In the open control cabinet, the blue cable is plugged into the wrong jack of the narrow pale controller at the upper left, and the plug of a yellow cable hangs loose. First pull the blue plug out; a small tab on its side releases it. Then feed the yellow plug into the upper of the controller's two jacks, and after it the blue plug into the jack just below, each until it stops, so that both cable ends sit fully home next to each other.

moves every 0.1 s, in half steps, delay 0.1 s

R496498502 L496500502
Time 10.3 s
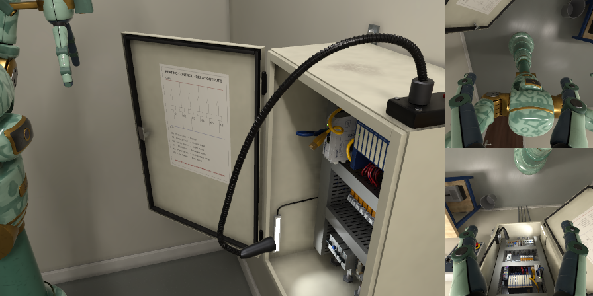C528 R452532364500600500476500597083t500451596i500549597e418503312 L450501427500600500525500403083t500550596i500451597e400490450

R496504502e490496508 L496504502
R496516502e473494517 L496516502e504518500
R496530502e463502522 L496532502e502532500
R496544502e465512524 L496544504e500540504
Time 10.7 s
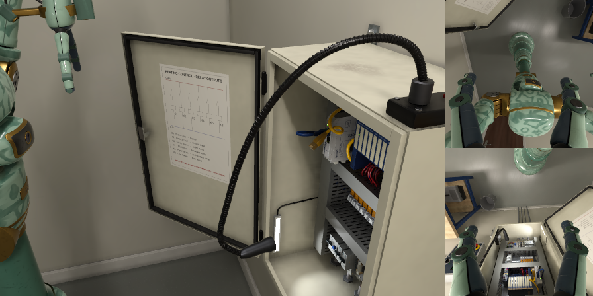C528 R452535364500600500476500597083t500450596i500549597e416503314 L450504427500600500525500403083t500550596i500451597e400492450

R496550502e471518523 L496550502e500542506
R498546502e477522521 L496546502e500542506
R498540502e481524519 L496540502e502542502
R496536500e487528515 L496538500e502540500
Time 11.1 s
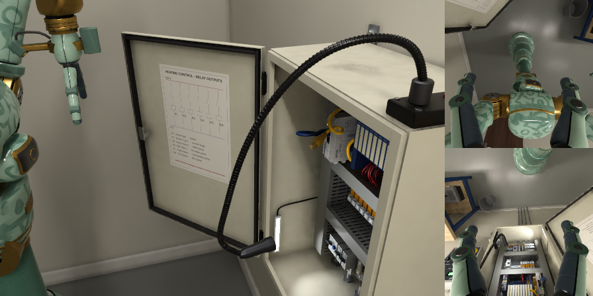C528 R452546364500600500476500597083t500450596i500549597e409506318 L450515427500600500525500403083t500550596i500451597e399501451

R496536500e494534508 L496536500e502540498
R496536502e500538504 L496534500e504540498
R496526502e502538504 L496528502e506540492
R496510500e500524504 Le504526492
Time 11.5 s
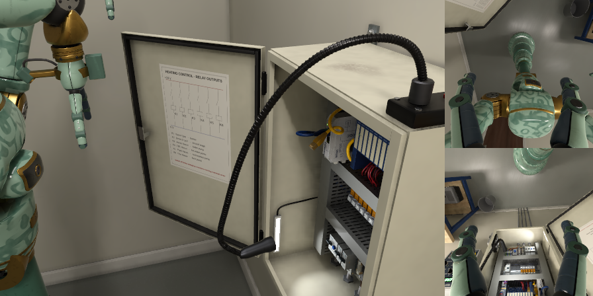C528 R452554364500600500476500597083t500450596i500549597e406514320 L450523427500600500525500403083t500550596i500451597e400510451

hold
hold
hold
hold
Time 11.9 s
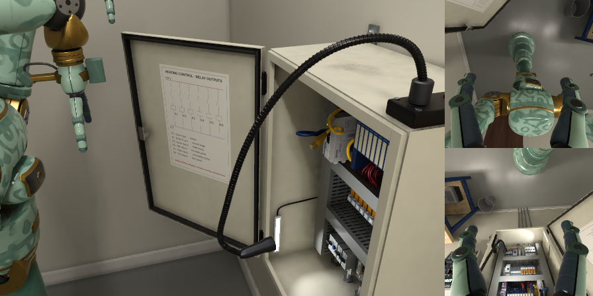C528 R452554364500600500476500597083t500450596i500549597e406517320 L450524427500600500525500403083t500550596i500451597e400513450

R516516491512502499500t500503500i500495500e524524469
R535532480528504497500t500512500i500488500e531542445
R551552470540506496500
R558568467546506492500t500510499i500490499
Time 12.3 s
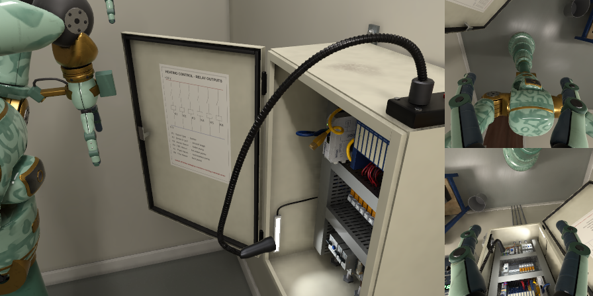C528 R458559361501599514477486596073t500457597i500541597e410521314 L450524428500600500525500403083t500550596i500451597e400513450

R557580473551502488500t500507500i500489500
R555588483551500486500t500506500i500489500
R546594494549500482500t500505500i500488500 L496500502
R540594506547500478500t500505500i500488500
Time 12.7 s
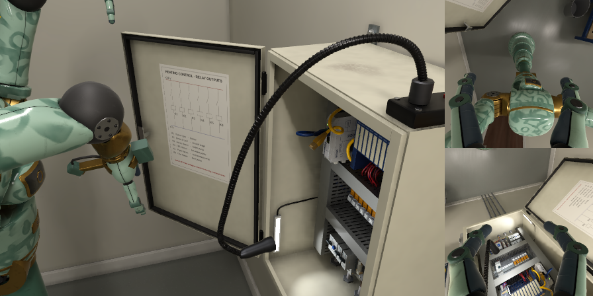C528 R471578357509586550477453585051t500467597i500529597e416541299 L450524427500600500525500403083t500550596i500451597e400513450

R531588520543498472500t500506500i500488500
R523580531540496468500t500507500i500495500
R514570541538496464500t500508500i500495500
R510560547536500462500t500511500
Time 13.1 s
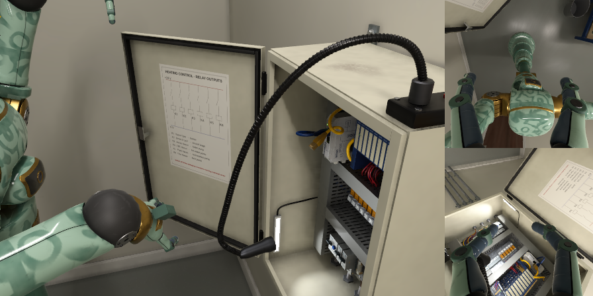C528 R478596362523561576462434565033t500474597i500518597e419566290 L450524427500600500525500403083t500550596i500451597e400513450

R506546546532504460500t500508498i500485495
R504534546528508457500t500504500i500499500
R504522546522512455500t500509497i500488495
R504514544520516453500t500501501i500506502
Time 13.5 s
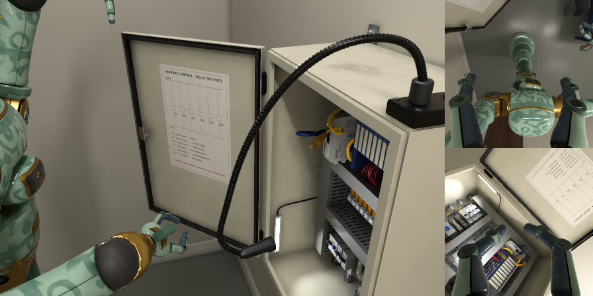C528 R480605372541532586443435551017t500483596i500511595e421576290 L450524427500600500525500403083t500550596i500451597e400513450

R504504540516520453500
R506494536512524455500e513566519
R508488532510528456500e515566523
R511486527506532460500e517562527
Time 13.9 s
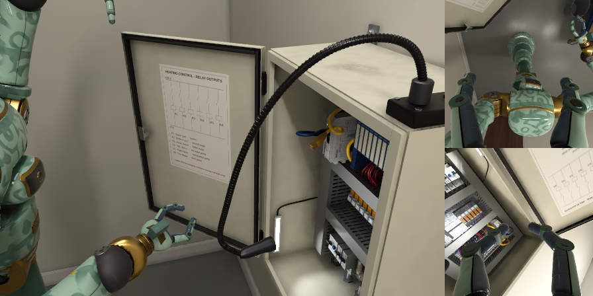C528 R482606381561504580432451554020t500484596i500515597e423591293 L450524427500600500525500403083t500550596i500451597e400513450

R513480521500536462500
R517480517496540466500
R521482513491542472500
R528484509487544475500
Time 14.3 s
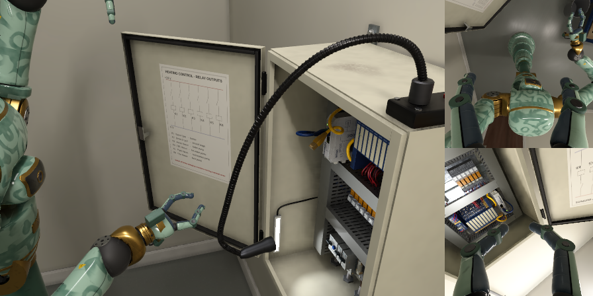C528 R487602385579485560439470573021t500484597i500516597e427603300 L450524427500600500525500403083t500550596i500451597e400513450

R534484506483546483500
R538486506476546491500
R546486508472544499500
R554486511470542505500
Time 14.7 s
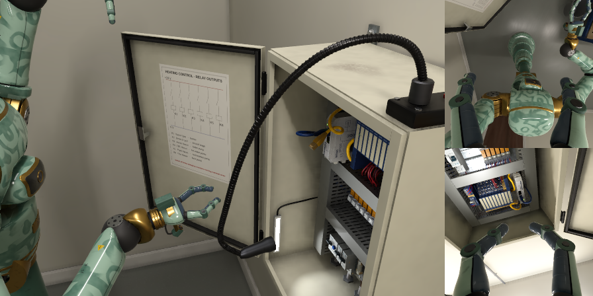C528 R495599386593483533465488593021t500484597i500516597e434612310 L450524427500600500525500403083t500550596i500451597e400513450

R563482515467538512500
R573478522467532522500e567478571
R583466528468522533500
R588452536474512539500
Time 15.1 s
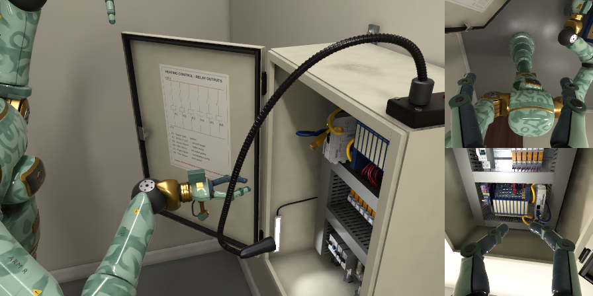C528 R511595389600500509491509599021t500484597i500516597e447612325 L450524427500600500525500403083t500550596i500451597e400513450

R584434542486500541500
R574422548498492542500
R554424545510486537500
R534430540517482529500
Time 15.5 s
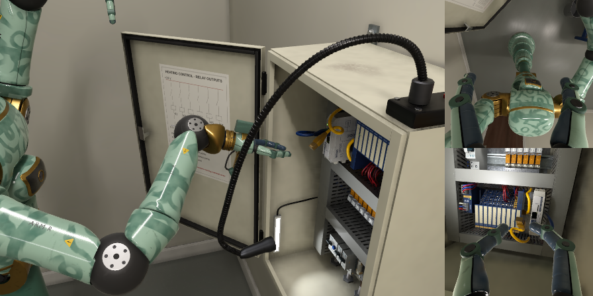C528 R529581399595531510486514598021t500484597i500516597e461597342 L450524427500600500525500403083t500550596i500451597e400513450

R519444529517484521500
R509460520513490513500
R502478510
R498492502502498502500
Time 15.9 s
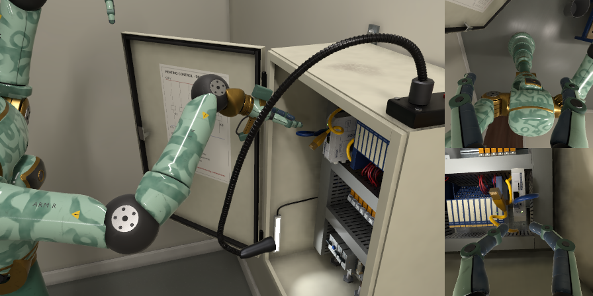C528 R534571405588542523475501597021t500484597i500516597e465586351 L450524427500600500525500403083t500550596i500451597e399513450

hold
hold
R496500500
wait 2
R494498500
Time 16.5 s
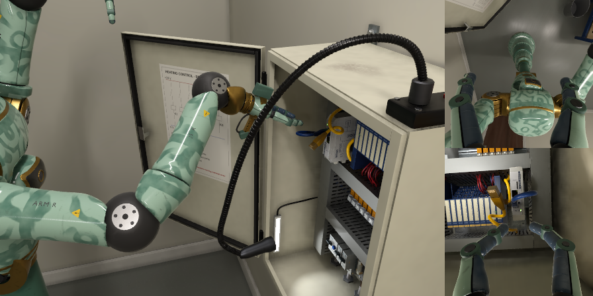C528 R534570405588542523474500597021t500484597i500516597e465586352 L450524427500600500525500403083t500550596i500451597e399513450

hold
hold
hold
R518510503
R538522504500502498500
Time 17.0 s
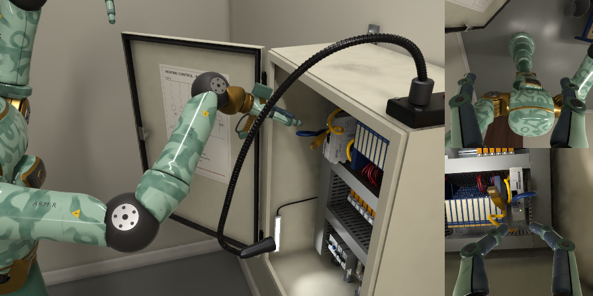C528 R533570405588542523474500597021t500484597i500516597e465586352 L450524427500600500525500403083t500550596i500451597e399513450

R544526506
R540522506
R532516506502500500500
R526514503
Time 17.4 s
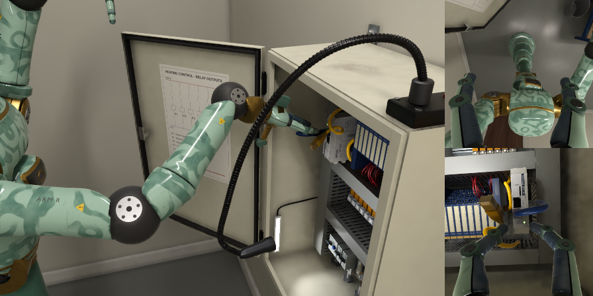C528 R543576406588542522475500597021t500484597i500516597e465585356 L450524428500600500525500403083t500550596i500451597e399513450

R520512505
R516508505
R508502502
R500500500
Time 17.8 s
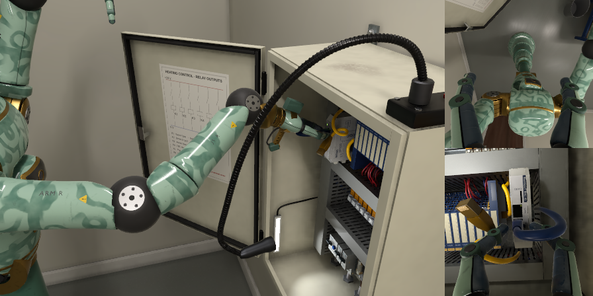C528 R549579408588542523475499597021t500484597i500516597e465584360 L450524427500600500525500403083t500550596i500451597e399513450

hold
hold
hold
hold
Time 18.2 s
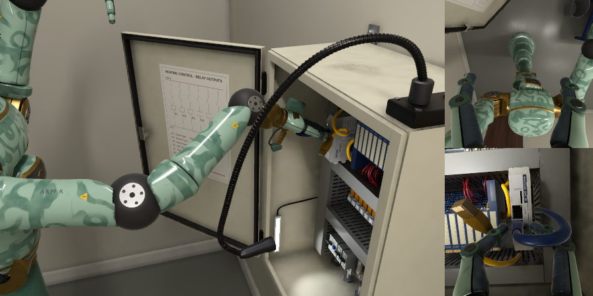C528 R549579408588542523475499597021t500484597i500516597e465583361 L450524427500600500525500403083t500550596i500451597e399513450

R496498498
hold
hold
hold
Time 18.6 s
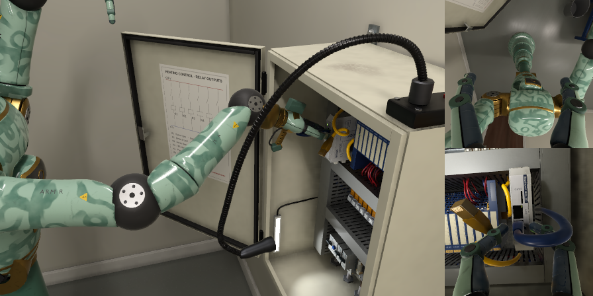C528 R549579408588542523475499597021t500484597i500516597e465583361 L450524428500600500525500403083t500550596i500451597e399513450

Rt500505500i500495500
hold
Rt500505500i500494500
Rt500505500i500494500
Rt500505500i500494500
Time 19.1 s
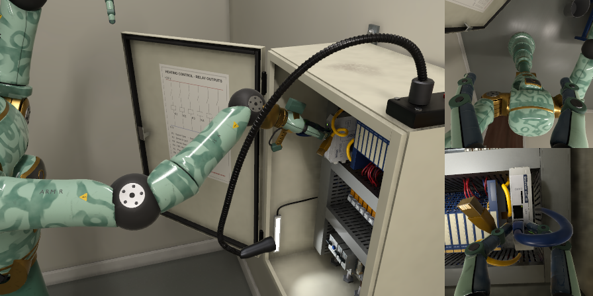C528 R549579408588542523475499597012t500489597i500512597e465583361 L450524428500600500525500403083t500550596i500451597e399513450

Rt500505500i500499500
Rt500513493i500480489
R496498500t500524483i500466472
Rt500527478i500462463
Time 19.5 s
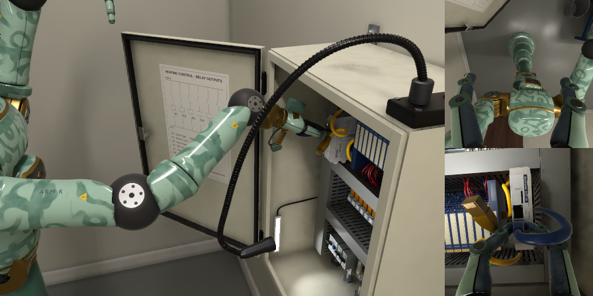C528 R549579408588542523475499597008t500492597i500511598e465583361 L450524427500600500525500403083t500550596i500451597e399513450

Rt500523483i500467471
Rt500522484i500469474
Ri500468473
Rt500525480i500466467
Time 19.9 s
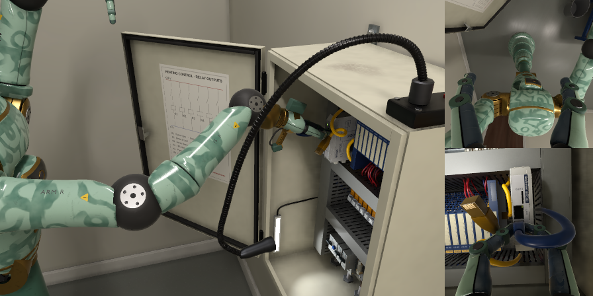C528 R549579408588542523475499597004t500493596i500508596e465583361 L450524427500600500525500403083t500550596i500451597e399513450

Rt500527477i500464462
Rt500528475i500464460
hold
R490496500
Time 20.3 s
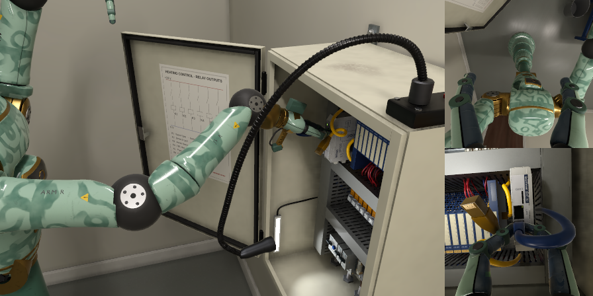C528 R549579407588542523475499597003t500493595i500508596e465583361 L450524427500600500525500403083t500550596i500451597e399513450

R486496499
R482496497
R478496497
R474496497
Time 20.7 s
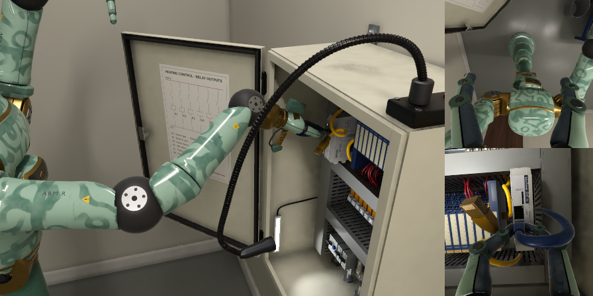C528 R549579407588542523475499597003t500493595i500508596e465584360 L450524428500600500525500403083t500550596i500451597e399512450

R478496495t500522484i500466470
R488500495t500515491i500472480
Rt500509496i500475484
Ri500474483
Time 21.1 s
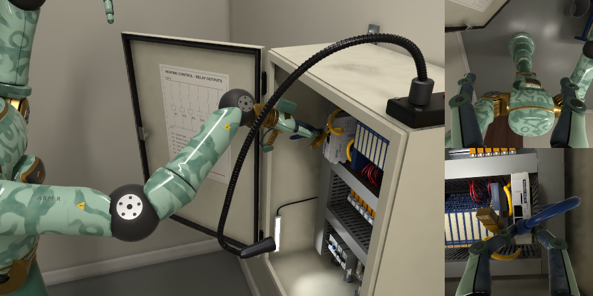C528 R545579407588542523475499597003t500495594i500510597e465586357 L449524427500600500525500403083t500550596i500451597e399513450

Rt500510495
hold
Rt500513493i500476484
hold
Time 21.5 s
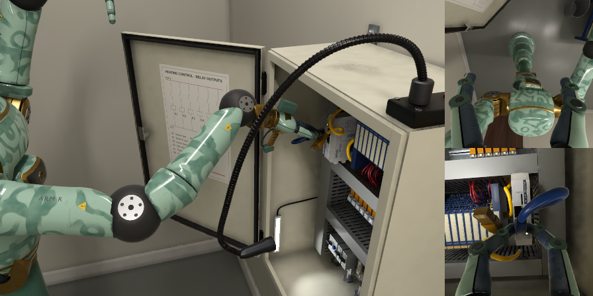C528 R545579407588542523475499597005t500493595i500509597e465586357 L450524427500600500525500403083t500550596i500451597e399513450

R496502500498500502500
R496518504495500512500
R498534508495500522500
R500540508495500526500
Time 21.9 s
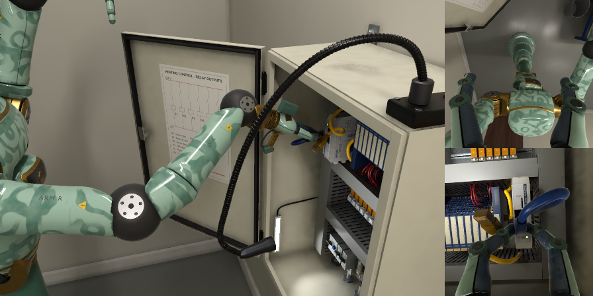C528 R545581407586545522476500597005t500493595i500509597e465586358 L450524427500600500525500403083t500550596i500451597e399513450

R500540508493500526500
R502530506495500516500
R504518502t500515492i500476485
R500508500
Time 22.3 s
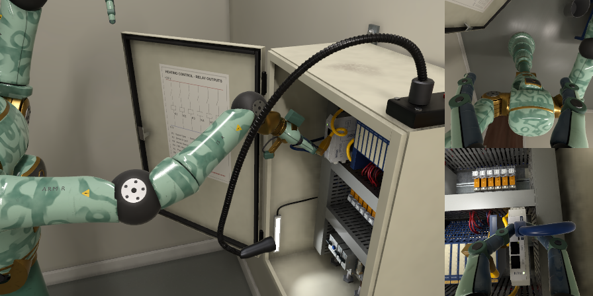C528 R546589409578560519476500597005t500493595i500509597e464583364 L450524428500600500525500403083t500550596i500451597e399513450

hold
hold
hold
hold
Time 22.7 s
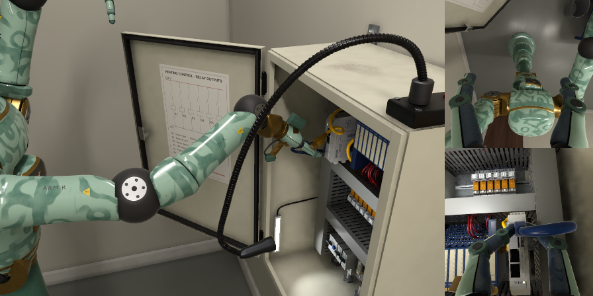C528 R547591409578560519476500597004t500493595i500509597e464583365 L450524427500600500525500403083t500550596i500451597e399513450

Rt500512493i500478487
Rt500503498i500490494
Rt500492501i500505499
Rt500488501i500510500
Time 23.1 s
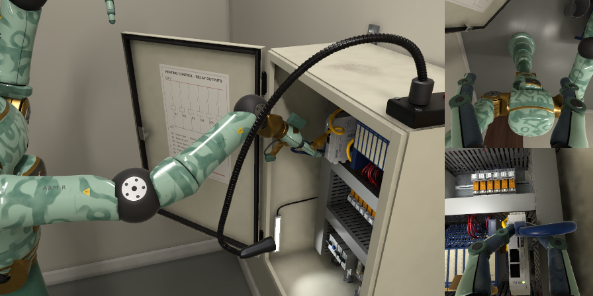C528 R547591409578560519476500597005t500492595i500509597e464583365 L450524428500600500525500403083t500550596i500451597e399513450

Rt500488501i500511500
Rt500493500i500508500
Rt500498500
Ri500501500
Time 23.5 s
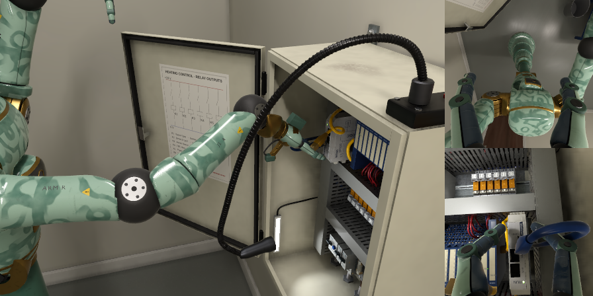C528 R547591409578560519476500597027t500480596i500518597e464583365 L450524428500600500525500403083t500550596i500451597e399513450

hold
hold
R490494498
R484488495
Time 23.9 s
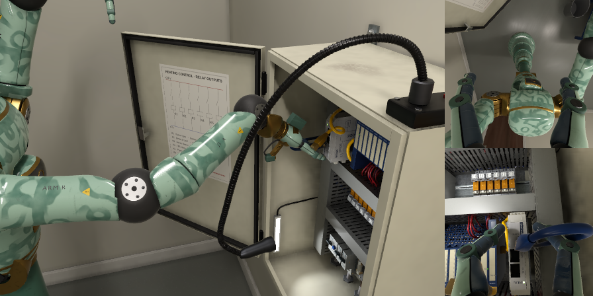C528 R547591409578560519476500597028t500480596i500519597e464583365 L450524428500600500525500403083t500550596i500451597e399513450

R476482493
R466474492
R461470488
R459466486
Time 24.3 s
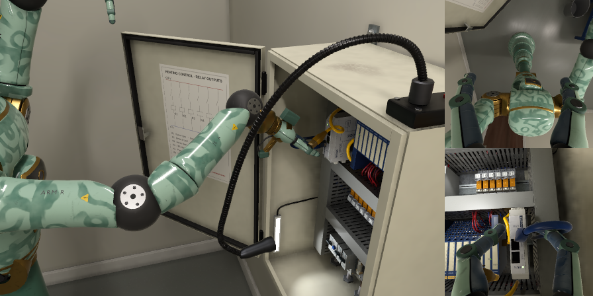C528 R543587408578560519476500597028t500480596i500519597e465585361 L450524428500600500525500403083t500550596i500451597e399513450

R467462480498496502500
R479458473494488504500
R488452467492482506500
R494448460492478508500
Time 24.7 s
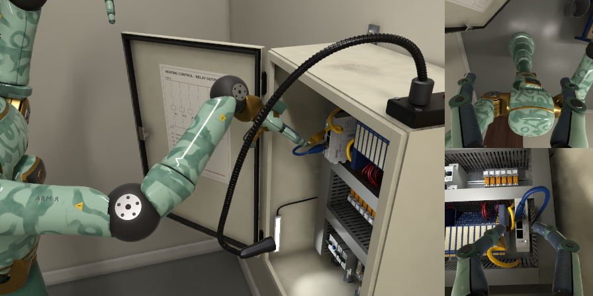C528 R536579403576562521472502596028t500480596i500519597e465584355 L450524428500600500525500403083t500550596i500451597e399513450

R496460466494482508500
R497480484
R496494496498498500500
R496498502
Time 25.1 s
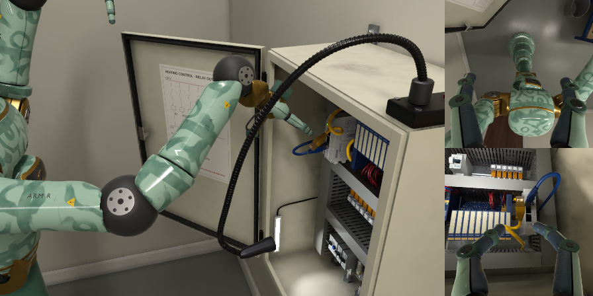C528 R536571397570566527460504592028t500480596i500519597e465578351 L450524427500600500525500403083t500550596i500451597e399513450

hold
hold
hold
hold
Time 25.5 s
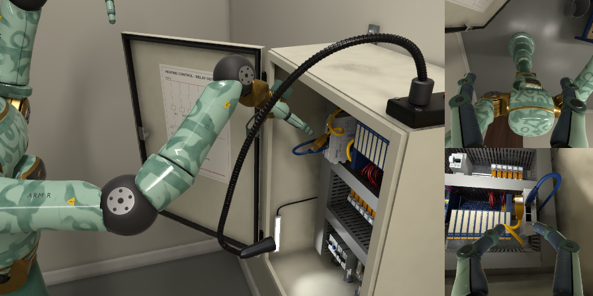C528 R536571397570566527460505592028t500480596i500519597e465578351 L450524427500600500525500403083t500550596i500451597e399513450

hold
hold
R498500500
R508510504502500502500
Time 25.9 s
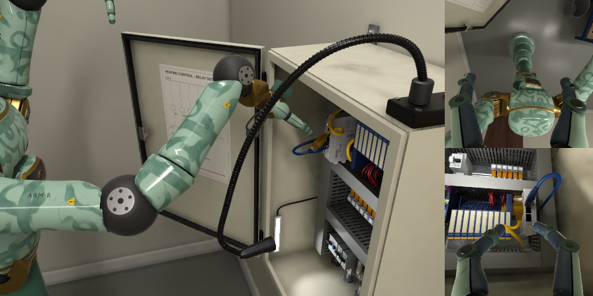C528 R536571397570566527460505592028t500480596i500519597e465578351 L450524427500600500525500403083t500550596i500451597e399513450

R518518509504500504500
R522520509504500502500
R522520509504500502500
R518518509
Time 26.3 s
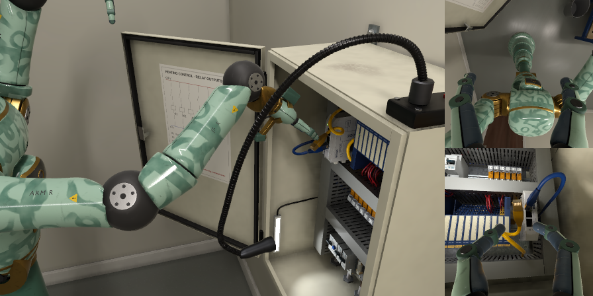C528 R540575399569567528460502592028t500480596i500519597e465578354 L450524427500600500525500403083t500550596i500451597e399513450

R514516507
R512514507
R508512504
R502506502
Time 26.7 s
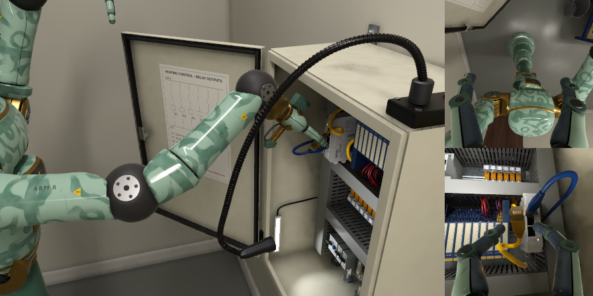C528 R544579400568567529460501592028t500480596i500519597e465577358 L450524427500600500525500403083t500550596i500451597e399513450

hold
R496498500
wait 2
R494498498t500505500i500495500
R494496498
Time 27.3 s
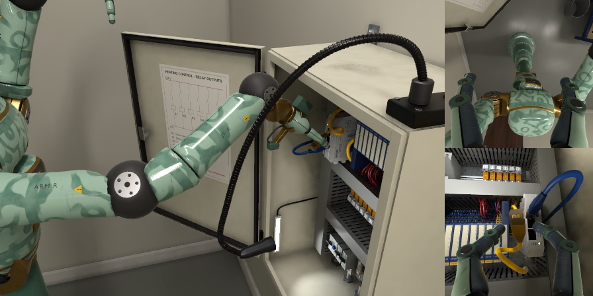C528 R545580401568567529460501592028t500480596i500519597e465576359 L450524427500600500525500403083t500550596i500451597e399513450

R494496498
Rt500505500i500495500
Ri500495500
Rt500504500
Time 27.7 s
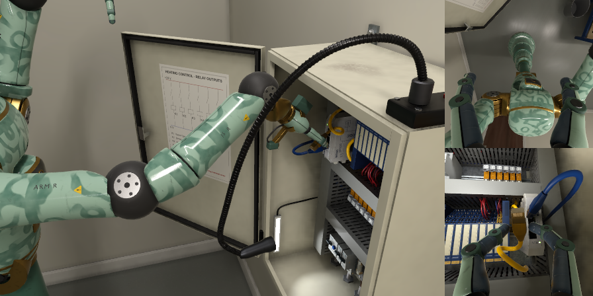C528 R545580400568567529460501592017t500486596i500514597e465576359 L450524427500600500525500403083t500550596i500451597e399513450

Rt500505500i500495500
Ri500495500
Rt500504498i500492497
Rt500509495i500484492
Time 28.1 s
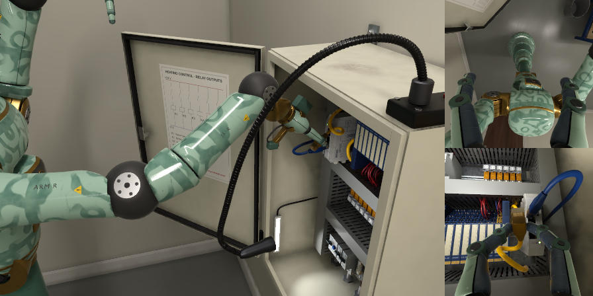C528 R545580400568567529460501592011t500490597i500512598e465576359 L450524427500600500525500403083t500550596i500451597e399513450

Rt500513493i500479488
Ri500481489
Rt500514494i500481490
hold
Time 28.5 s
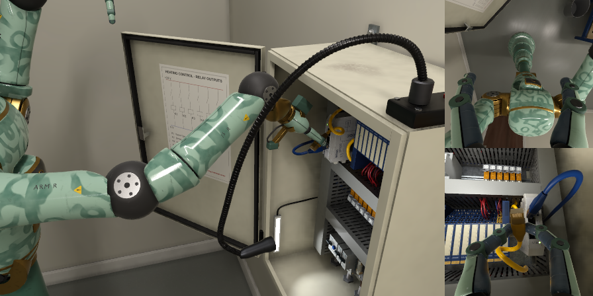C528 R545580400568567529460501592008t500490596i500509596e465576359 L450524427500600500525500403083t500550596i500451597e399513450

R496498500502500498500t500517491i500477487
R496500498507500484500t500525483i500468474
R498502496512500469500t500528479i500464467
R498502494516500463500i500464466
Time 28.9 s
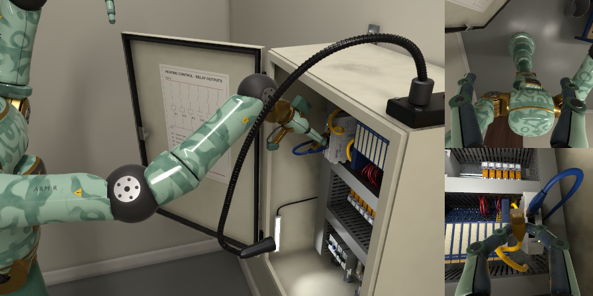C528 R545580401572563530460501592008t500491596i500509596e465579357 L450524428500600500525500403083t500550596i500451597e399513450

R498502494516500461500
R498502496516500461500
R498502496516500461500
R498502498516498461500
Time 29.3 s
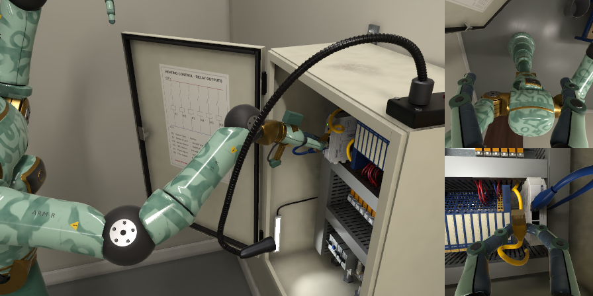C528 R546580400586536536461502592007t500491595i500510596e463591349 L450524427500600500525500403083t500550596i500451597e399513450

R498502498514498461500
R500502496514500461500
R500502496516500461500
R500502498516500461500
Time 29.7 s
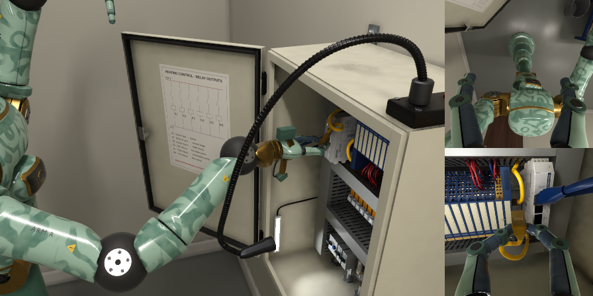C528 R547580399592505539460503592007t500491595i500510596e460601347 L450524427500600500525500403083t500550596i500451597e399513450

R500502498516500461500
R500502498516500461500
R500502496514500461500
R500502496514500461500
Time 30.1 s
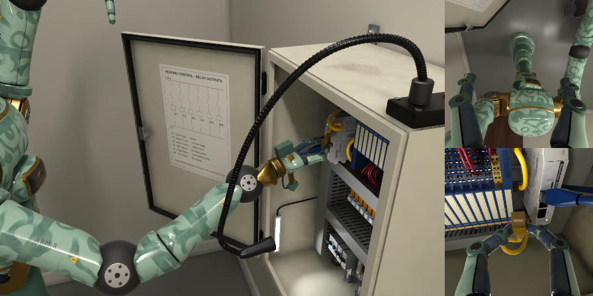C528 R548580398588473538461503592007t500491595i500510596e455611355 L450524427500600500525500403083t500550596i500451597e399513450

R500502498516498461500
R500504498516498461500
R498500496516500463500
R494496498509500476500
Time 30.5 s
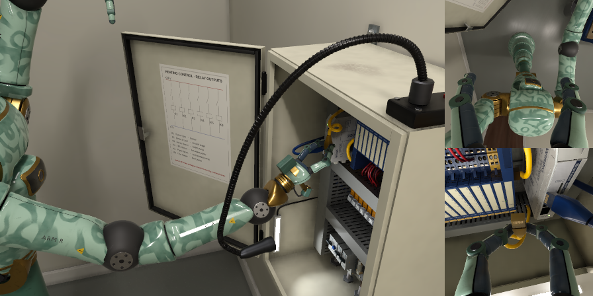C528 R549581398576445534461504592007t500491595i500510596e454610368 L450524428500600500525500403083t500550596i500451597e399513450

R492496498
hold
hold
hold
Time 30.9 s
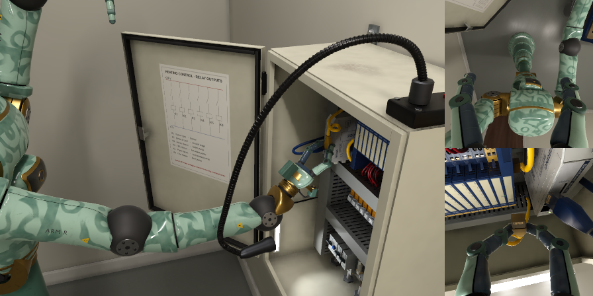C528 R549581398570436532462504592007t500491595i500510596e456605370 L450524428500600500525500403083t500550596i500451597e399513450

hold
hold
R494496496
hold
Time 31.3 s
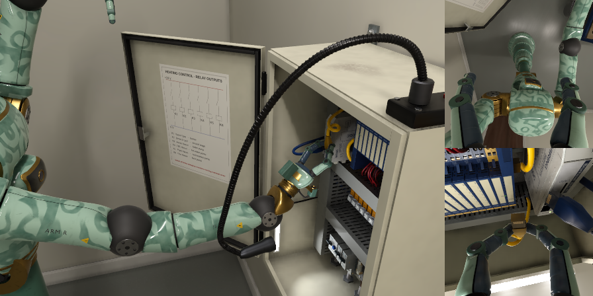C528 R549581398570436532462504592007t500491595i500510596e456605370 L450524428500600500525500403083t500550596i500451597e399513450

hold
hold
R496496498493500518500t500521486i500469476
R498496498484502537500t500515492i500476486
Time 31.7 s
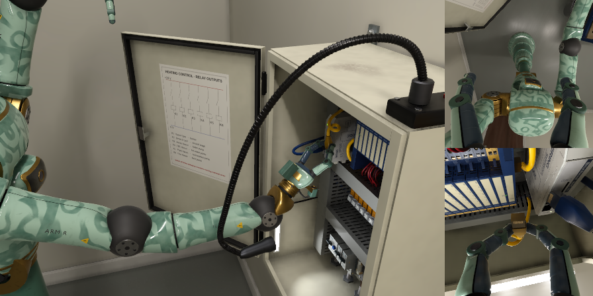C528 R549581398571438532461504592007t500491595i500510596e456605370 L450524428500600500525500403083t500550596i500451597e399513450

R498496498480502543500t500511495i500481491
R500496500480502543500t500508497i500486494
R502496500480502543500t500506498i500489496
R504498502480502545500t500505498i500491497
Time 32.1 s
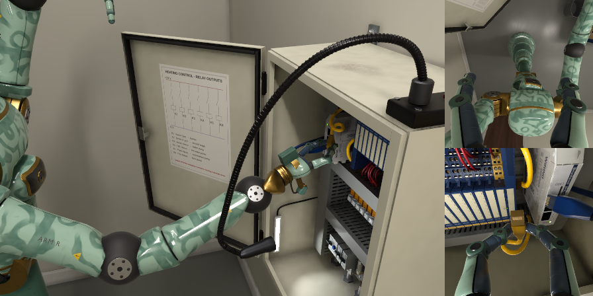C528 R550581398587469539461505592009t500490596i500510596e455611359 L450524428500600500525500403083t500550596i500451597e399513450

R504502502480502545500t500505498i500493497e533424440
R504502500480502545500t500504498i500495498
R504500502480502545500t500503499i500496499
R504500502480502545500i500496499
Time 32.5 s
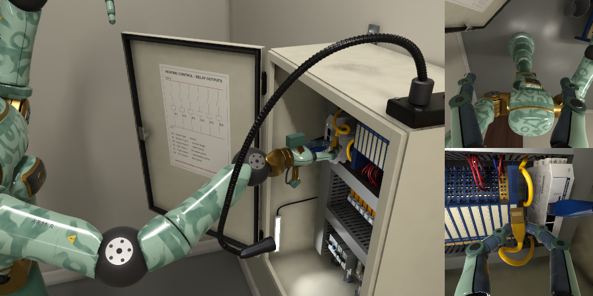C528 R552582398592505539460506592010t500489596i500511597e462596345 L450524427500600500525500403083t500550596i500451597e400513450

R504500504480500545500i500496499
R504498506480500545500t500502499i500496499
R504496506480500545500i500497499
R502498506482500541500
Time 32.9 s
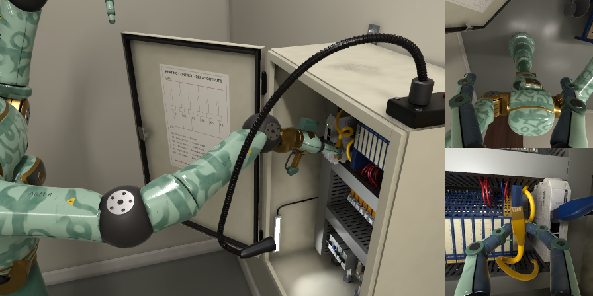C528 R554583398584542534459507591011t500489596i500511597e465580348 L450524427500600500525500403083t500550596i500451597e400513450

R496498506489500525500
hold
Rt500502500
hold
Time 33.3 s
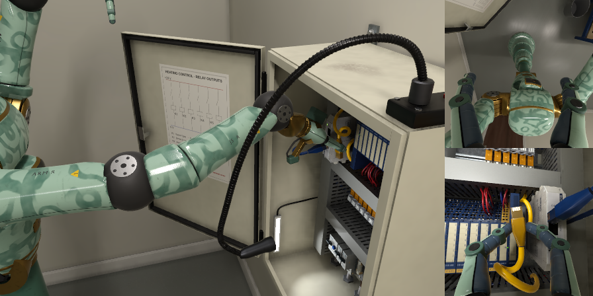C528 R554583399576557531458507590011t500489596i500511597e465572358 L450524428500600500525500403083t500550596i500451597e400513450

hold
hold
R494500502
R494500504
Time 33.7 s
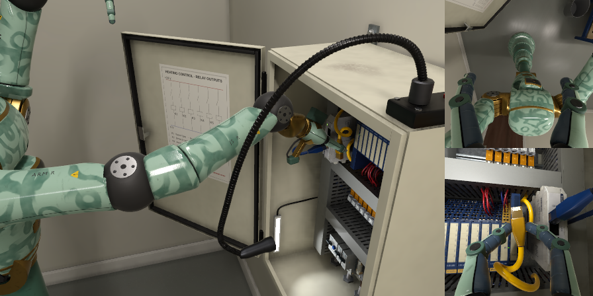C528 R554583399576557531458507590011t500489597i500511597e465572358 L450524427500600500525500403083t500550596i500451597e400513450

R494500502
hold
hold
R486496497493490486500t500508497i500489496
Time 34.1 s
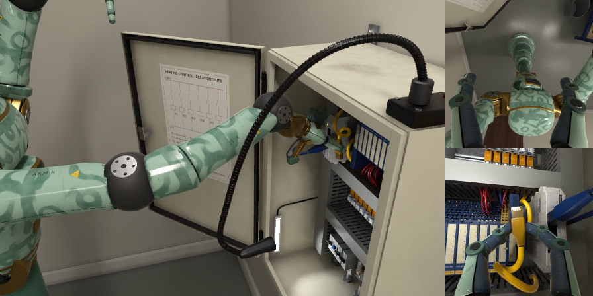C528 R554583400576557531458507590011t500489597i500511597e465572358 L450524427500600500525500403083t500550596i500451597e400513450

R476492497483480471500t500516492i500478488
R470492495480476467500t500523486i500469478
R472492497480476467500t500523485i500469476
R476494501480478467500i500469476
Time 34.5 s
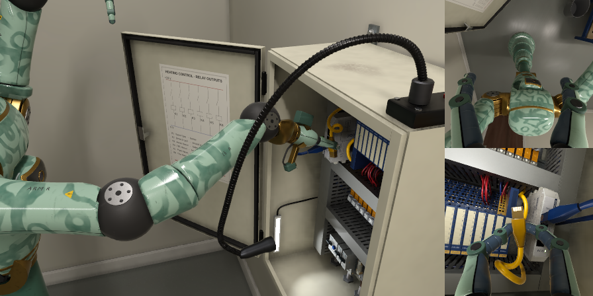C528 R550582399582545536449527582008t500491596i500510596e465577348 L450524427500600500525500403083t500550596i500451597e399513450

R482494503478482465500
R486496505478484463500
R490496508478488463500
R492498510476490463500
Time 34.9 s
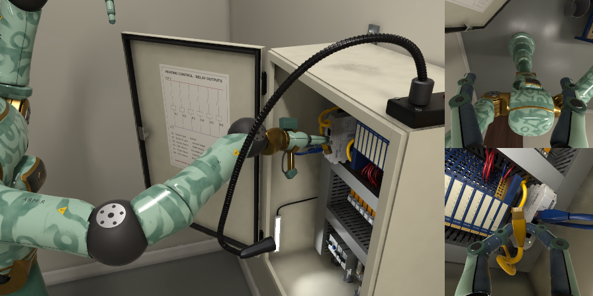C528 R547581400586528542450553568007t500491596i500510596e464581340 L450524427500600500525500403083t500550596i500451597e400513450

R492498510476490463500
R492498510476488463500
R494498508476488463500
R494498508476490463500
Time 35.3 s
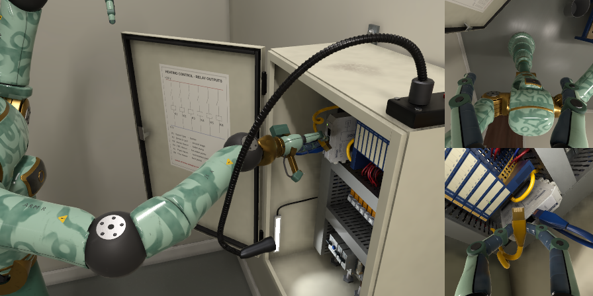C528 R547580402588511546464577552007t500491596i500510596e463584339 L450524427500600500525500403083t500550596i500451597e400513450

R492498510476490463500
R492498510478490463500
R494496508478490463500
R494498508476488463500
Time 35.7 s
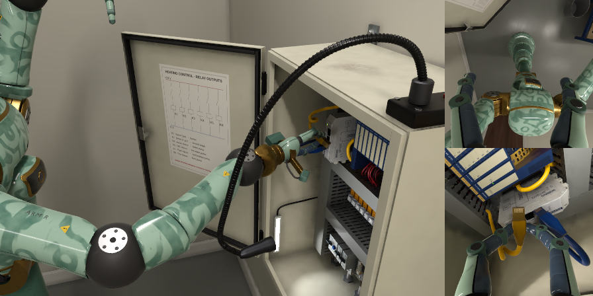C528 R546580403585495552485592535007t500491596i500510596e462589339 L450524427500600500525500403083t500550596i500451597e400513450

R494498510476488461500
R494496510476490461500
R492498508478490465500
R492498506487494479500
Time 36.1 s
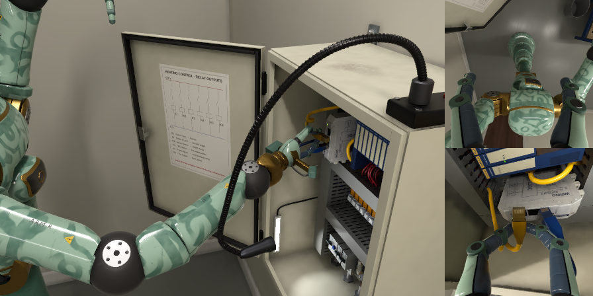C528 R545580405577481561510598517007t500491596i500510596e461596342 L450524427500600500525500403083t500550596i500451597e399513450

R494498502
R496496500500500498500
hold
R494498502
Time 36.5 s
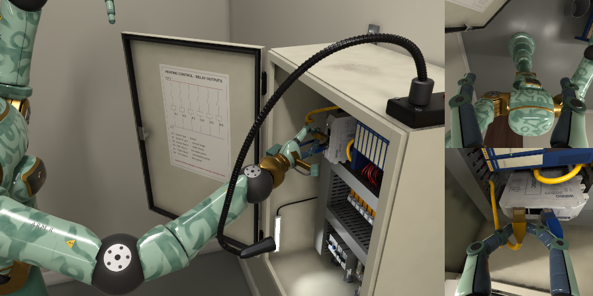C528 R545580406575479563516598514007t500491596i500510596e461598343 L450524427500600500525500403083t500550596i500451597e399513450

hold
hold
hold
R496498500
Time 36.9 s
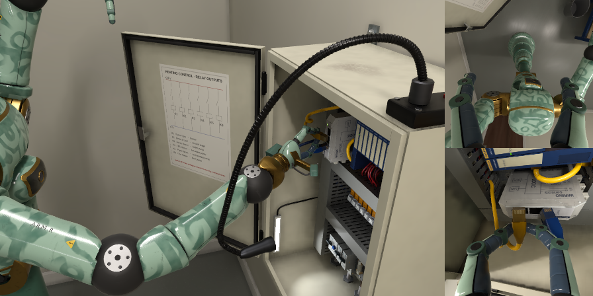C528 R545580406575479563516598514007t500491596i500510596e461598343 L450524427500600500525500403083t500550596i500451597e399513450

R496498494506502508500t500517491i500475485
R497498488511504519500t500512494i500480490
R497496488519508531500t500509496i500485493
R498496492526512539500t500507497i500488495
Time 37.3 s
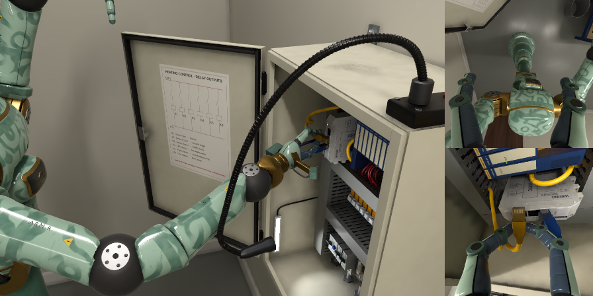C528 R545580404578483560506598520008t500490596i500510596e461596341 L450524427500600500525500403083t500550596i500451597e399513450

R498498494528512543500t500506498i500491497
R498500494528512543500t500505498i500493497
R498500494528512543500t500504498i500495498e506470500
R498498492526512543500t500504499
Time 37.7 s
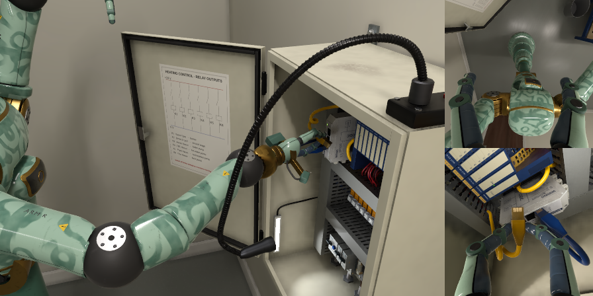C528 R546580402587499550478589541010t500489596i500510597e462588338 L450524427500600500525500403083t500550596i500451597e400513450

R498496494526512543500t500503499i500496499
R500498494528512543500
R500498494528512543500i500497499
R500498494528514545500
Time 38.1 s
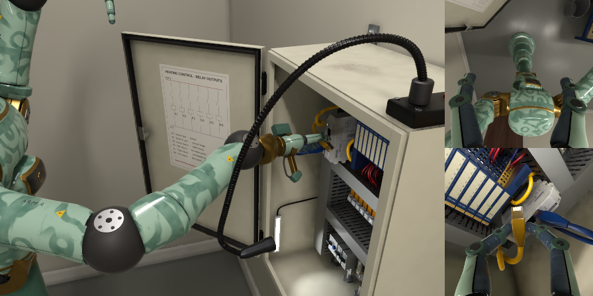C528 R547581400588519544456567560011t500489597i500511597e463582338 L450524427500600500525500403083t500550596i500451597e399513450

R502500496528514545500
R506500496528516543500t500502499
R514502499526520539500
R518504501524526539500
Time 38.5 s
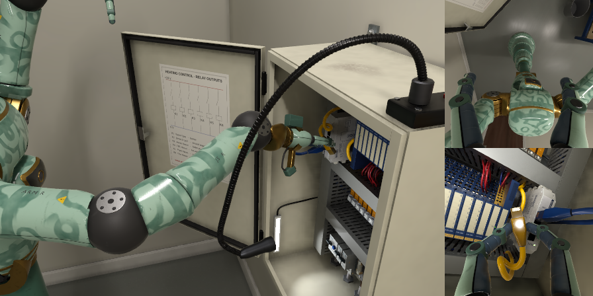C528 R549581399583539539447535577011t500489596i500511597e464577342 L450524427500600500525500403083t500550596i500451597e400513450

R522504503522528539500
R520504503520526537500
R510502502513516523500
hold
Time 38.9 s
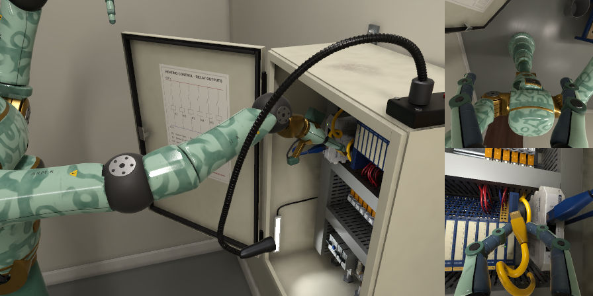C528 R554583400576556532457508590011t500489596i500511597e465572356 L450524428500600500525500403083t500550596i500451597e400513450

Rt500502500
hold
hold
hold
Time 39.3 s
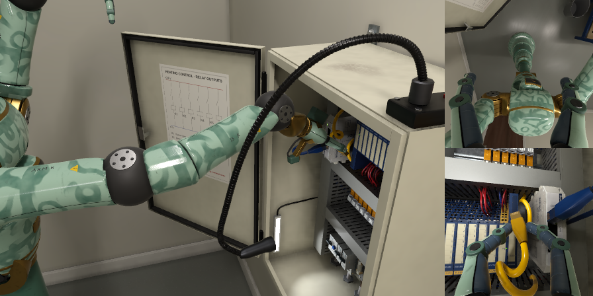C528 R554583400576557531457507590011t500489597i500511597e465571359 L450524427500600500525500403083t500550596i500451597e399513450

R482496497493490484500t500507497i500489496
R472494497483478469500t500514493i500479489
R468492494480474465500t500521488i500470480
R470492495480476465500t500521488i500470479
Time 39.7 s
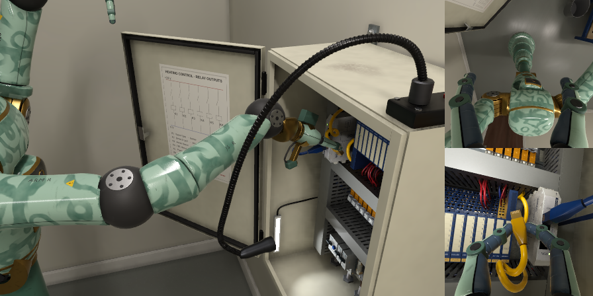C528 R551582399580548535450521584009t500490596i500510597e465574350 L450524428500600500525500403083t500550596i500451597e399513450

R476496501478478465500
R482496505478480465500
R486496507476484467500
R490496508476486467500
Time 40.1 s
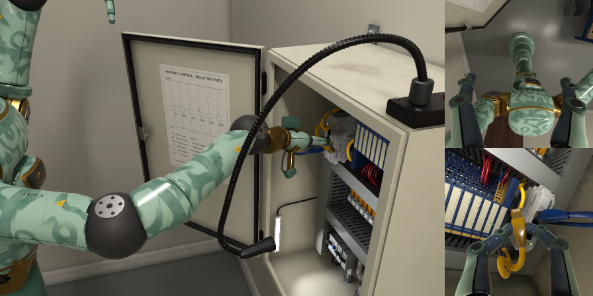C528 R547581400585532542447548570008t500491596i500510596e464578340 L450524427500600500525500403083t500550596i500451597e399513450

R490496510476488467500
R492498510476488467500
R492498510476486467500
R492498510476486467500
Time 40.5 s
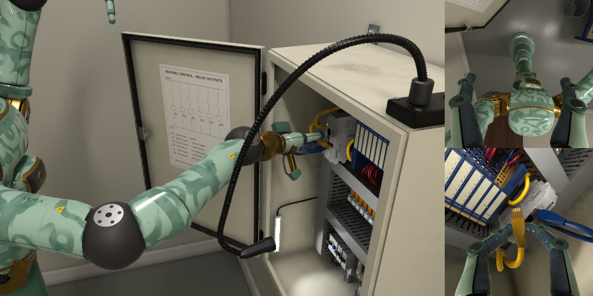C528 R546581402587519546456572554008t500491596i500509596e463580338 L450524427500600500525500403083t500550596i500451597e399513450

R492498510476488467500
R492498510474488465500
R492496510476486465500
R492496510476486467500
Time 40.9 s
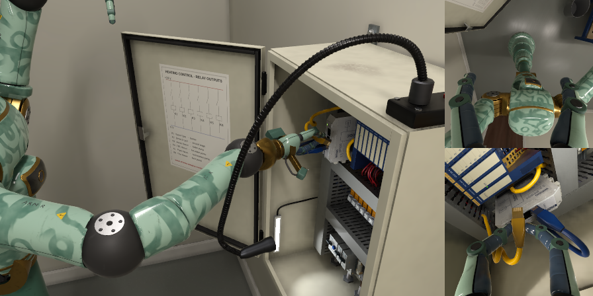C528 R545580404585505552473590534008t500490596i500509596e463583337 L450524427500600500525500403083t500550596i500451597e399513450

R494496510476488467500t500521487i500472481
R494496510476488467500
R492498510474488467500
R492496508475488469500
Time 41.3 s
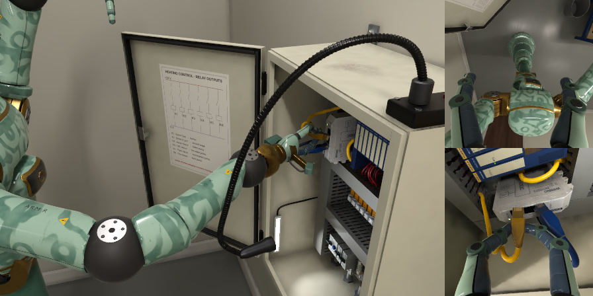C528 R545580406580495560495599515008t500490596i500509596e463586338 L450524427500600500525500403083t500550596i500451597e399513450

R492498506487492479500
hold
hold
R494498500500500500500
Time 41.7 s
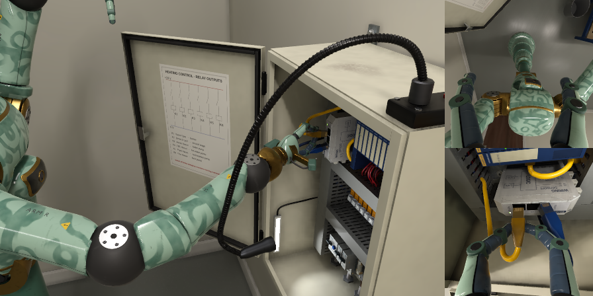C528 R544580407576491564507600507008t500490596i500509596e462588339 L450524427500600500525500403083t500550596i500451597e399513450

hold
R496498502
R498498504
R498498508
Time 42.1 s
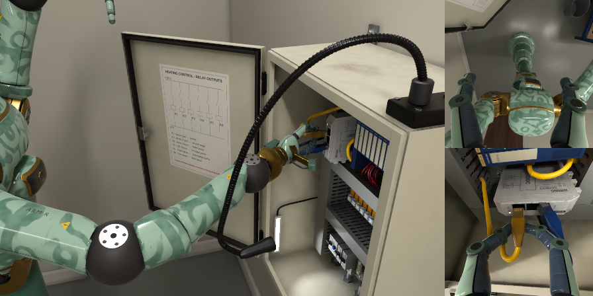C528 R545580407576491564506600506008t500490596i500509596e462588339 L450524427500600500525500403083t500550596i500451597e399513450

hold
hold
hold
R496496500
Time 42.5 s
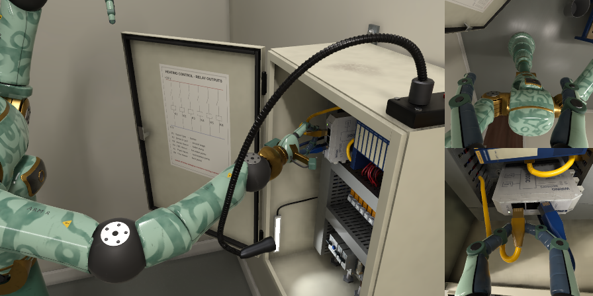C528 R545580408576491564506600507008t500490596i500509596e463588340 L450524427500600500525500403083t500550596i500451597e399513450

R498496500
hold
R498498500
R500498500
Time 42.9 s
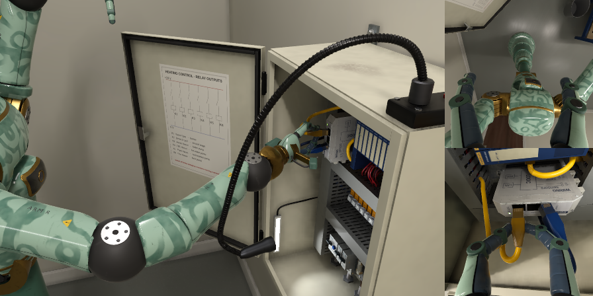C528 R545580408576491564506600507008t500490596i500509596e463588340 L450524427500600500525500403083t500550596i500451597e399513450

R502498500
R502498500
R504496500
hold
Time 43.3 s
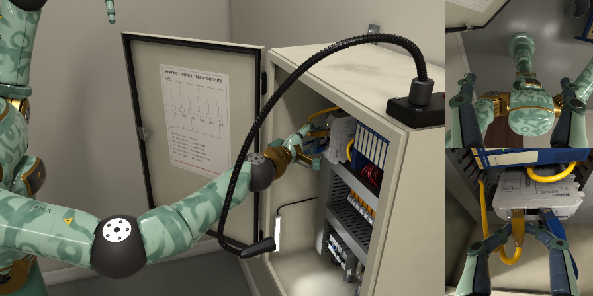C528 R547580407576491564506600507008t500490596i500509596e463588341 L450524427500600500525500403083t500550596i500451597e399513450

hold
hold
hold
R496498500
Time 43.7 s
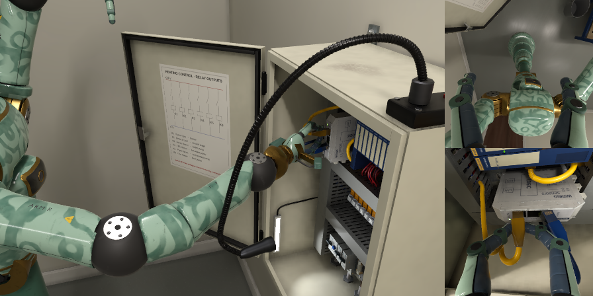C528 R547579408576491564507600507008t500490596i500509596e463587342 L450524427500600500525500403083t500550596i500451597e399513450

hold
hold
R498498500t500524484i500469476
R502498498t500526481i500466471
R504496498t500527480i500466470
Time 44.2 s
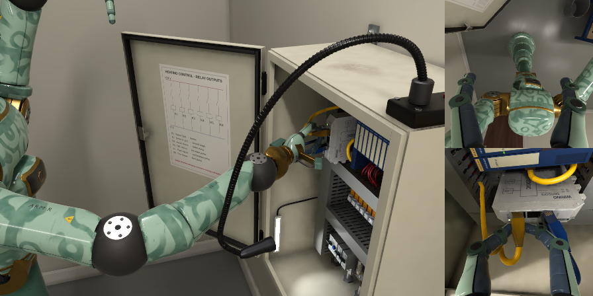C528 R547580407576491564506600507007t500490596i500509596e463587342 L450524427500600500525500403083t500550596i500451597e399513450

R504496500
R502498502
R504498502
R504498500
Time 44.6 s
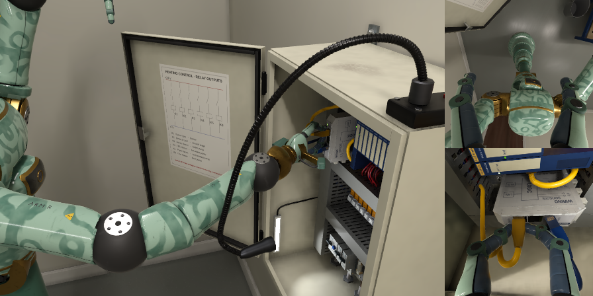C528 R548579407576491564507600507007t500491596i500509595e464587343 L449524427500600500525500403083t500550596i500451597e400513450

R504498498
hold
hold
hold
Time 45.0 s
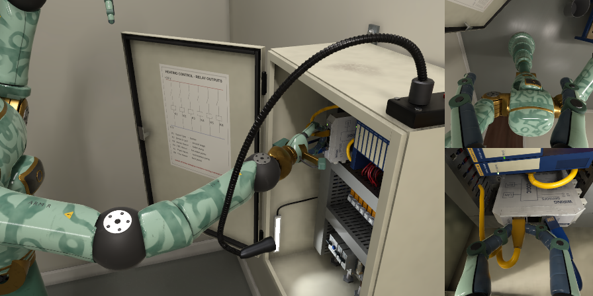C528 R549579407576491565506600506007t500491596i500509595e464587344 L449524428500600500525500403083t500550596i500451597e400513450

R500498500
R496498500
R494498500
R492496500 L494498500
R492496500
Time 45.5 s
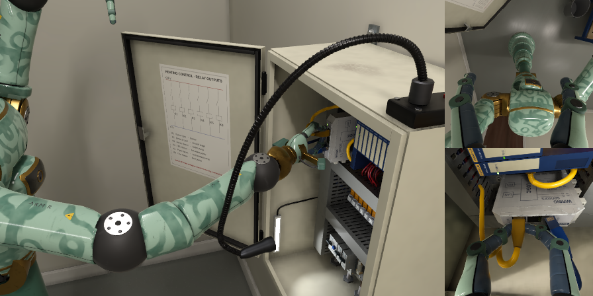C528 R548580407576491564506600507007t500491596i500509595e464587343 L450524427500600500525500403083t500550596i500451597e400513450

hold
hold
hold
Rt500526481i500466472
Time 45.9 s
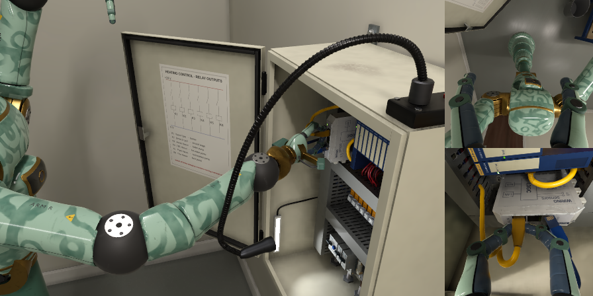C528 R548579407576491564506600507007t500491596i500509595e464587342 L450524427500600500525500403083t500550596i500451597e399513450

R494496500t500520487i500473481
Rt500506497i500490496
R492496498t500495500i500505501
R484496495t500494500i500507501
R476494493t500494500i500507501
R472494491500506502500t500494501i500504501
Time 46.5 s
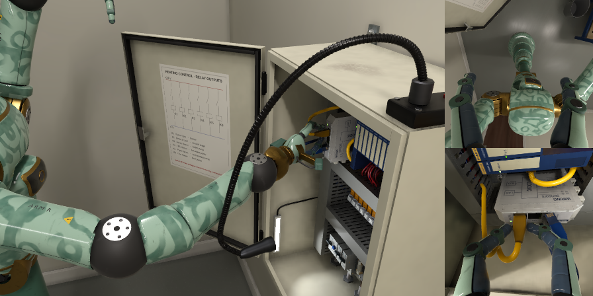C528 R547579406576491564506600507016t500487596i500514596e463587341 L450524427500600500525500403083t500550596i500451597e399513450

R470496491500512506500i500501500
R470496491502520510500
R470496491503526514500
R472496493509526518500
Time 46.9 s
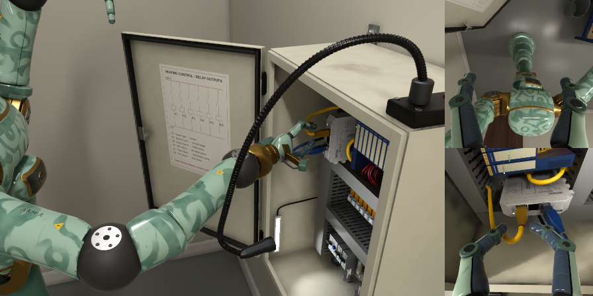C528 R541579404583495555501600507022t500483597i500516597e462586335 L450524427500600500525500403083t500550596i500451597e399513450

R478498495517524523500
R482500497529518527500t500502499e500512506
R482502499537510530500
R482504499540508532500t500502500
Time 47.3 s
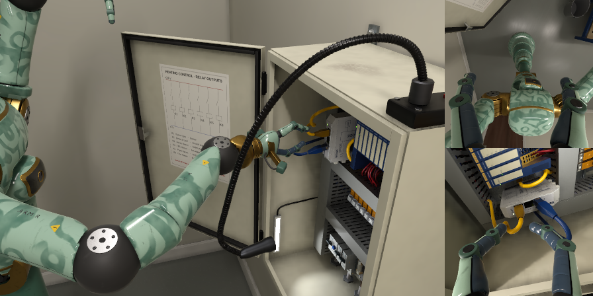C528 R537579402591504541484596524022t500483596i500516597e461586333 L450524427500600500525500403083t500550596i500451597e400513450

R482502497540510532500
R482502499541510530500
R484504501543510528500
R488506503545510518500
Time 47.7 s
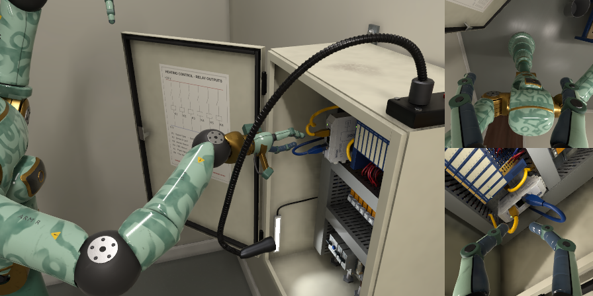C528 R534580402592514538466577553021t500484597i500516597e461589334 L450524427500600500525500403083t500550596i500451597e400513450

R490510506546512506500
R490512508548514500500
R492512508550514496500
R494514510550514496500
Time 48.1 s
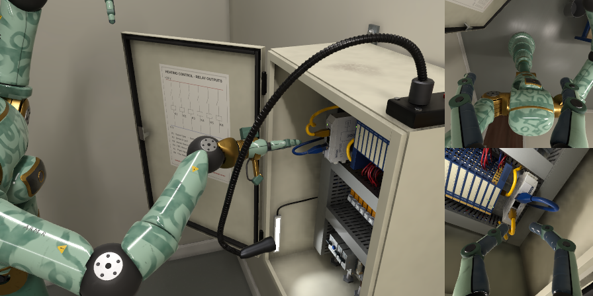C528 R533583403594506533469551580021t500484597i500516597e460597337 L450524427500600500525500403083t500550596i500451597e400513450

R494514510550516496500
R494512510550516494500
R494512510548516494500
R494514510548516496500
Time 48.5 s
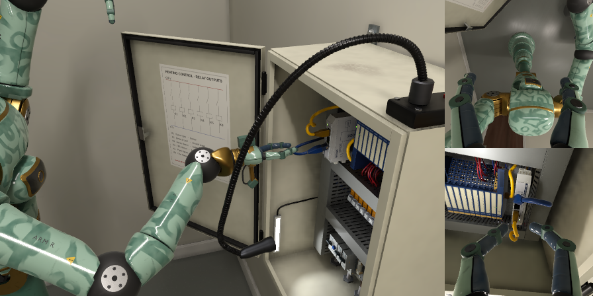C528 R532586404597493522480517596021t500484597i500516597e456609346 L450524427500600500525500403083t500550596i500451597e400513450

R492514510550514496500
R494512510550514496500
R494510510546514496500
R494506506528510497500
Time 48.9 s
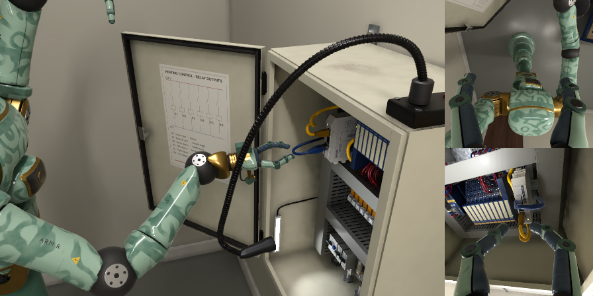C528 R531589406599486506491480598021t500484597i500516597e451617357 L450524427500600500525500403083t500550596i500451597e400513450

R496502502510504498500
hold
hold
hold
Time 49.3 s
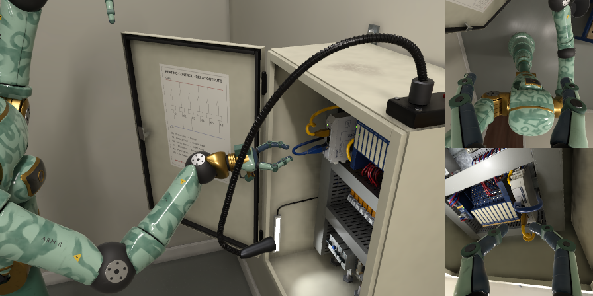C528 R531590407599485502494472596021t500484597i500516597e449619362 L450524428500600500525500403083t500550596i500451597e400513450

hold
R498496498
hold
R498498498
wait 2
R502490496499498514500
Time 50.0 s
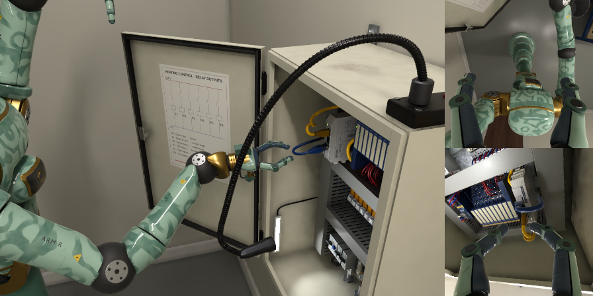C528 R531589407599485502494472596021t500484597i500516597e449619362 L450524428500600500525500403083t500550596i500451597e400513450

R508484494499494526500
R514486497499492524500
R520490499499494518500
R524496499500498510500
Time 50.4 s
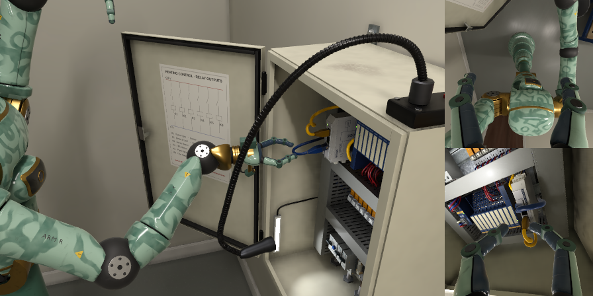C528 R534588406600498505494472596021t500484597i500516597e452615361 L450524428500600500525500403083t500550596i500451597e400513450

R526500501
R526502501
R522504501
R518502503
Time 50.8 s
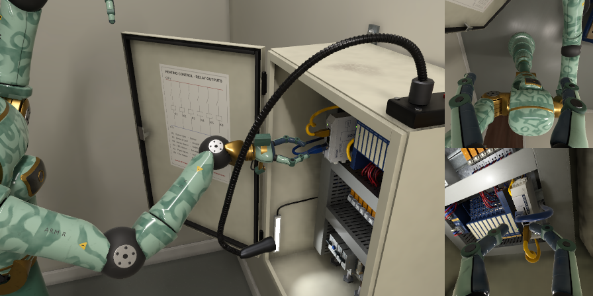C528 R540588407600503506495472596021t500484597i500516597e455611363 L450524428500600500525500403083t500550596i500451597e400513450

R516502503
R508500500
hold
hold
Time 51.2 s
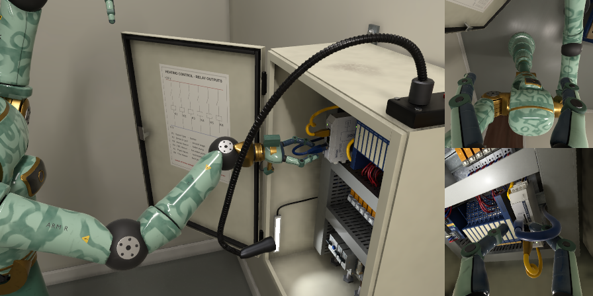C528 R544589407600503506495472596021t500484597i500516597e456609365 L450524428500600500525500403083t500550596i500451597e400513450

Rt500506500i500496500
hold
Ri500496500
Rt500506500i500495500
Rt500506500
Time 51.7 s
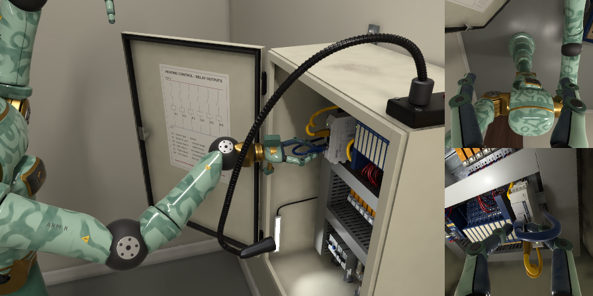C528 R544589407600503506495472596012t500489597i500512597e456609365 L450524428500600500525500403083t500550596i500451597e400513450

Rt500506500i500495500
Rt500505497i500493497
Rt500514491i500478487
Rt500522483i500468475
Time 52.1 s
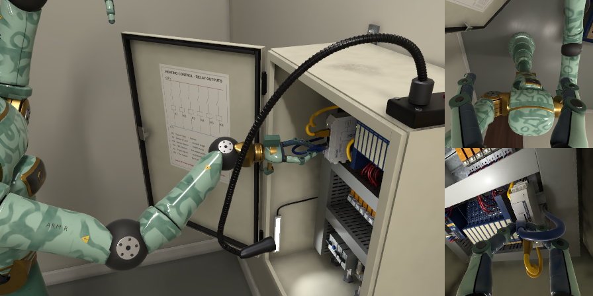C528 R544589407600503506495472596007t500493597i500511597e456609365 L450524428500600500525500403083t500550596i500451597e400513450

Rt500524482i500467472
Ri500468474
Rt500522484
hold
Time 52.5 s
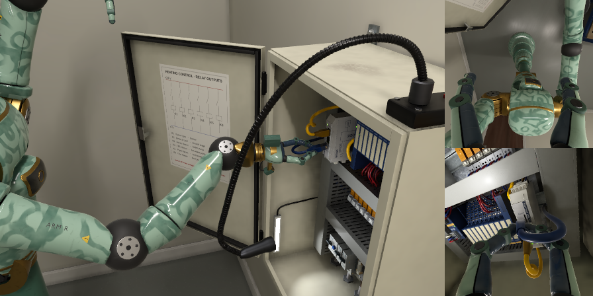C528 R544589407600503506495472596003t500495595i500509596e456609365 L450524428500600500525500403083t500550596i500451597e400513450

Ri500467473
hold
R496498498500498502500
R492494498496494506500
R490488496490490510500
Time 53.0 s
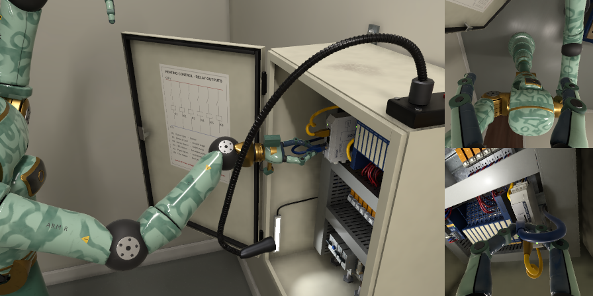C528 R544589407600504507494472596003t500495595i500509596e456609365 L450524428500600500525500403083t500550596i500451597e400513450

R492484494481486515500
R496482492477482521500
R498482494477480523500
R498482496475478523500
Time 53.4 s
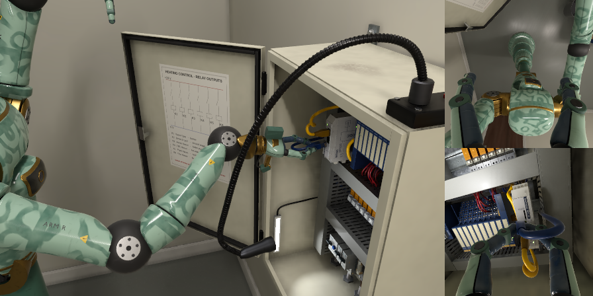C528 R543586406597519517485485598003t500495595i500509596e458605360 L450524427500600500525500403083t500550596i500451597e400513450

R498482496475478525500
R496484496477480523500
R496490498485486513500
hold
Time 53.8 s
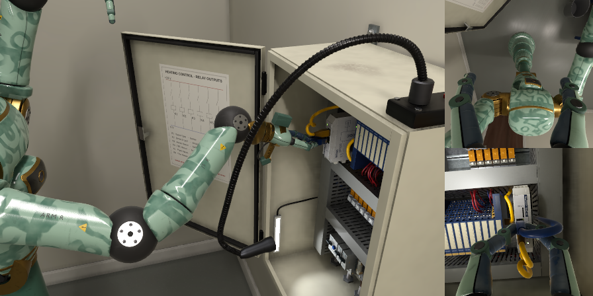C528 R543583406589538527472499596003t500495595i500509596e462596357 L450524427500600500525500403083t500550596i500451597e399513450

hold
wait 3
R494500500
hold
hold
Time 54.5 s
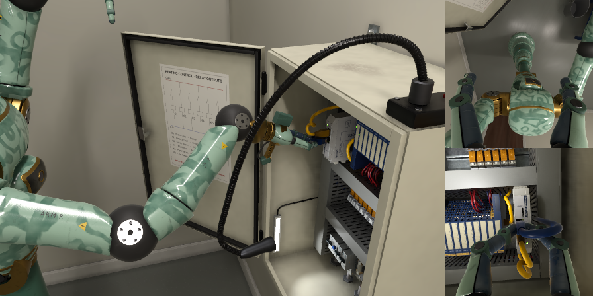C528 R543583406588539527471500596003t500495595i500509596e463595356 L450524427500600500525500403083t500550596i500451597e399513450

hold
R496496500
R498496500
R498496500
R498496500
R500498500
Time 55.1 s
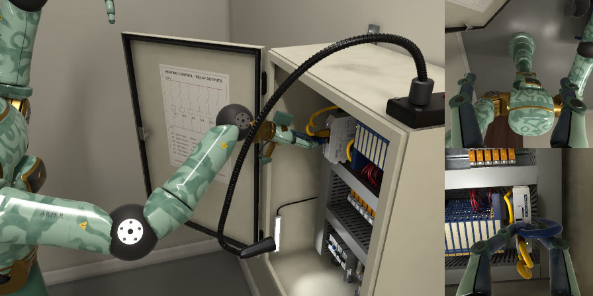C528 R544583406588539527471500596003t500495595i500509596e463595357 L450524427500600500525500403083t500550596i500451597e399513450

R502498502
R504498502
R504498502
hold
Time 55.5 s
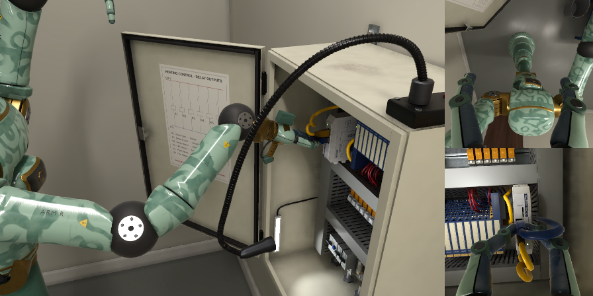C528 R545583406588539527471500596003t500495595i500509596e463594358 L450524427500600500525500403083t500550596i500451597e399513450

R498498500
hold
hold
R498498500i500466470
R502498500t500523483i500466469
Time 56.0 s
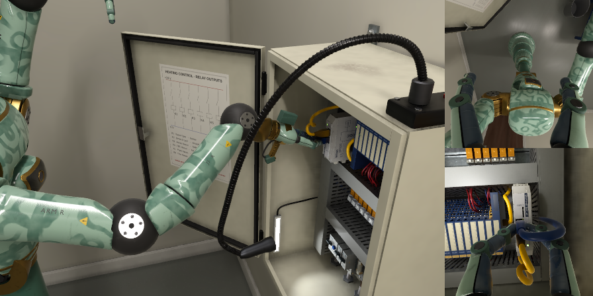C528 R546583406588539527471500596003t500495595i500509596e463593358 L450524427500600500525500403083t500550596i500451597e399513450

R504498500
R504498500
R504498500
R502498500
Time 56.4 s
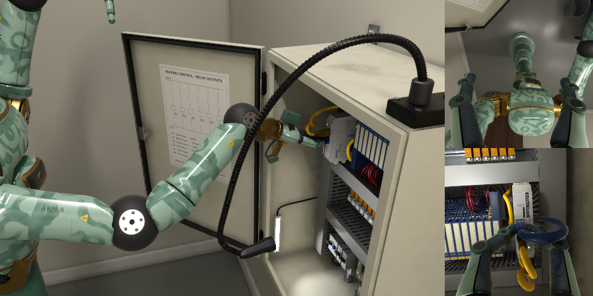C528 R547583406588539527471500596003t500495595i500509596e463592359 L450524427500600500525500403083t500550596i500451597e400513450

R504498500
hold
hold
R500498500
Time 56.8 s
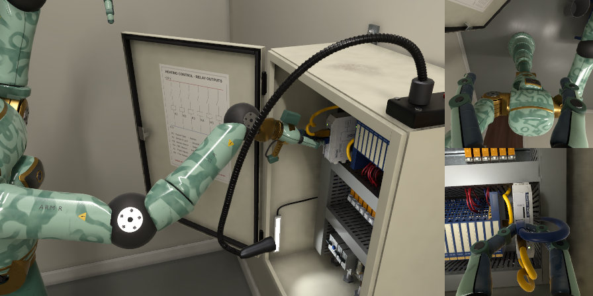C528 R547583406588539527471500596003t500495595i500509596e463592360 L449524427500600500525500403083t500550596i500451597e400513450

R496498500
R494498498
R492498498
R492496498
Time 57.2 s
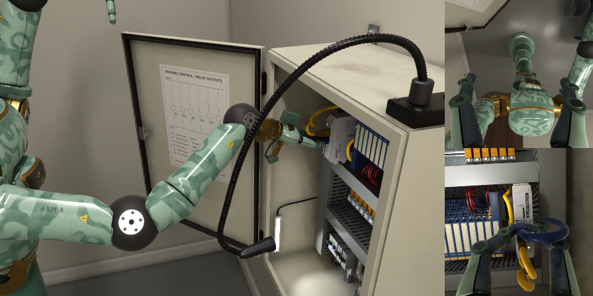C528 R547583406588539527471500596003t500495595i500509596e463592359 L450524428500600500525500403083t500550596i500451597e400513450

hold
hold
Rt500513493i500478487
R494498498t500500499i500499500
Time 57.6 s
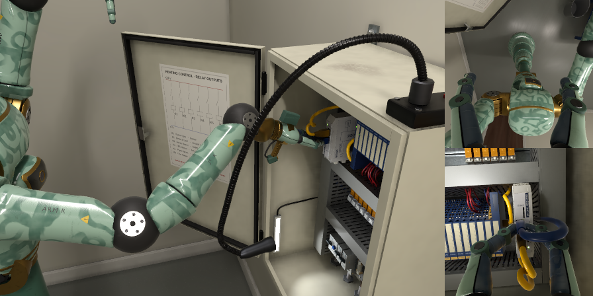C528 R547583406588539527471500596003t500495595i500509596e463593358 L450524428500600500525500403083t500550596i500451597e399513450

Rt500498500i500502500
Rt500496500i500504500
Rt500493500i500505499
Rt500493501i500505500 L498500500
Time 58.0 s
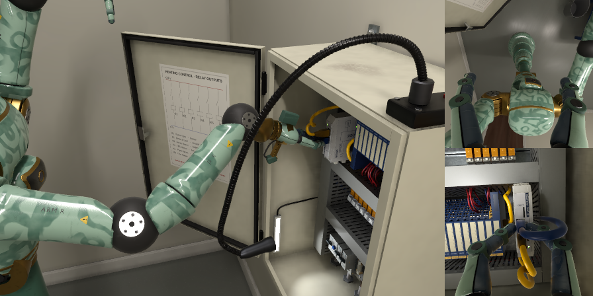C528 R546583406588539527471500596010t500491596i500513596e463593358 L449524427500600500525500403083t500550596i500451597e399513450

Ri500502501
hold
Rt500498500
Rt500499500
R494496500
R488494497
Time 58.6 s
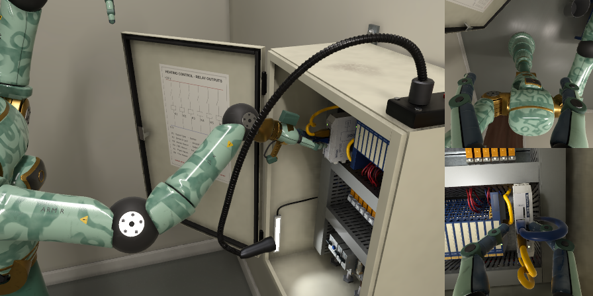C528 R546583406588539527471500596020t500484596i500515597e463593358 L450524427500600500525500403083t500550596i500451597e399513450

R478490493
R470486491
R461482488
R453482486
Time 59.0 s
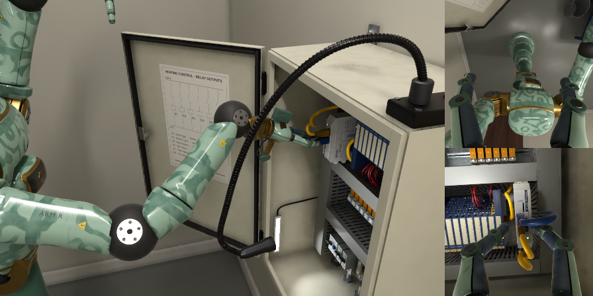C528 R542581405588539527471500596020t500484596i500515597e463594356 L450524428500600500525500403083t500550596i500451597e399513450

R451492488502502496500
R452504490505502486500
R454518490507502474500
R458534490510504464500
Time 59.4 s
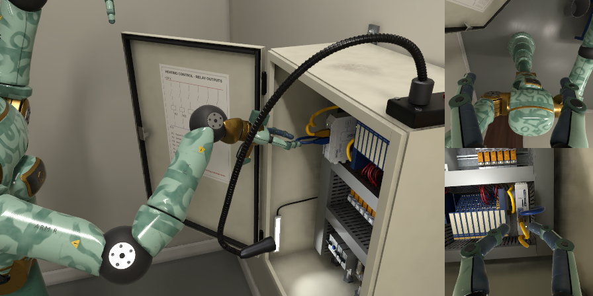C528 R532580402591532527472499596020t500484596i500515597e461600350 L450524427500600500525500403083t500550596i500451597e399513450

R460542492510504460500
R462546494510502458500
R462548496510502458500
R464548494512504459500
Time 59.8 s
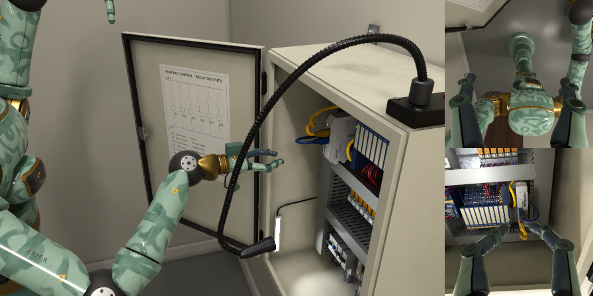C528 R524590400597501526474499597020t500484596i500515597e451616343 L450524427500600500525500403083t500550596i500451597e400513450

R470536497510504468500
R484516499503502486500
R496502500
hold
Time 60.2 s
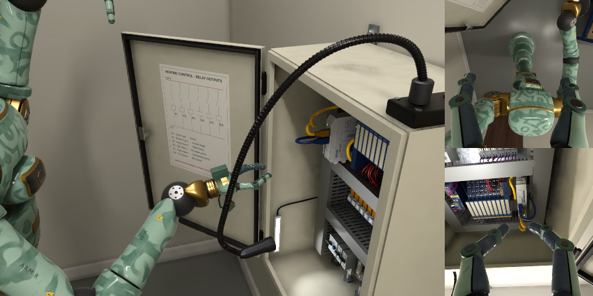C528 R519596399596483524475499597020t500484596i500515597e441627344 L450524428500600500525500403083t500550596i500451597e400513450

hold
hold
hold
hold
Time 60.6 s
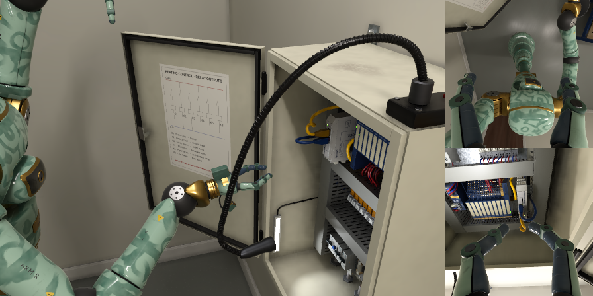C528 R520596399596483524476499597020t500484596i500515597e441627344 L450524427500600500525500403083t500550596i500451597e400513450

hold
hold
hold
R496498500
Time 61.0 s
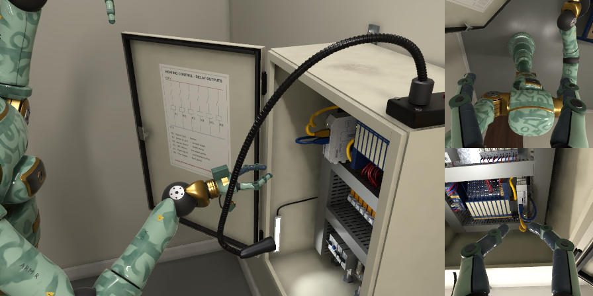C528 R520596399596483524476499597020t500484596i500515597e441627344 L450524427500600500525500403083t500550596i500451597e400513450

hold
hold
hold
hold
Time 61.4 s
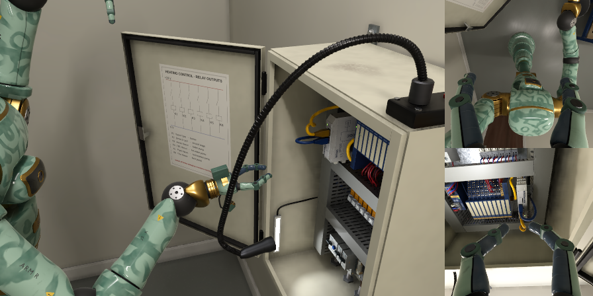C528 R519596399596483524476499597020t500484596i500515597e441627344 L450524427500600500525500403083t500550596i500451597e400513450

hold
hold
hold
hold
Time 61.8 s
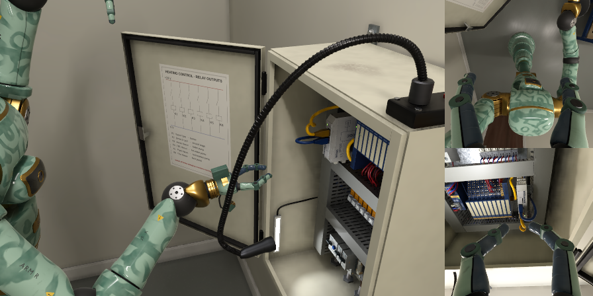C528 R519596399596483524476499597020t500484596i500515597e441627344 L450524427500600500525500403083t500550596i500451597e400513450

done
